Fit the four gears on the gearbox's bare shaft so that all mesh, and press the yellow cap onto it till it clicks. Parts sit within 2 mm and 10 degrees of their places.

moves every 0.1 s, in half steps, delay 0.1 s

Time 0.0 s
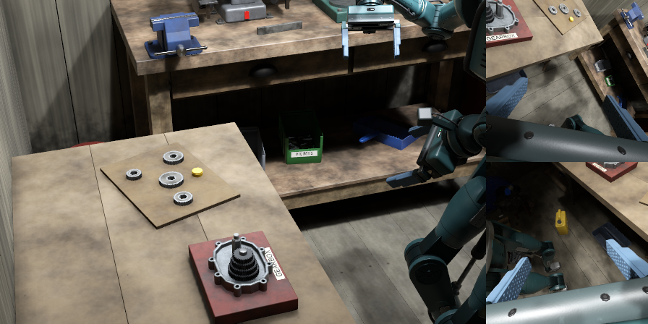C531 R576670651495565424401504510110e635676723 L571669533448561560546461579110e655685485

hold
B503500504
B510501515
B519502529
B528503544
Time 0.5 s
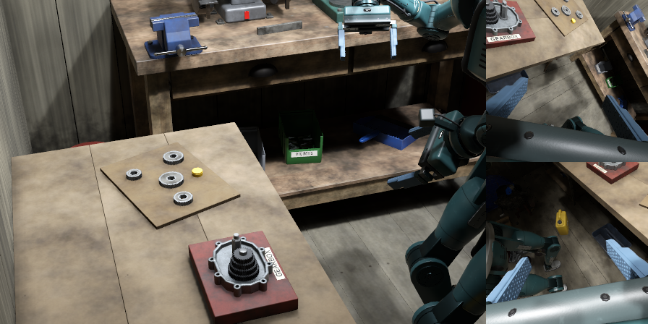C531 R570670648498565424400503505110e625676721 L571668529446561558543461581110e656685485

B536503555
B542504564
B545505569
B547506573
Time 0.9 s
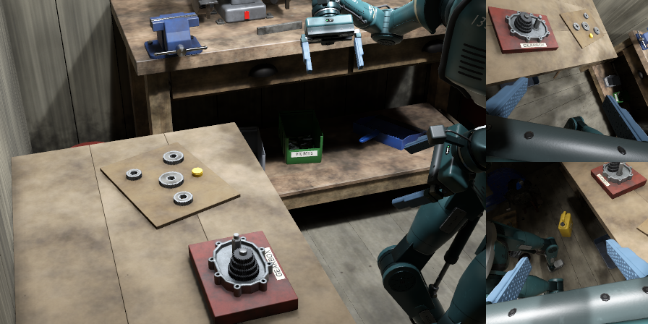C531 R549670631510565424401504489110e598676714 L568668515437561549529461587110e659685484

B546506571
B543506567
B538505560
B532504551
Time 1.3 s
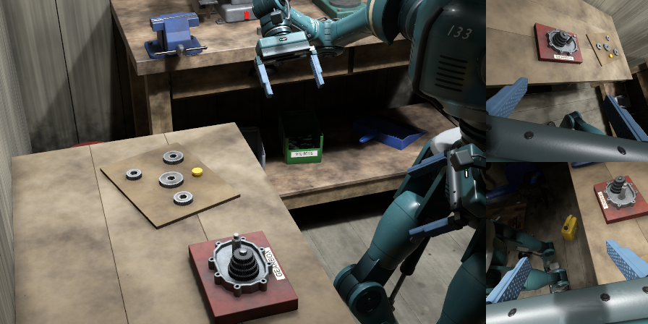C531 R525670604526565428405504469110e555675695 L568669494429561534510461591110e664685484

B525502538
B515501524
B506500510
hold
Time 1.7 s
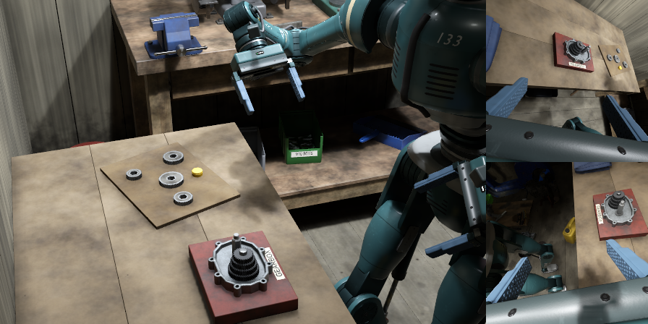C531 R516670589534565432409504459110e532675680 L570669484425561527501460592110e667685484

hold
hold
hold
hold
hold
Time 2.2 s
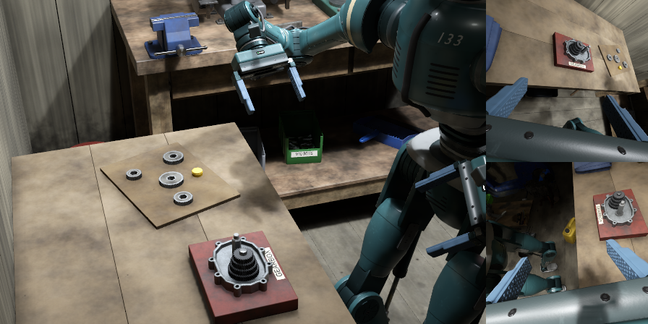C531 R517670590533565431409504459110e533676681 L570669485425561527501461592110e667685484

R479510508502510500494
R456522513506520499489
R438530520510528498500
R429534522510532498495
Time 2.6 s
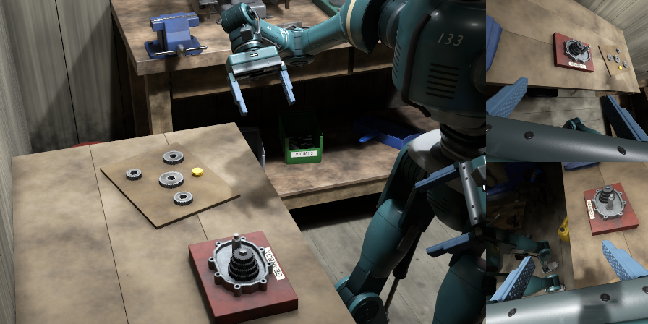C531 R510673592527566430405505468099e534675682 L570669485425561527501461592110e667685484

R423538525510534500500
R423538525510534500494
R423538527512534500500
R423538525512534498494
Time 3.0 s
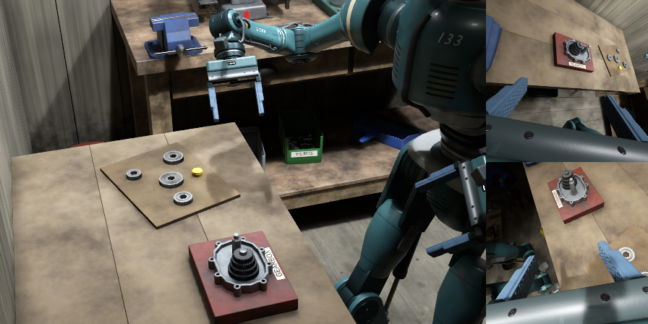C531 R494681597510572431400507494088e536675684 L570669485425561527501461592110e667685484

R423538525510534498500
R423538527510536500495
R423538527512536500500
R425538527512534500494
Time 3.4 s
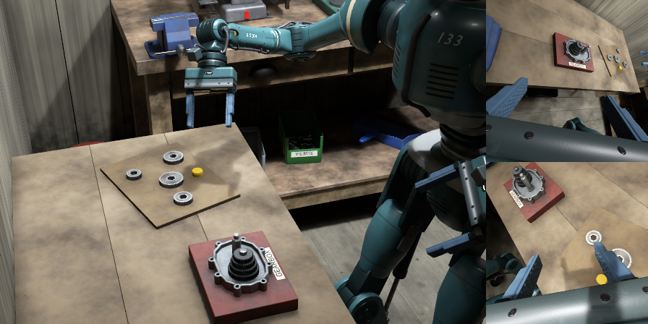C531 R475690604491578438403508524077e534673684 L570669485425561527501461592110e667685484

R425538527510534500500e485506484
R425540525510534498495
R425542525512534498500
R427540524512534500494
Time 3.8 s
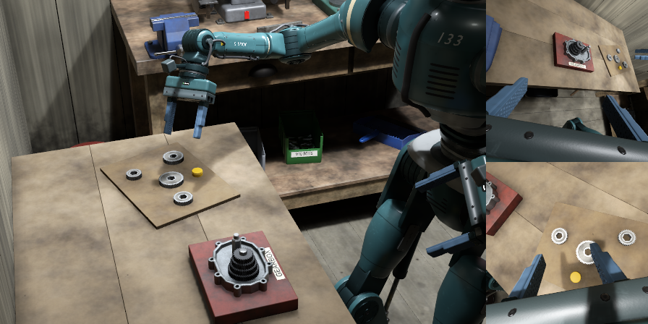C531 R460698609479582447411507545066e531674681 L570669485425561527501461592110e667685484

R427540524510536500500
R429540524510534500500
R435540521510532500500
R444538517508528501500
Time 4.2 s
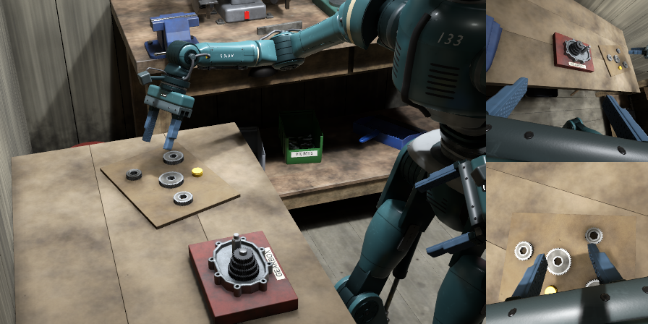C531 R443708614466586462428502569060e525676673 L570669485425561527501461592110e667685484

R459532509506518501500
R472526503504508499500
R486514500
hold
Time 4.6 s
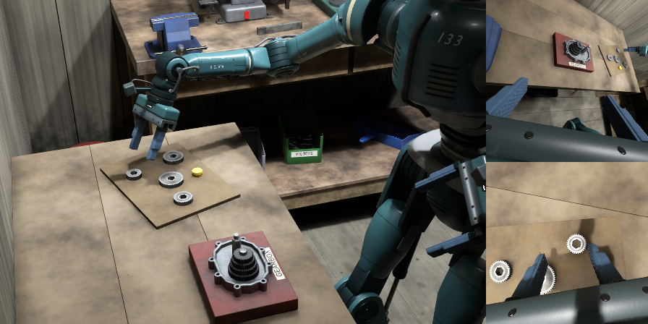C531 R436713616464587467434500575060e522677669 L570669485425561527501461592110e667685484

hold
R500500500
R496504501500502500497
R484518501
R474534500500500500495
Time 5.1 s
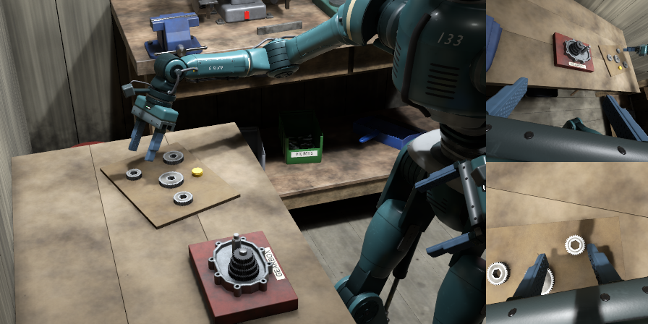C531 R435714616463587468434500575057e522677668 L570669485425561527501461592110e667685484

R473546496
R479548495500500502494
R487542494
R493528495
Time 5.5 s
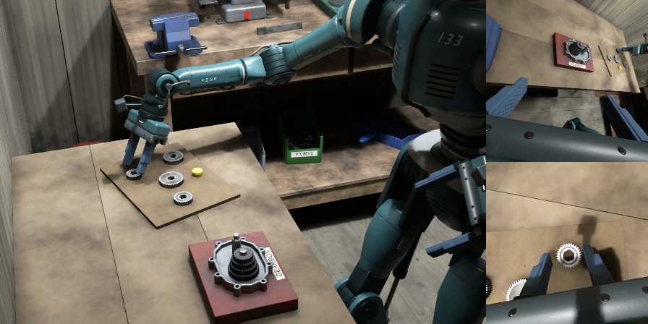C531 R430723615463587468434500575046e520679663 L570669485425561527501461592110e667685484

R497514496
hold
hold
R500500500500500500476
hold
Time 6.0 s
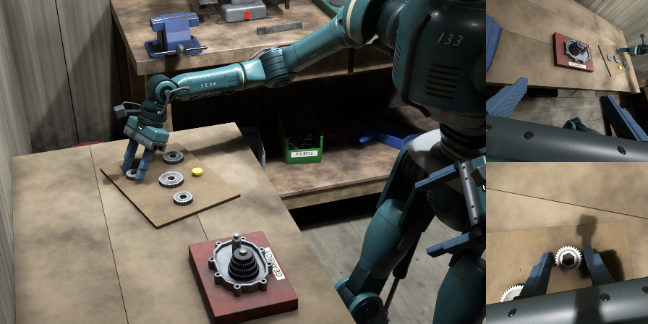C531 R430726615463587468434500575046e520680661 L570669485425561527501461592110e667685484

hold
hold
hold
hold
R505478493500496500500
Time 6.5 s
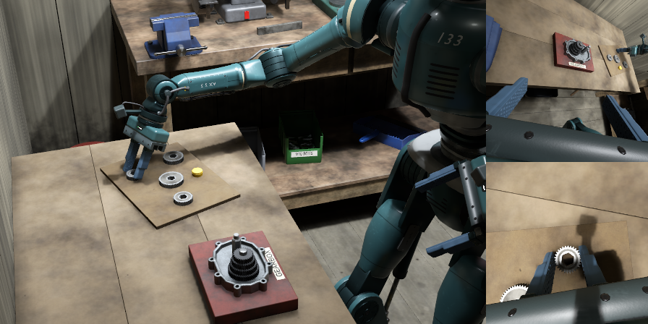C531 R429726615463587468434500575035e520680661 L570669485425561527501461592110e667685484

R511458482500492500500e499496504
R526448459500484500500e500498500
R544452436500478500500
R557460418500474500500
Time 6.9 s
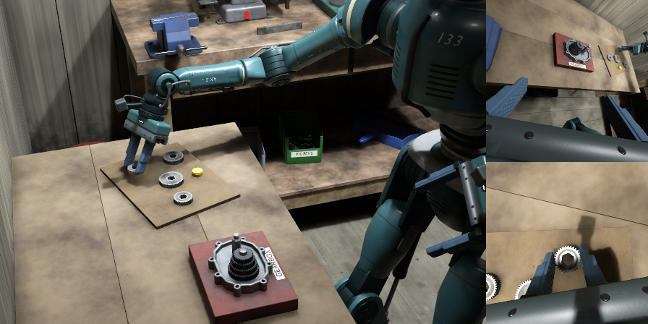C531 R432719610465587465430500571035e519680662 L570669485425561527501461592110e667685484

R564472408498472500500
R566476406498472498500
R566478408500472498500
R566478406500470500500
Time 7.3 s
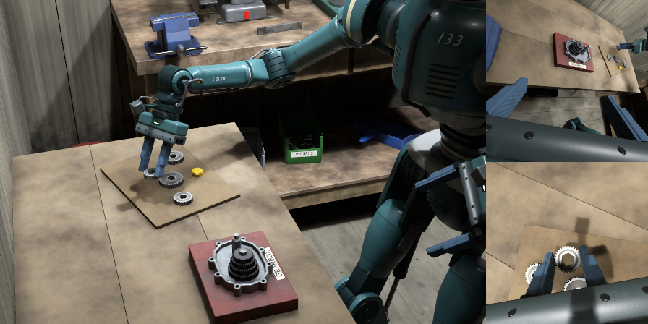C531 R447712589474587458415500553035e518681658 L570669485425561527501461592110e667685484

R566478406500470500500e491514459
R566478408498472500500e492514453
R567478406498472500500
R566478408500472500500
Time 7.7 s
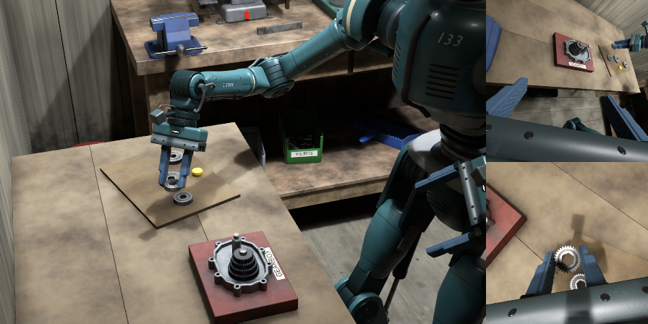C531 R460708571482587454407500536035e517683651 L570669485425561527501461592110e667685484

R564480410500472498500
R568478408500472498500
R568478408500472500500e491502431
R565480412500472500500e494502430
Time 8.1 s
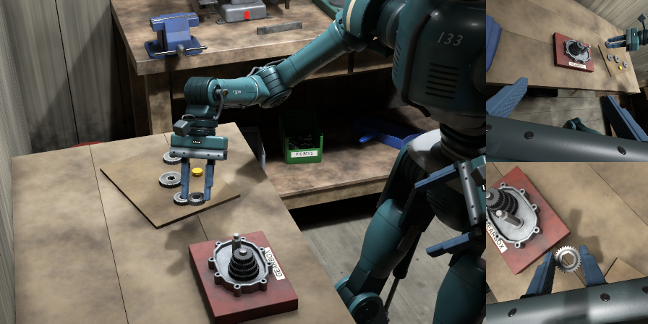C531 R474703551492587451401500516035e514683638 L570669485425561527501461592110e667685484

R561486417498474500500e497498434
R553490426498478500500e500496441
R546494438500482500500
R537498451500488500500
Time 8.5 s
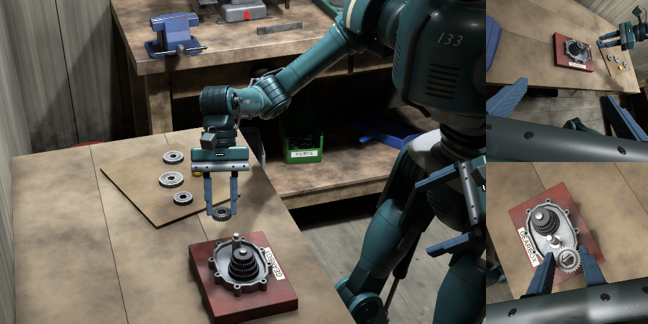C531 R487700533501587450400500497035e513683624 L570668485425561527501461592110e667685484

R525500465500494500500
R513500482
hold
hold
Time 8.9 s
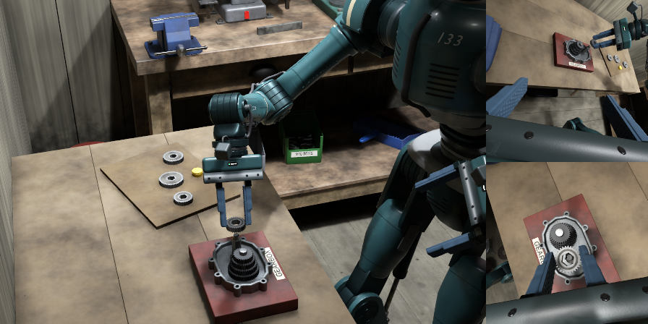C531 R493700525504587451400500491035e514682617 L570669485425561527501461592110e667685484

hold
hold
R500518500
R500534498500502500500
R500536498
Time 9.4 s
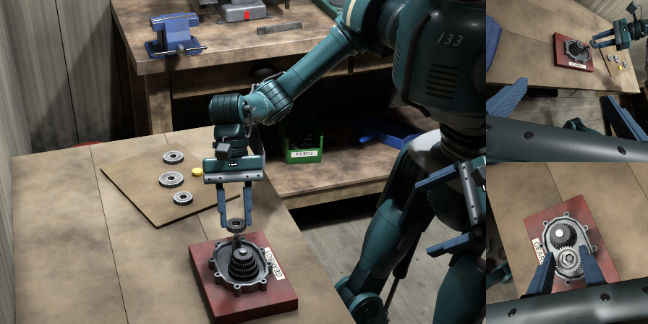C531 R493701525504587451400500491035e514682617 L570669485425561527501461592110e667685484

R500530500
R500528500
R500528502
R500526500
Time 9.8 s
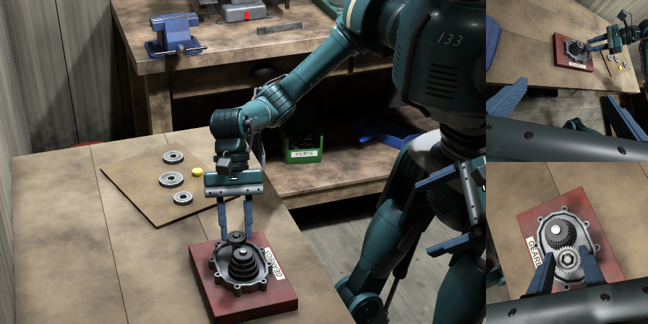C531 R493709525504587451400500492035e516685618 L570669485425561527501461592110e667685484

R500526500
R500528500
R500528500
R500520500
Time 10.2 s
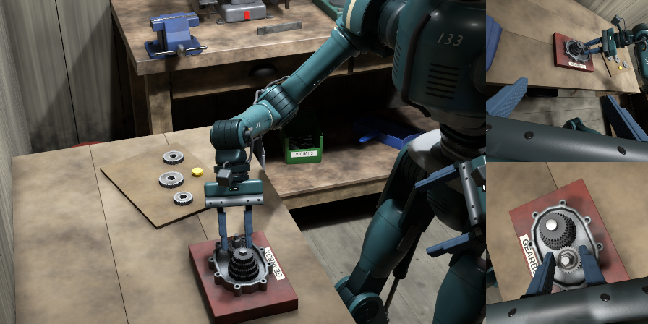C531 R493715525504587451400500492035e517687619 L570669485425561527501461592110e667685484

R500512500
R500506500
hold
hold
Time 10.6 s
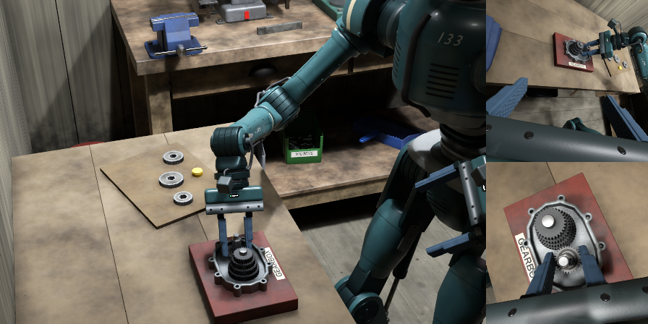C531 R493718525504587451400500492035e518687620 L570669485425561527501461592110e667685484

R500500500500500500512
hold
hold
hold
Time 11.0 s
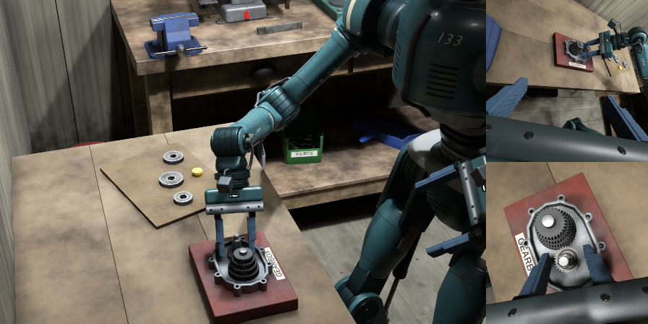C531 R493718525504587451400500492047e518687620 L570669485425561527501461592110e667685484

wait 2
R492486513500506500500e503504508
R486474529500512500500
R479478544500522500500
R472486553500532500507
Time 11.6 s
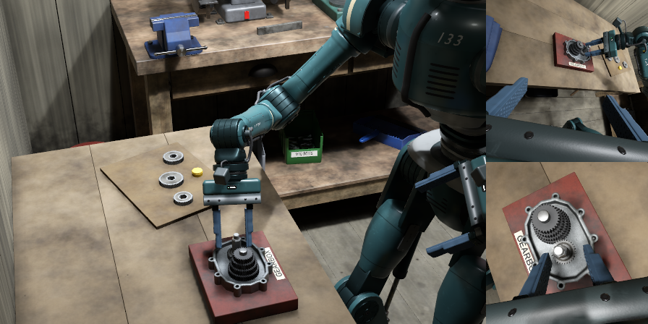C531 R491714529501587450400500498047e518688622 L570669485425561527501461592110e667685484

R469490558500536498500
R469492560502536498513
R469494560502536500500
R469494560500536500507
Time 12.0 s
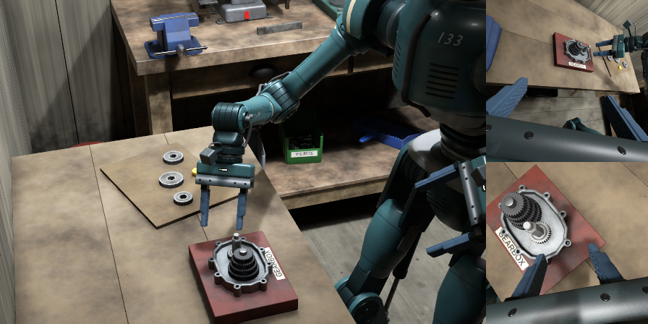C531 R485712542488587452403500524061e519689632 L570669485425561527501461592110e667685484

R469494560500536500500
R469494560502534500500e511506533
R469496560502534500500
R469496560500536498500
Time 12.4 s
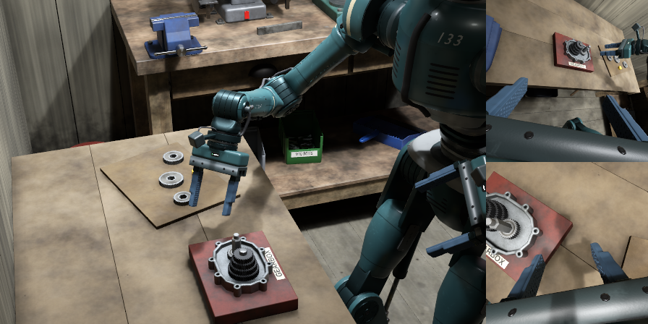C531 R477711556475587458415500552068e521690642 L570669485425561527501461592110e667685484

R470498562500536500500
R470502562502536500500
R472508561502536500500
R472510561502534500500
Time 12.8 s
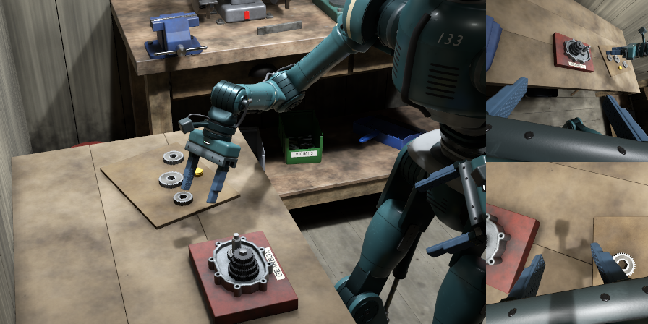C531 R472710568466587466430500571068e523690648 L570669485425561527501461592110e667685484

R471518559500534500500
R473524557500536500500
R475528555502536498500
R478528550502532500500e518510511
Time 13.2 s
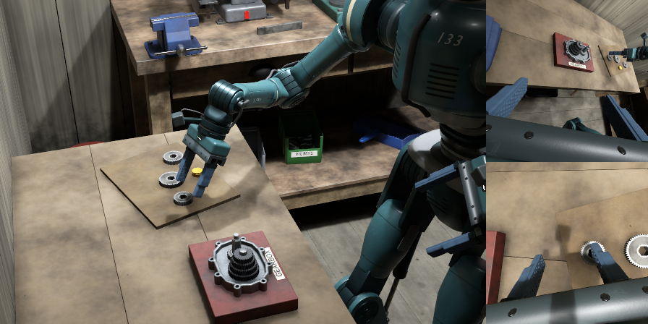C531 R465715582458588477454501589068e527691655 L570669485425561527501461592110e667685484

R483528541502522500500e518510511
R489524530500512500500
R492512515500506500500
R497504505
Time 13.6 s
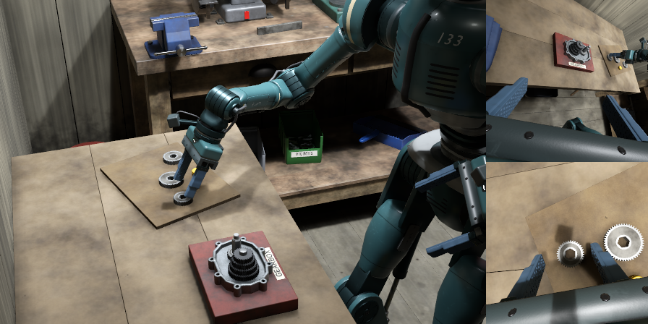C531 R462720589456588483464500593068e530692656 L570669485425561527501461592110e667685484

hold
hold
R498516498500500500491
R493532497500500500487
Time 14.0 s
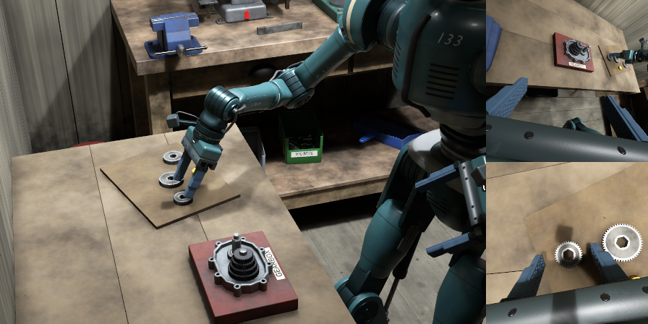C531 R462720589455588483465500593068e530692657 L570669485425561527501461592110e667685484

R493534497
R494524499
R498514498
hold
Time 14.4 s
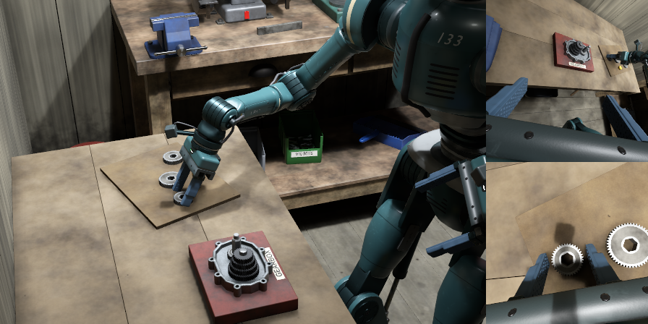C531 R460727589456588483465500594055e531693656 L570669485425561527501461592110e667685484

hold
R500500500500500500475
hold
hold
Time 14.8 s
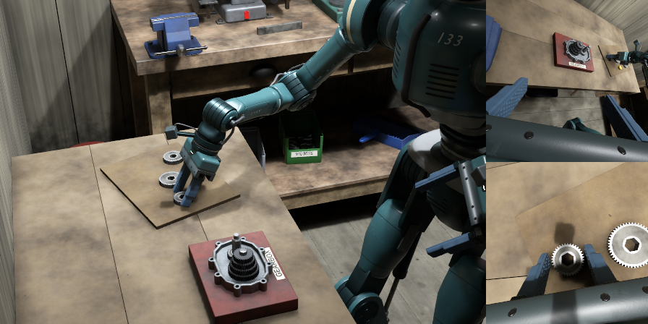C531 R461727589456588483465500594046e531693656 L570669485425561527501461592110e667685484

hold
hold
hold
R503478493500494500500
R508458485500486500500
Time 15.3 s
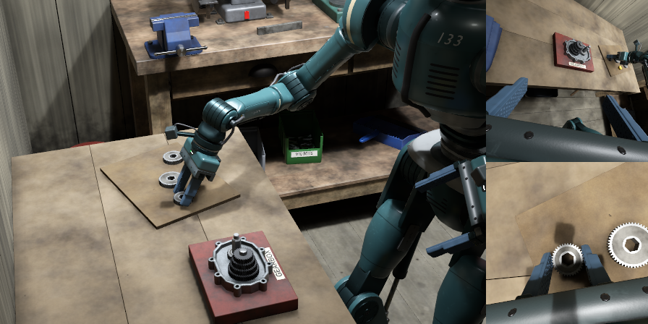C531 R461727589456588483464500593042e531693656 L570669485425561527501461592110e667685484

R515450467500476500500
R524452449500468500500
R530460438500464500500
R533468432500464500500
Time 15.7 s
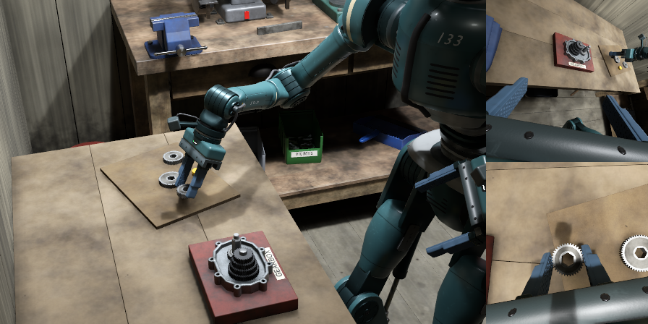C531 R465716580460588475447500585042e527691655 L570669485425561527501461592110e667685484

R535474429500462500500
R535476427498462500500
R535478429498464500500e487500460
R535478431500464500500
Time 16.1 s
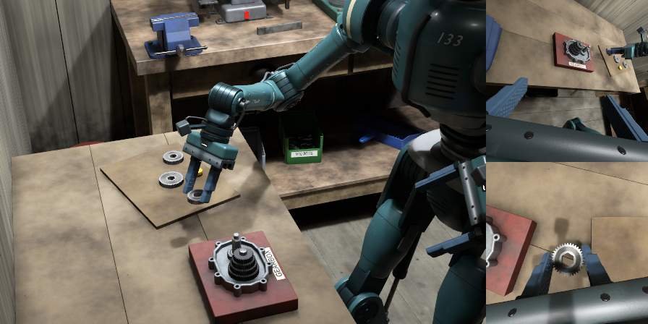C531 R472711565468588464425500567042e522690648 L570669485425561527501461592110e667685484

R537478429500462500500
R535478431500464500500
R537480431498464500500
R537480431498464500500
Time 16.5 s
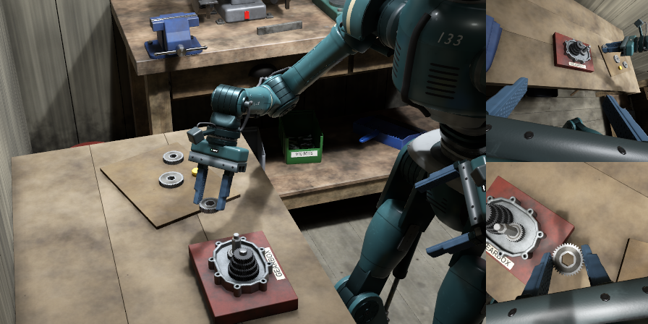C531 R480707550479588457410500544042e519688638 L570669485425561527501461592110e667685484

R537482431500464500500
R536484433500464500500e491490443
R534490436500466500500
R533494440500470500500
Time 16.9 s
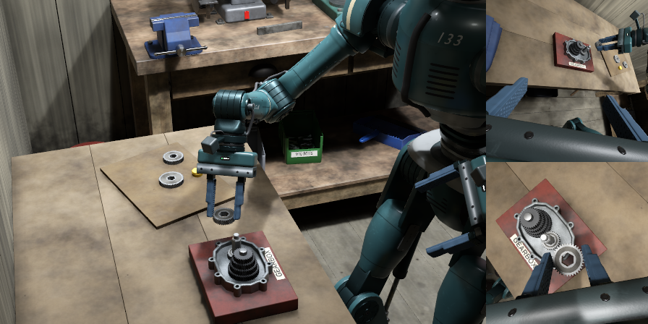C531 R488703535492588453401500517042e516686626 L570669485425561527501461592110e667685484

R526496451498478500500
R520498464498488500500
R509500482500496500500
R503500493
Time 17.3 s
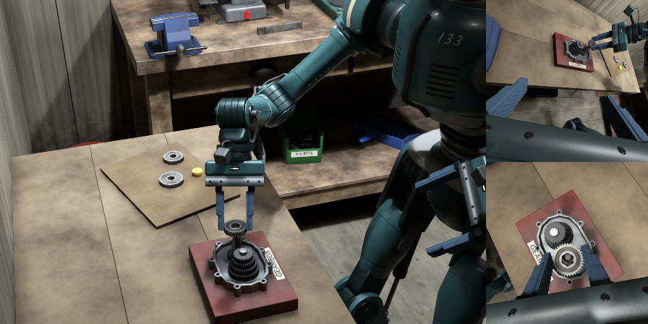C531 R493703525498588452400500503042e515684618 L570669485425561527501461592110e667685484

hold
hold
R500508500
R500516500
R500520500
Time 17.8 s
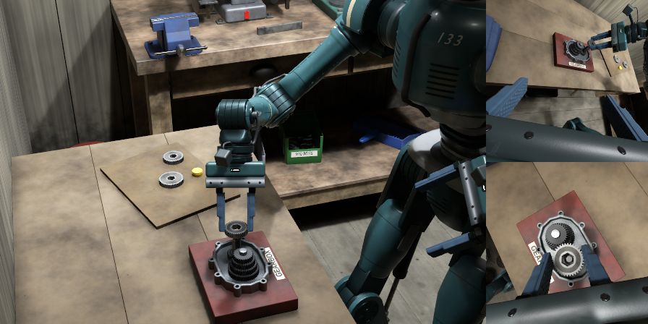C531 R493704525499588452400500503042e515684617 L570669485425561527501461592110e667685484

R500520500
R500522500
R500522500
R502522500
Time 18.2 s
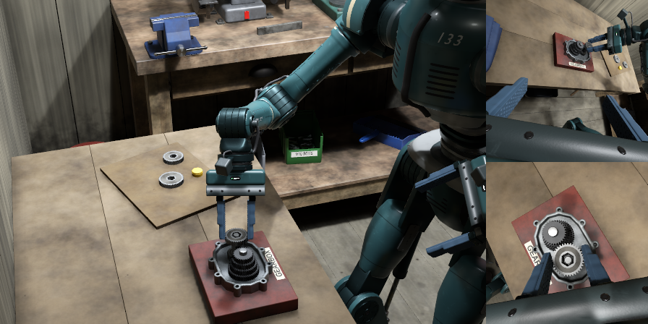C531 R493708525498588452400500504042e516685618 L570669485425561527501461592110e667685484

R500520500
R500520500
R502522500
R500518500
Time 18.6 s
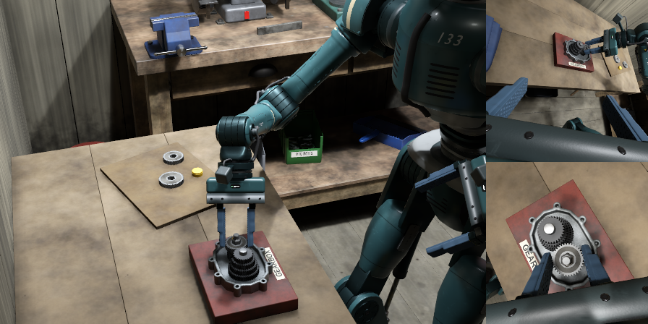C531 R493713525499588452400500503042e517687619 L570669485425561527501461592110e667685484

R500512500
hold
hold
hold
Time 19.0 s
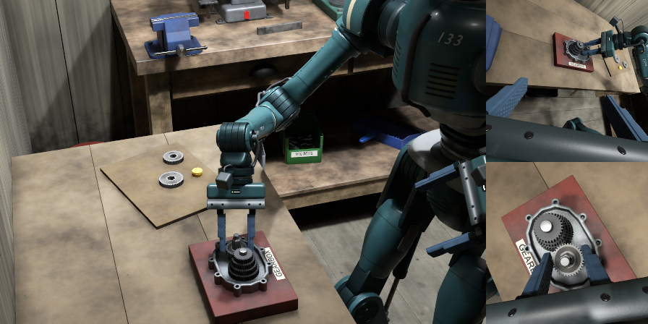C531 R493715525498588452400500503042e518687619 L570669485425561527501461592110e667685484

R500500500500500500512
hold
hold
hold
hold
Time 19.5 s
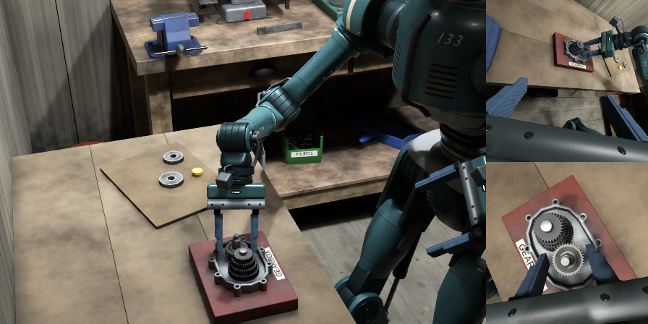C531 R493715525498588452400500503054e518687619 L570669485425561527501461592110e667685484

hold
R495486517500506500500
R488476536500512500500e500504526
R477484559500522500500e505510544
R470494574500532500507
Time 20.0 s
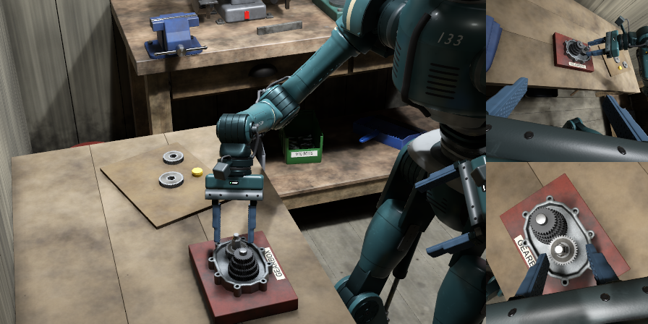C531 R491712530495588452400500510054e518688622 L570668485425561527501461592110e667685484

R465498585500536500500
R466500587500538500512
R466502587500538500500
R465502585500536498506
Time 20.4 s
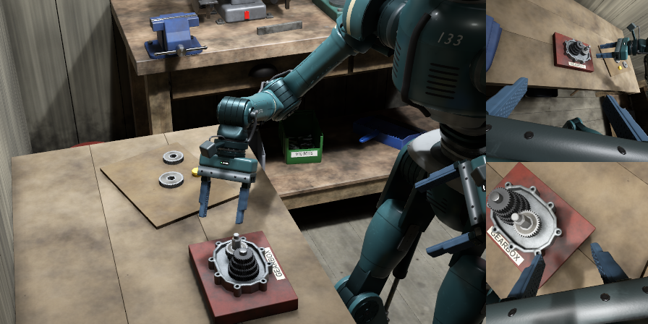C531 R484712548482588455407500536068e520690636 L570669485425561527501461592110e667685484

R466502587500538500500e520504558
R466502587502538500500e521502555
R468504586502536500500e519498554
R466504587500536500500
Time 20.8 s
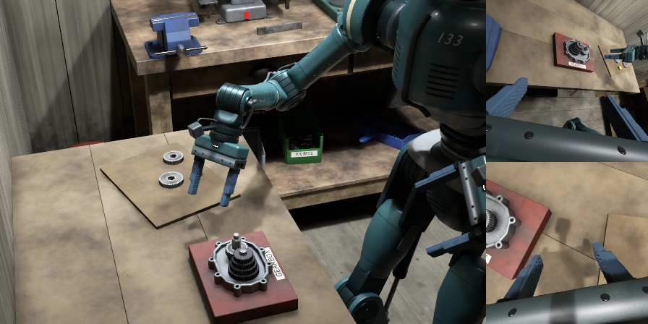C531 R477712567471588462421500561074e524690650 L570669485425561527501461592110e667685484

R468504588500538500500
R468504588500538500500
R468508588502538500500
R468508588502538500500
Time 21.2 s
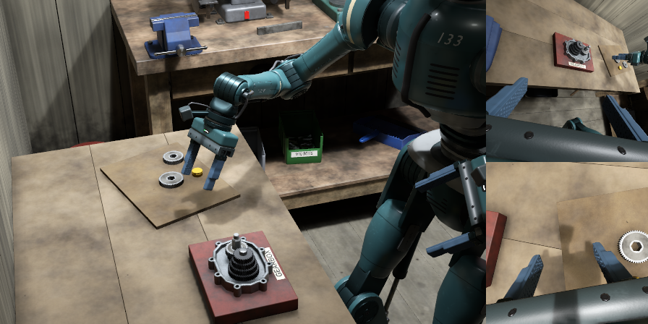C531 R470713587461588471441500581074e528688662 L570669485425561527501461592110e667685484

R468508586500536500500e524492537
R468508588500538500500e524494533
R470510588500538500500e521492529
R470510590502538500500e519492527
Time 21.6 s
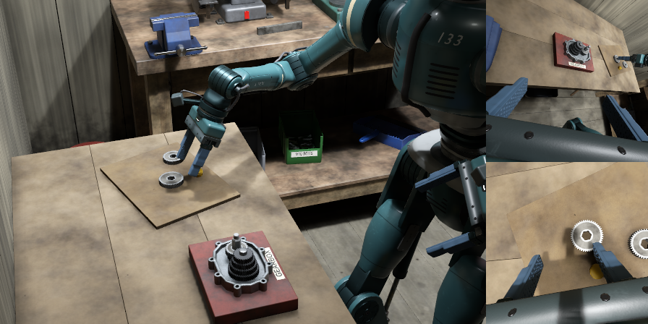C531 R462715608454588485469500595074e534686672 L570669485425561527501461592110e667685484

R470510590502536500500
R472510588502536500500
R473512582500534500500
R477516569500530500500
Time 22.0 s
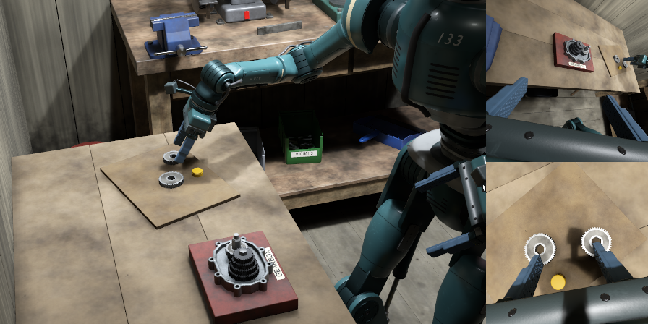C531 R457716625452588496493500600074e537684676 L570669485425561527501461592110e667685484

R484520551500518500500
R490520536502508500500
R493512519
hold
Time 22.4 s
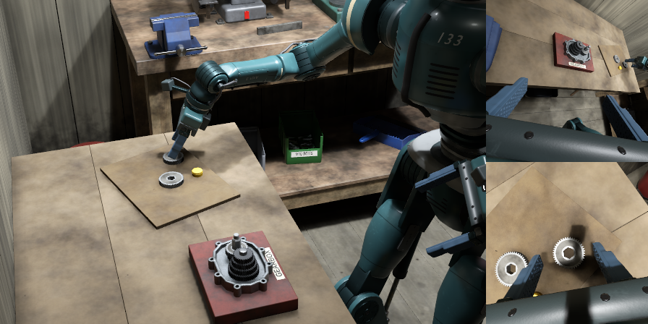C531 R453720635452588502505500600074e539684678 L570669485425561527501461592110e667685484

R500500500
hold
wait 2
R496514499500500500493
R491528497500500500487
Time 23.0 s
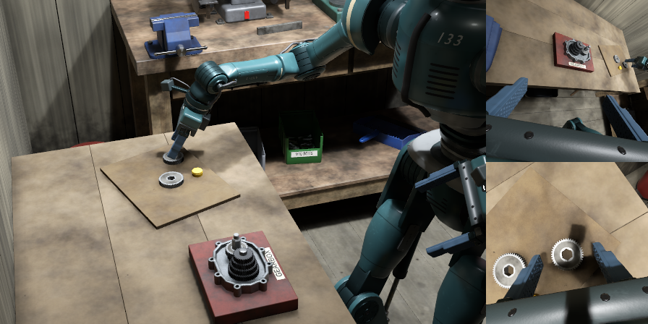C531 R453721635452588502504500600074e539684678 L570669485425561527501461592110e667685484

R492530499
R494522499
R498512498
hold
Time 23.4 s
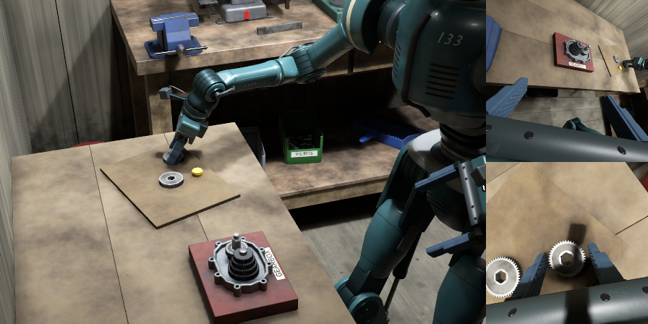C531 R451726635452588502504500600061e539685676 L570669485425561527501461592110e667685484

hold
R500500500500500500477
hold
hold
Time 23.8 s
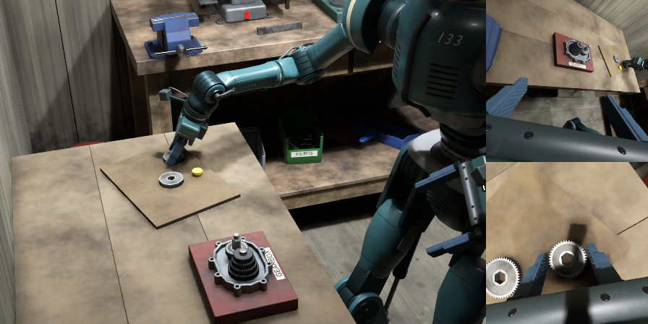C531 R451726635452588502504500600053e539686676 L570669485425561527501461592110e667685484

hold
hold
hold
R503478493500496500500
R507458481500488500500
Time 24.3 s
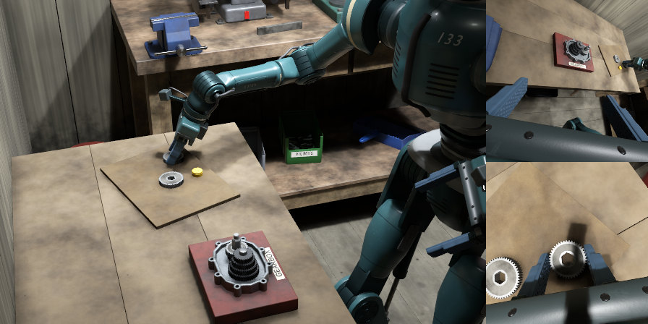C531 R452726635452588502504500600050e539686676 L570669485425561527501461592110e667685484

R515448453498478500500
R524454427500470500500e484498490
R532464410500464500500e483506481
R534476401500462500500
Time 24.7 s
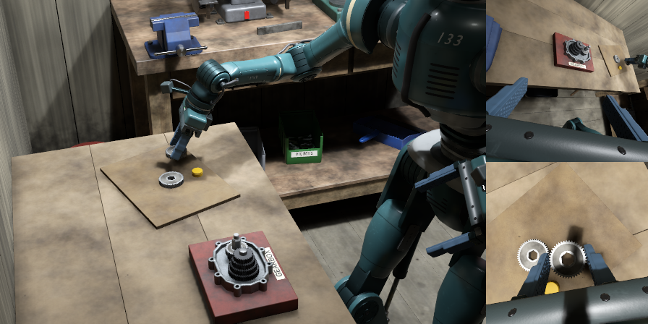C531 R456716623453588494486500599050e537684676 L570669485425561527501461592110e667685484

R536480399498462500500
R538482396498462500500
R538482396500462500500
R538482396500462500500
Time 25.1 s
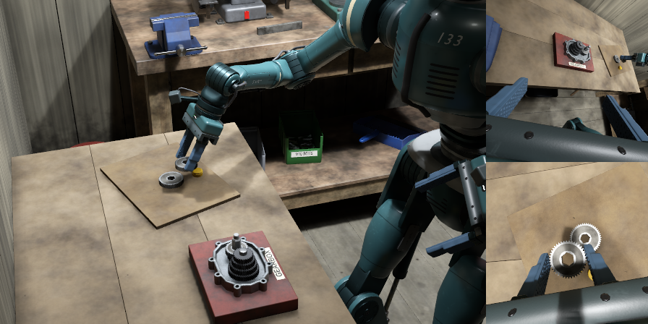C531 R465712598457588479455499589050e530686667 L570669485425561527501461592110e667685484

R538482398498462500500
R538482398498462500500
R538482400500462500500e477512437
R540484400500462500500
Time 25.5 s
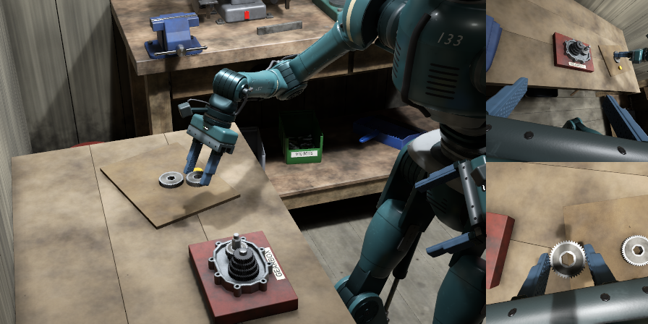C531 R472709578464588469434500575050e525687659 L570669485425561527501461592110e667685484

R540484400498462500500
R538482400498462500500
R538482400500462500500
R541484402500464500500
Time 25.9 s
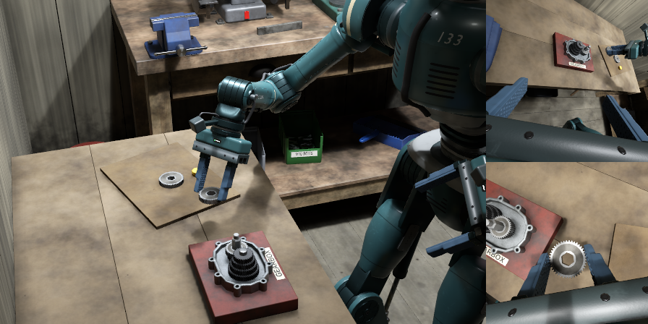C531 R480705556474588460415500553050e520689644 L570669485425561527501461592110e667685484

R539484404498464500500
R537486407498464500500e490494425
R533492418500468500500
R531496430500474500500
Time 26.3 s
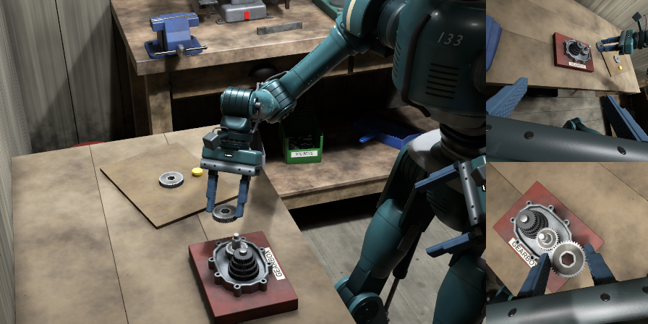C531 R488703536486588454404500529050e516687628 L570669485425561527501461592110e667685484

R522498448498486500500
R516500461498494500500
R509500478500498500500
hold
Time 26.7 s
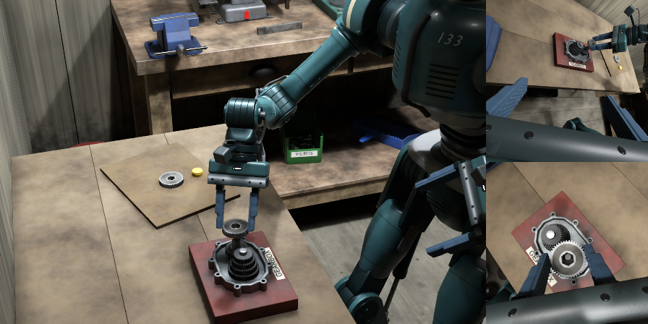C531 R493703525491588453402500519050e516685617 L570669485425561527501461592110e667685484

hold
hold
hold
R498508502
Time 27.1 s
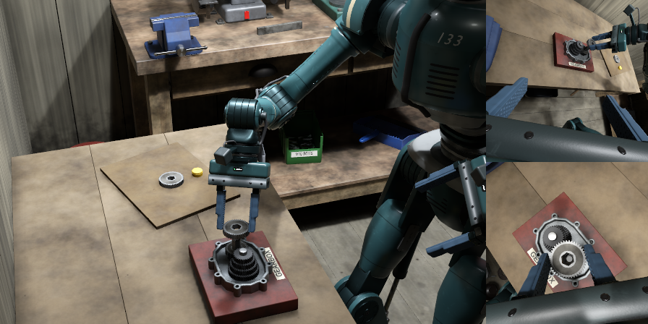C531 R493703525491588453402500519050e516685617 L570669485425561527501461592110e667685484

R498516502
R498520502
R500518500
R502520500
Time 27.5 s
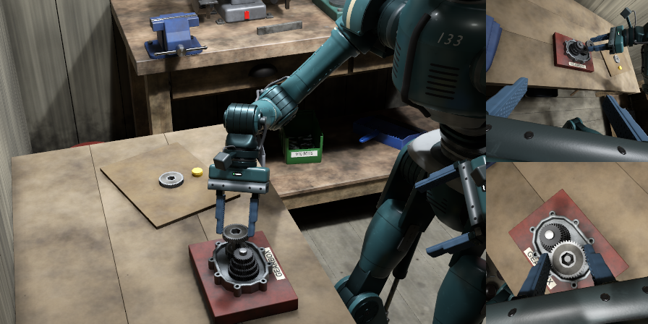C531 R493706525491588453402500519050e517686618 L570669485425561527501461592110e667685484

R502520500
R500520500
R500518500
R500516500
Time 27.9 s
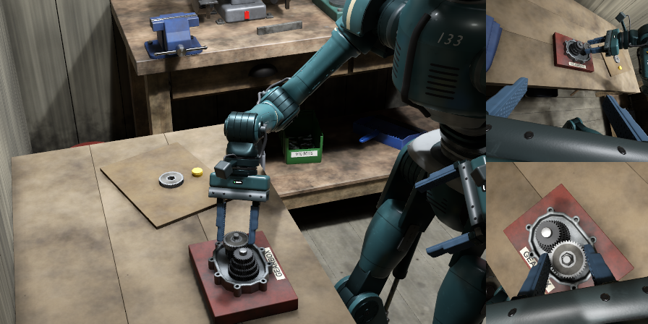C531 R493711525491588453402500519050e518687619 L570669485425561527501461592110e667685484

R500512500
hold
hold
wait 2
R500500500500498500511
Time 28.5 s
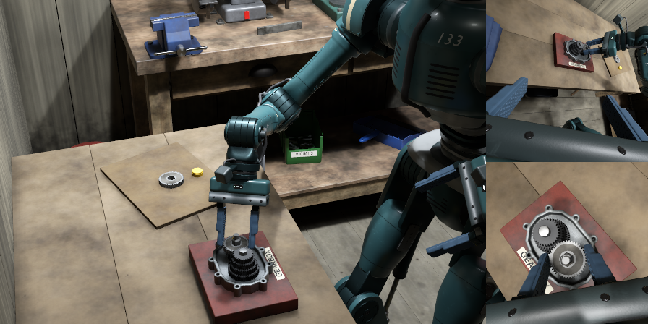C531 R493712525491588453402500519050e518688619 L570669485425561527501461592110e667685484

hold
R500500500500500500500
hold
hold
hold
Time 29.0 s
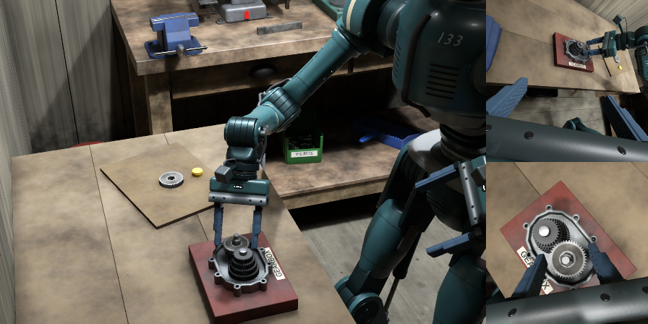C531 R493712525491588453402500519061e518688619 L570669485425561527501461592110e667685484

hold
R494488515500502500500
R486478535500504500500
R473482559500510500500e499502545
R464494577500514500507e504506560
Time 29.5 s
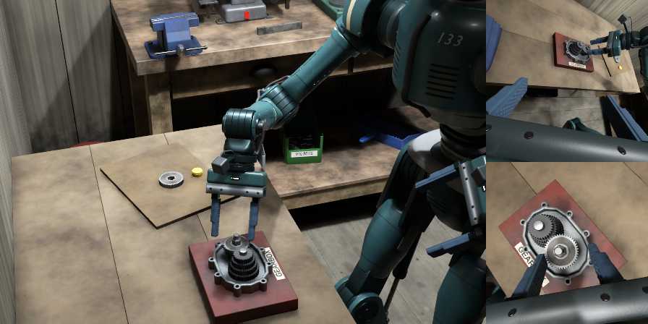C531 R491709530490588453402500521061e517687622 L570669485425561527501461592110e667685484

R458500588500516500500e502504573
R455504593500516500510e503500577
R453504597500518498500e507496578
R455504597500518498506e510492575
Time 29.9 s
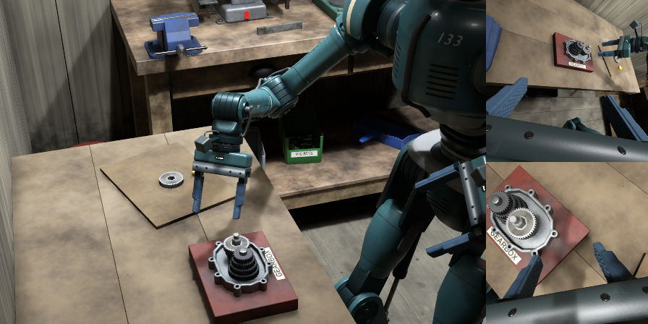C531 R480709552483588455406500534075e519688641 L570669485425561527501461592110e667685484

R455508597500518500500
R453510597502518500500
R453512597502518500500
R455514595500516500500
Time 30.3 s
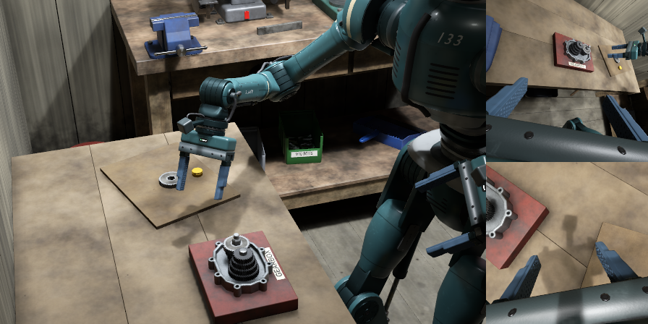C531 R470711573478588458412500547081e522685657 L570669485425561527501461592110e667685484

R457518594500516500500
R457518594500518500500e523486555
R458518592500518500500e522486547
R460518588502516500500e519484541
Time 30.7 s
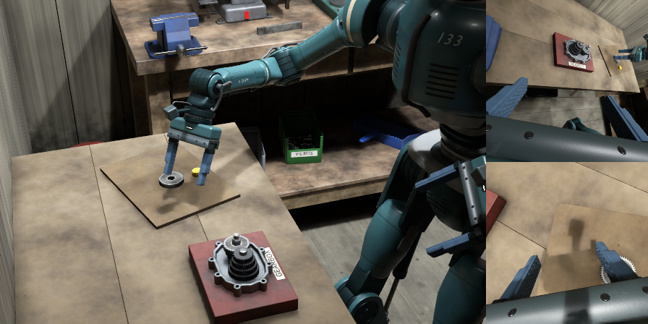C531 R461715594473588460418500558081e526681670 L570669485425561527501461592110e667685484

R466520575502514500500
R472522561500512500500
R479522544500508500500
R485520533
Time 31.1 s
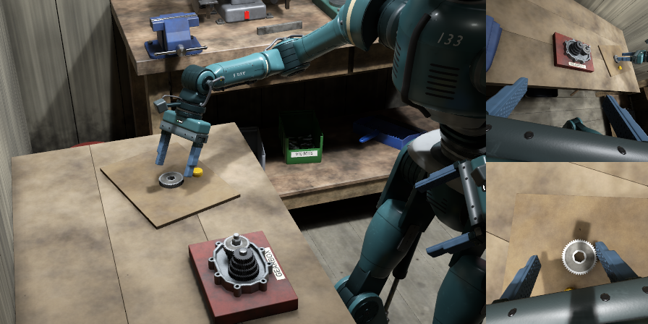C531 R455719606470588463423500564081e529679674 L570669485425561527501461592110e667685484

R493512517
hold
hold
hold
hold
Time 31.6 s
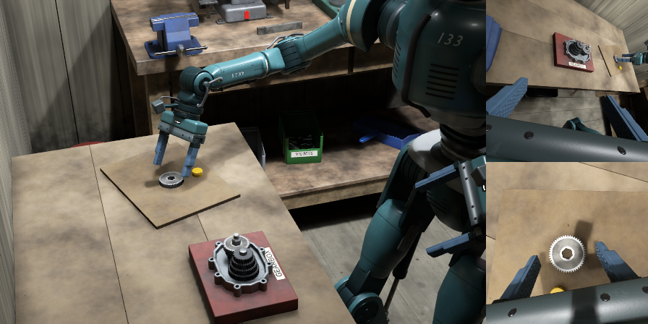C531 R454721610469588463424500564081e530678676 L570669485425561527501461592110e667685484

R497514494500504500493
R494528491500508500488
R494530491
R497522494
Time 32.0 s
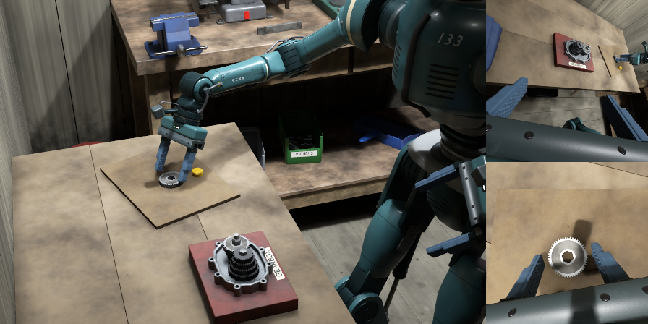C531 R453724608468588464426500567069e530680674 L570669485425561527501461592110e667685484

R499512496
hold
hold
R500500500500500500475
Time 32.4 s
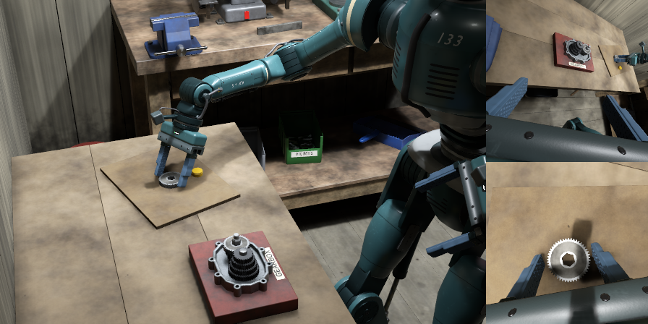C531 R453727608468588464426500567069e530681673 L570669485425561527501461592110e667685484

hold
hold
hold
hold
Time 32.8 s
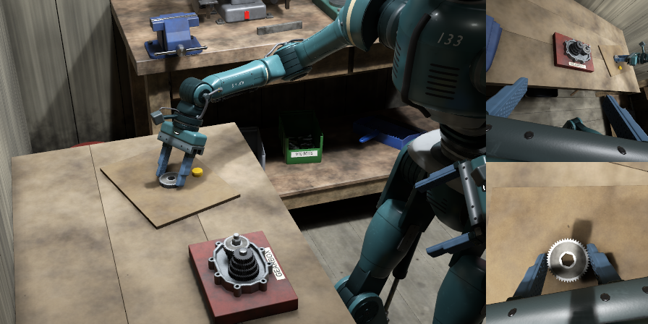C531 R453727608468588464426500567057e530681673 L570669485425561527501461592110e667685484

hold
R503478493
R508458485500496500500
R518446461500492500500
R530448434500488500500
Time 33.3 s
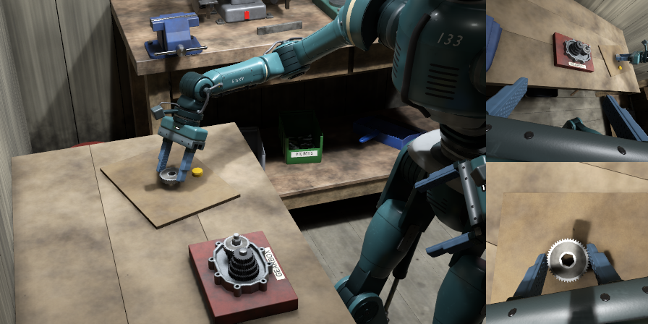C531 R455720604469588464424500565057e528680673 L570669485425561527501461592110e667685484

R541456414500486500500
R543466408500486500500e482520452
R546474401498484500500
R546476401498484500500
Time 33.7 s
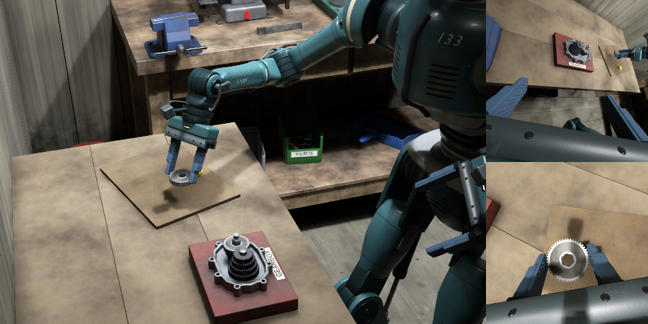C531 R464712584473588461417500556057e524683663 L570669485425561527501461592110e667685484

R548474401500484500500
R547474403500486500500
R547476405498486500500
R547476403498484500500
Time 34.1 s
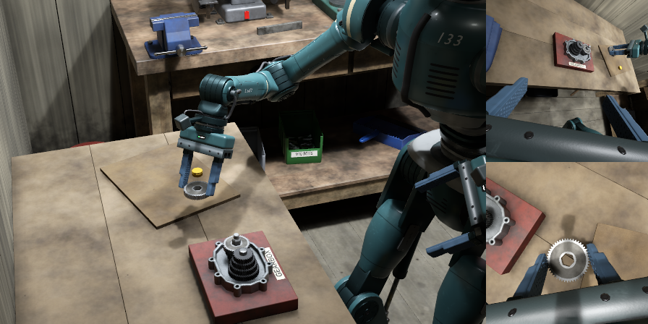C531 R473708565477588458412500548057e520685652 L570669485425561527501461592110e667685484

R547476403500484500500e487508419
R547480405500486500500
R547484405500486500500
R542488412498486500500
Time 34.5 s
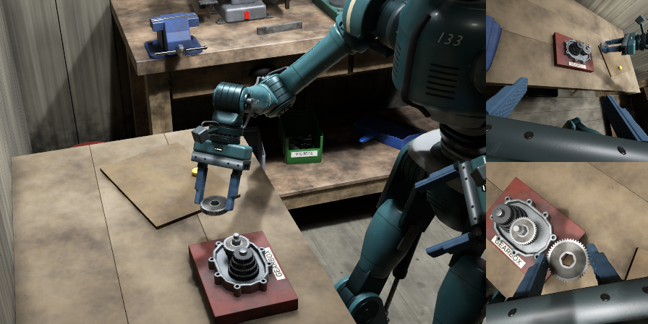C531 R483704544482588456407500538057e517687635 L570669485425561527501461592110e667685484

R536492425498488500500
R534496434498490500500
R526498449
R518500463500498500500
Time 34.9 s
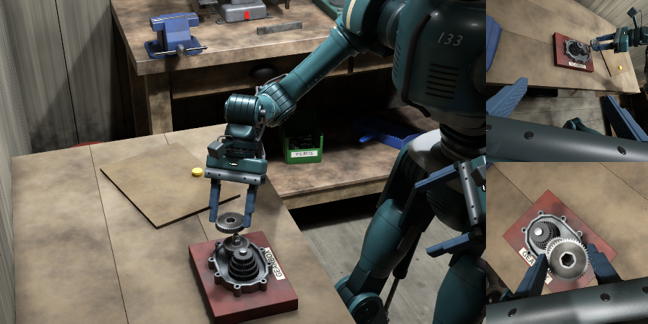C531 R491703528486588454405500530057e516685621 L570669485425561527501461592110e667685484

R509500480
hold
hold
R500498502
hold
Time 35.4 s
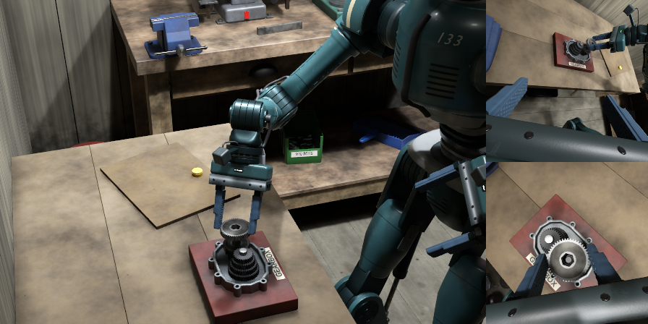C531 R492703525486588454405500530057e516685617 L570669485425561527501461592110e667685484

hold
R500506502
R502514502e510510500
R502518500
R500518498
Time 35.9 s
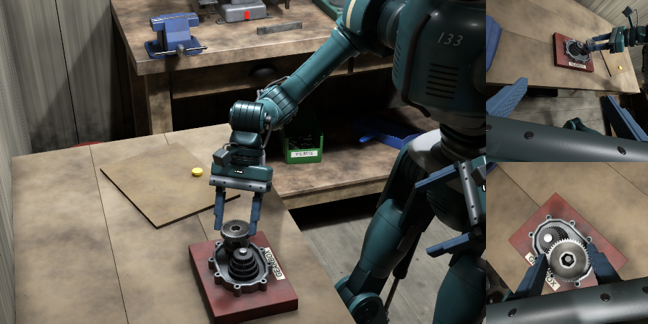C531 R493705525486588454405500530057e518687617 L570669485425561527501461592110e667685484

R500518500
R500516502
R500514500
R500512500
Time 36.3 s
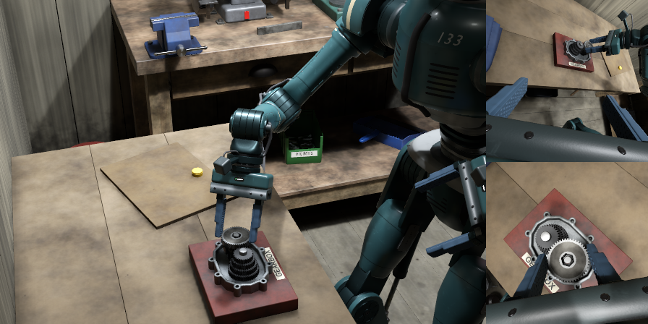C531 R493708525486588454405500530057e518687618 L570669485425561527501461592110e667685484

hold
hold
R500500500500500500512
hold
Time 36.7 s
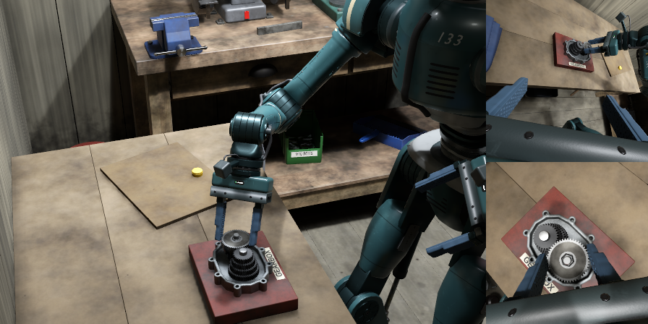C531 R493710525486588454405500530057e519688618 L570669485425561527501461592110e667685484

hold
hold
hold
hold
R496488515500504500500
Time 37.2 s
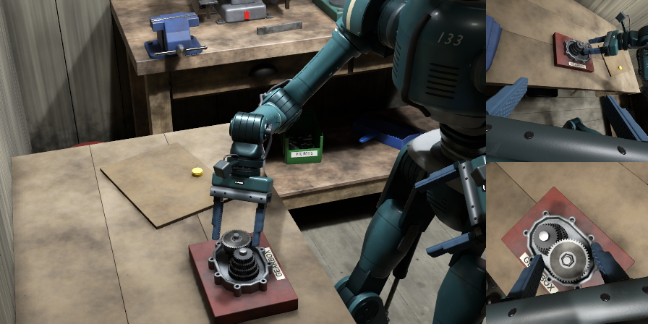C531 R493710525486588454405500530069e519688618 L570669485425561527501461592110e667685484

R492480536500510500500
R482484564500518500500
R478494585500526500493
R472500598502534498500
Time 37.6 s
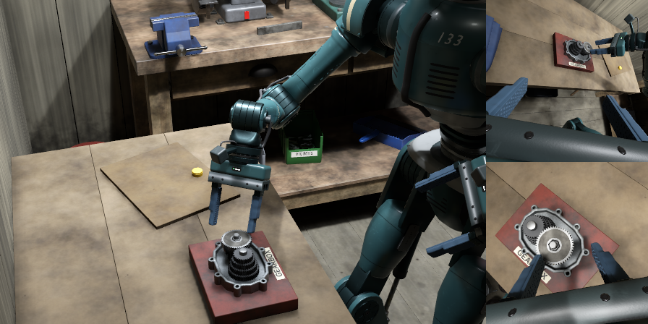C531 R490707535481587455408500539068e518688624 L570669485425561527501461592110e667685484

R471504604502536498493e516512574
R470504602500534500500
R471506606502536500494
R471508606502536500500
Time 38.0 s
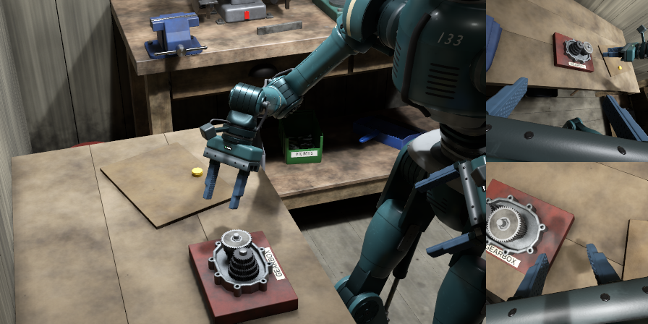C531 R483707560469588463423500564050e522690645 L570669485425561527501461592110e667685484

R471512606502536500500
R473516606500536500500
R473518604500536498500e534494569
R473520606502536498500e535490565
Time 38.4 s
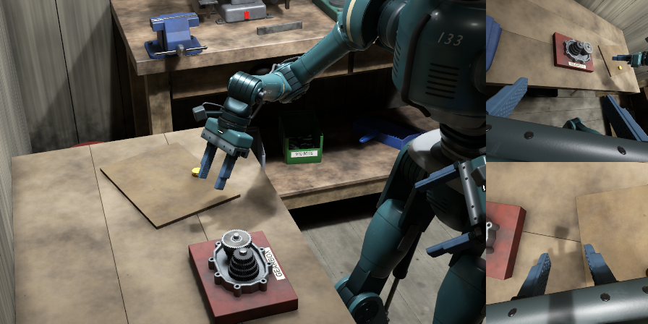C531 R478710580462588471441501581050e526689658 L570669485425561527501461592110e667685484

R475522604502534500500e534486561
R474522602502534500500
R477522595502532500500
R481522580502528500500
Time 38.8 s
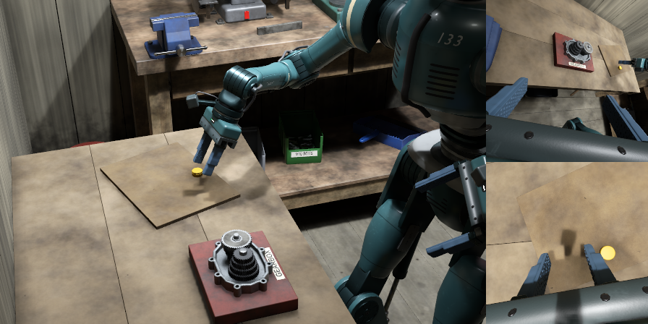C531 R472714602457588483463500593050e534686672 L570669485425561527501461592110e667685484

R485522567502524500500
R488522551500514500500
R491520534500506500500
R495512517
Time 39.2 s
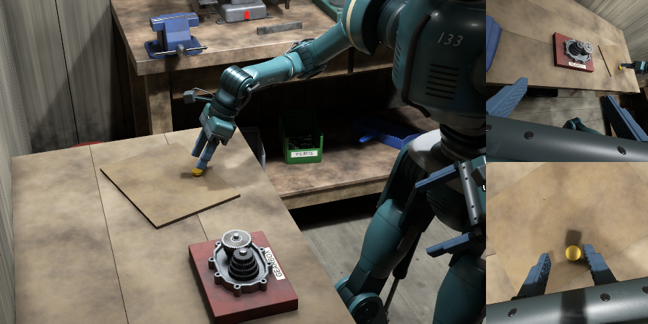C531 R469719615455588489477500597050e540683679 L570669485425561527501461592110e667685484

hold
R500500500
hold
R500502500500502500492
R495516497
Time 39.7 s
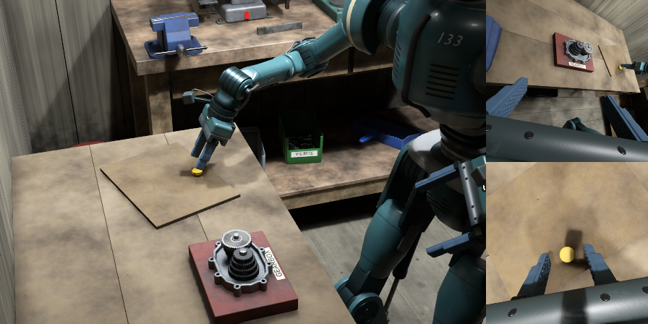C531 R469720617455588489477500597050e541683680 L570669485425561527501461592110e667685484

R493528495500500500491
R493530497
R495522497
R498512498
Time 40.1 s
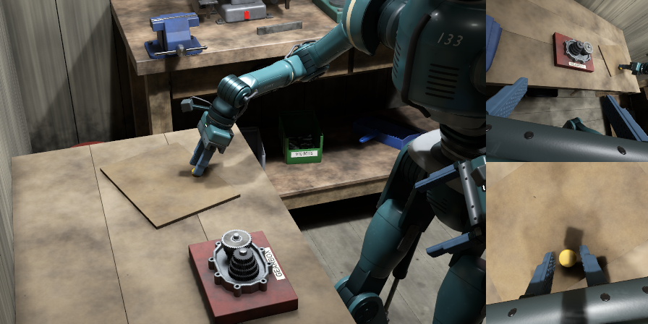C531 R467726616455589490478500598037e541685678 L570669485425561527501461592110e667685484

hold
hold
R500500500500500500476
hold
hold
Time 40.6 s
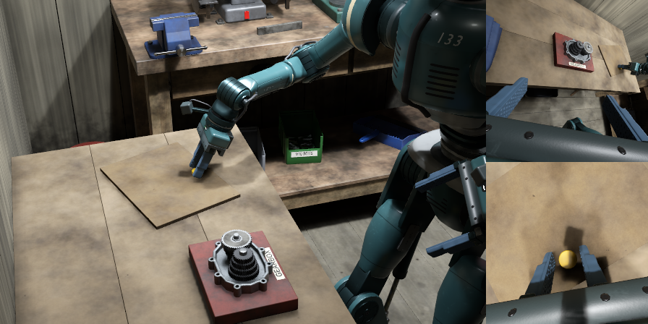C531 R467726616455588490478500598032e541685678 L570669485425561527501461592110e667685484

hold
hold
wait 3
R501480494500498500500
R505458481500494500500
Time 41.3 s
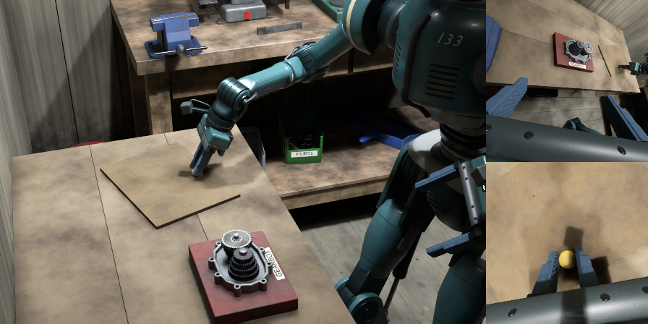C531 R467726616455589490478500598024e541685678 L570669485425561527501461592110e667685484

R513448453500490500500
R518452426500486500500
R523462407500482500500
R528472398500480500500
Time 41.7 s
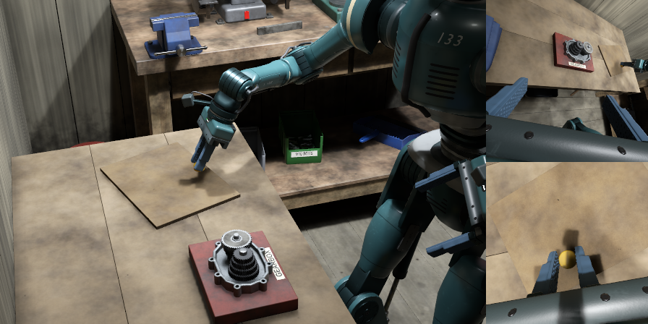C531 R470717607455588487471500596024e536685674 L570669485425561527501461592110e667685484

R529476394500480500500
R529476392500480500500
R529478392500480500500e459504426
R529478394498480500500e452488433
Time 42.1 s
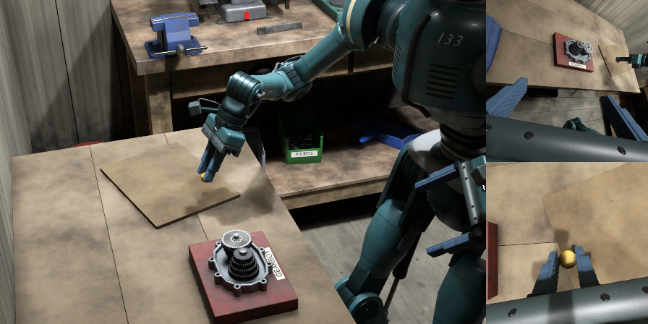C531 R476711584458589481457499590024e528690658 L570669485425561527501461592110e667685484

R529478396498480500500e452480433
R529480396500480498500e454474429
R529480396500480498500e461476423
R529480396498482500500e465474423
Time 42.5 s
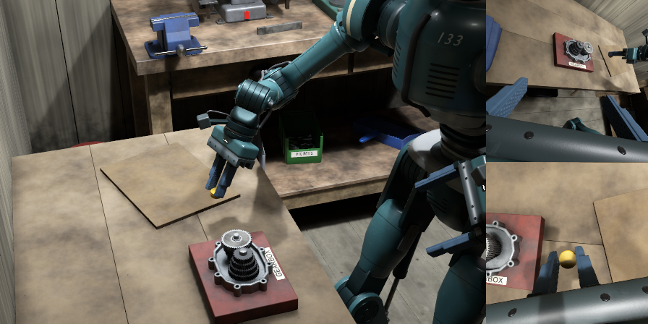C531 R482706561461589475444499583024e517686643 L570668485425561527501461592110e667685484

R528482398498482500500e475478421
R527486404500482500500
R524490415500484500500
R520494428498488500500
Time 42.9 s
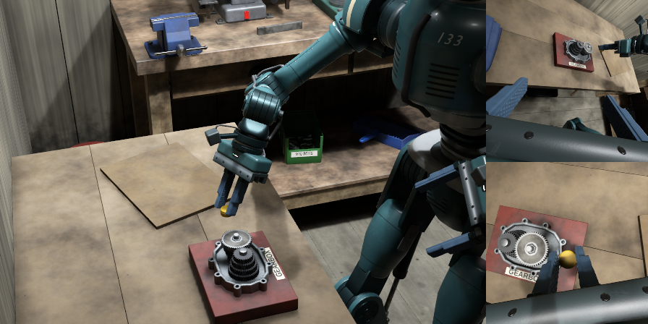C531 R489703537466589469433499574024e512681621 L570669485425561527501461592110e667685484

R515498447498492500500
R512500462
R506500477500498500500
hold
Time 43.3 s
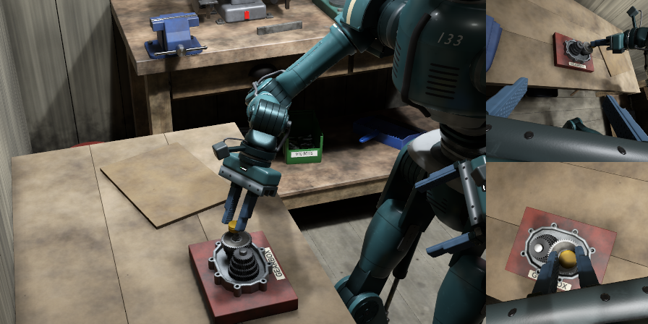C531 R492702526467589467429500570024e513680613 L570669485425561527501461592110e667685484

hold
hold
hold
R500506500
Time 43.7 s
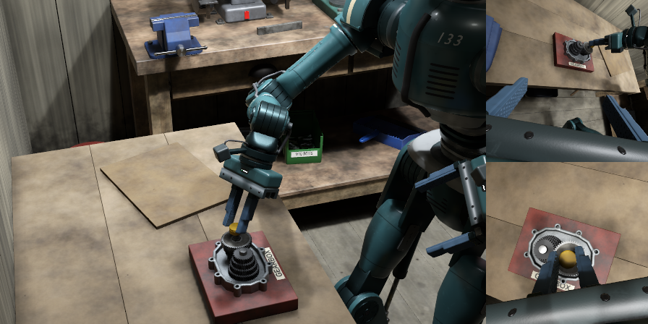C531 R492702525467589467429500570024e513680613 L570669485425561527501461592110e667685484

R498512502
R498516502
R500518500
R500518500
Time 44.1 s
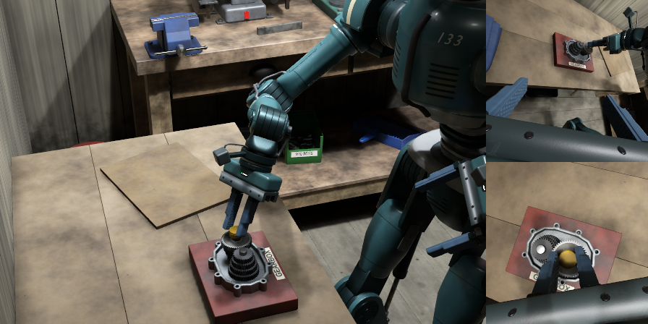C531 R492705525468589467429500570024e513681614 L570669485425561527501461592110e667685484

R500516500
R500518502
R500522502
R500526502
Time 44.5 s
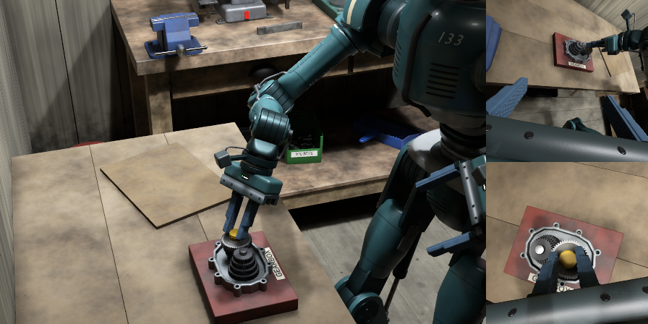C531 R492706525467588466429500570024e514681615 L571668485425561527501461592110e667685484

R500528502
hold
hold
hold
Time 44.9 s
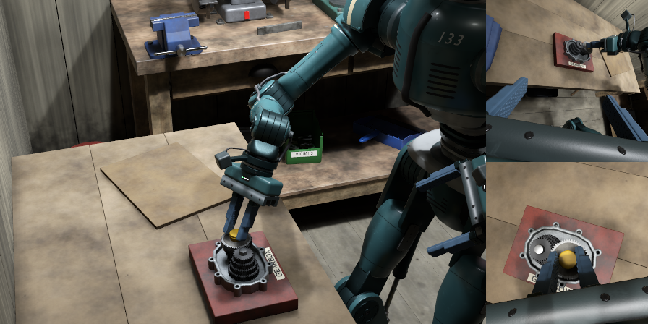C531 R492707525466588466429500570024e514682615 L571668485425561527501461592110e667685484

R500516502
R500508502
R500502500
R500498500
hold
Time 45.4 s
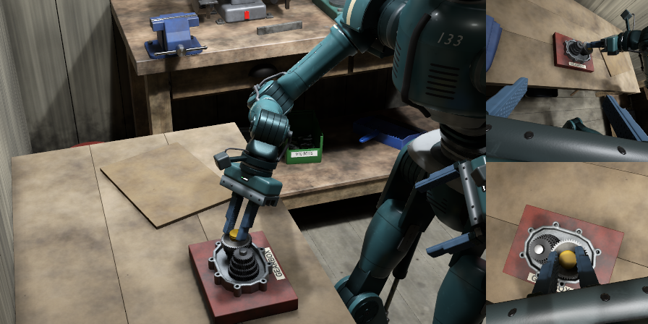C531 R492707525467589467429500570024e514681614 L570669485425561527501461592110e667685484

hold
R500496500500500500511
hold
hold
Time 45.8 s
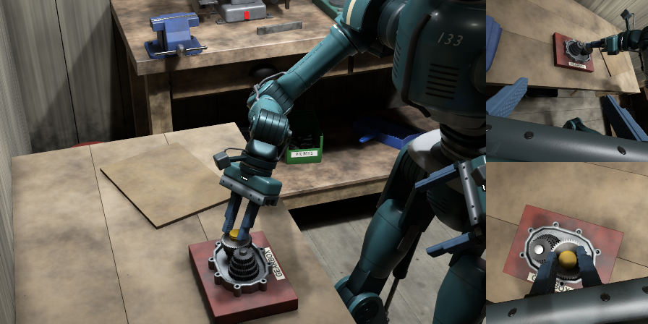C531 R492706525467589467429500570033e514681614 L570668485425561527501461592110e667685484

hold
R500492502
R503478504
R508460509500500500524e484480503
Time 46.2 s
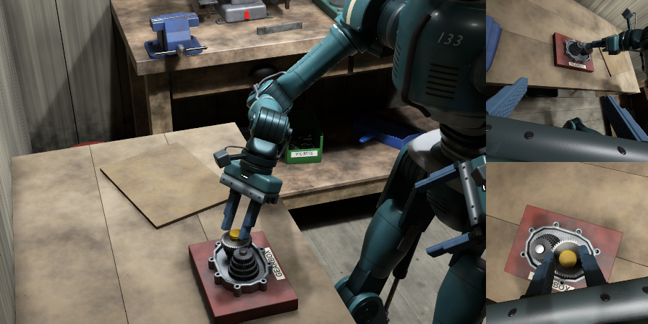C531 R492705526468589467429500570035e513681614 L570669485425561527501461592110e667685484

R515446516e473464509
R522438523500500500540e470458513
R525436526500500500540e470454513
R522440525500500500534e469450511
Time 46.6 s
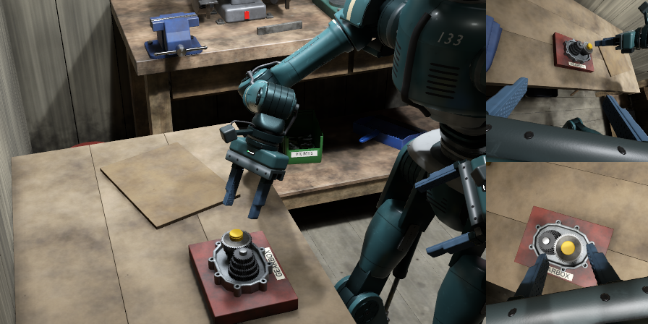C531 R496693530467589467429500570060e508674616 L570669485425561527501461592110e667685484

R520448521e473452510
R517456515e481460505
R514466512
R510478509
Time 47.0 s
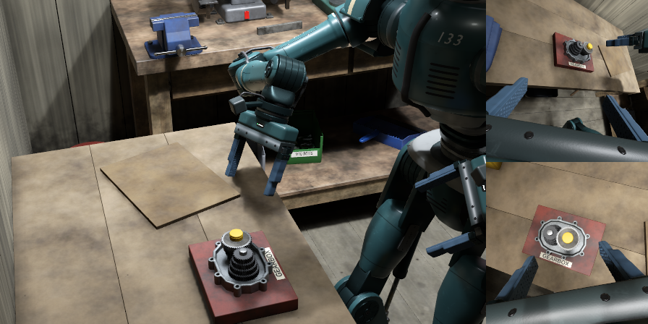C531 R500682534467588467429500570090e503665618 L570668485425561527501461592110e667685484

hold
hold
hold
R500500500
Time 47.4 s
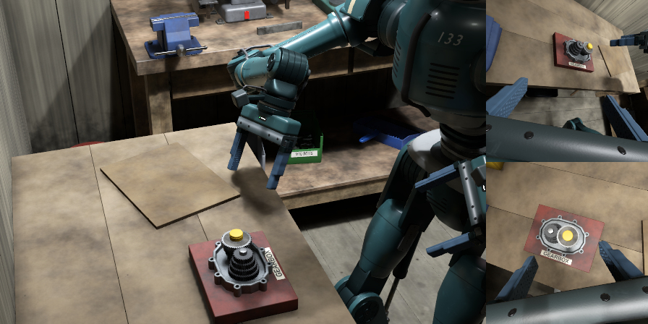C531 R501680534467588467429500570090e502663618 L570669485425561527501461592110e667685484

hold
hold
hold
hold
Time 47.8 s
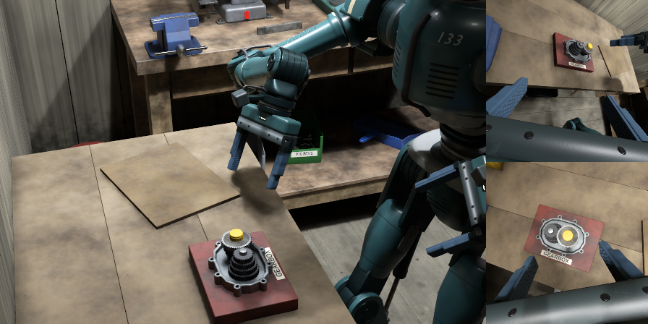C531 R501680534467588467429500570090e502663618 L570669485425561527501461592110e667685484

hold
hold
hold
hold
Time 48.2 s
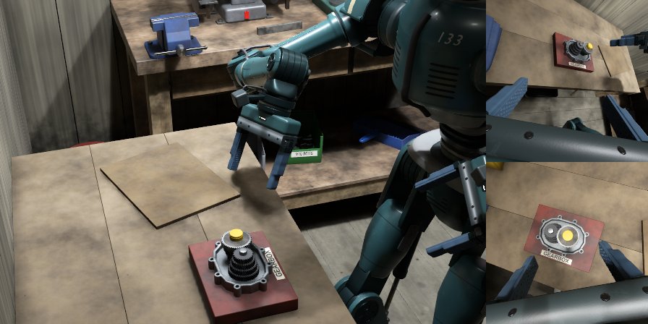C531 R501680534467588467429500570090e502663618 L570669485425561527501461592110e667685484

done
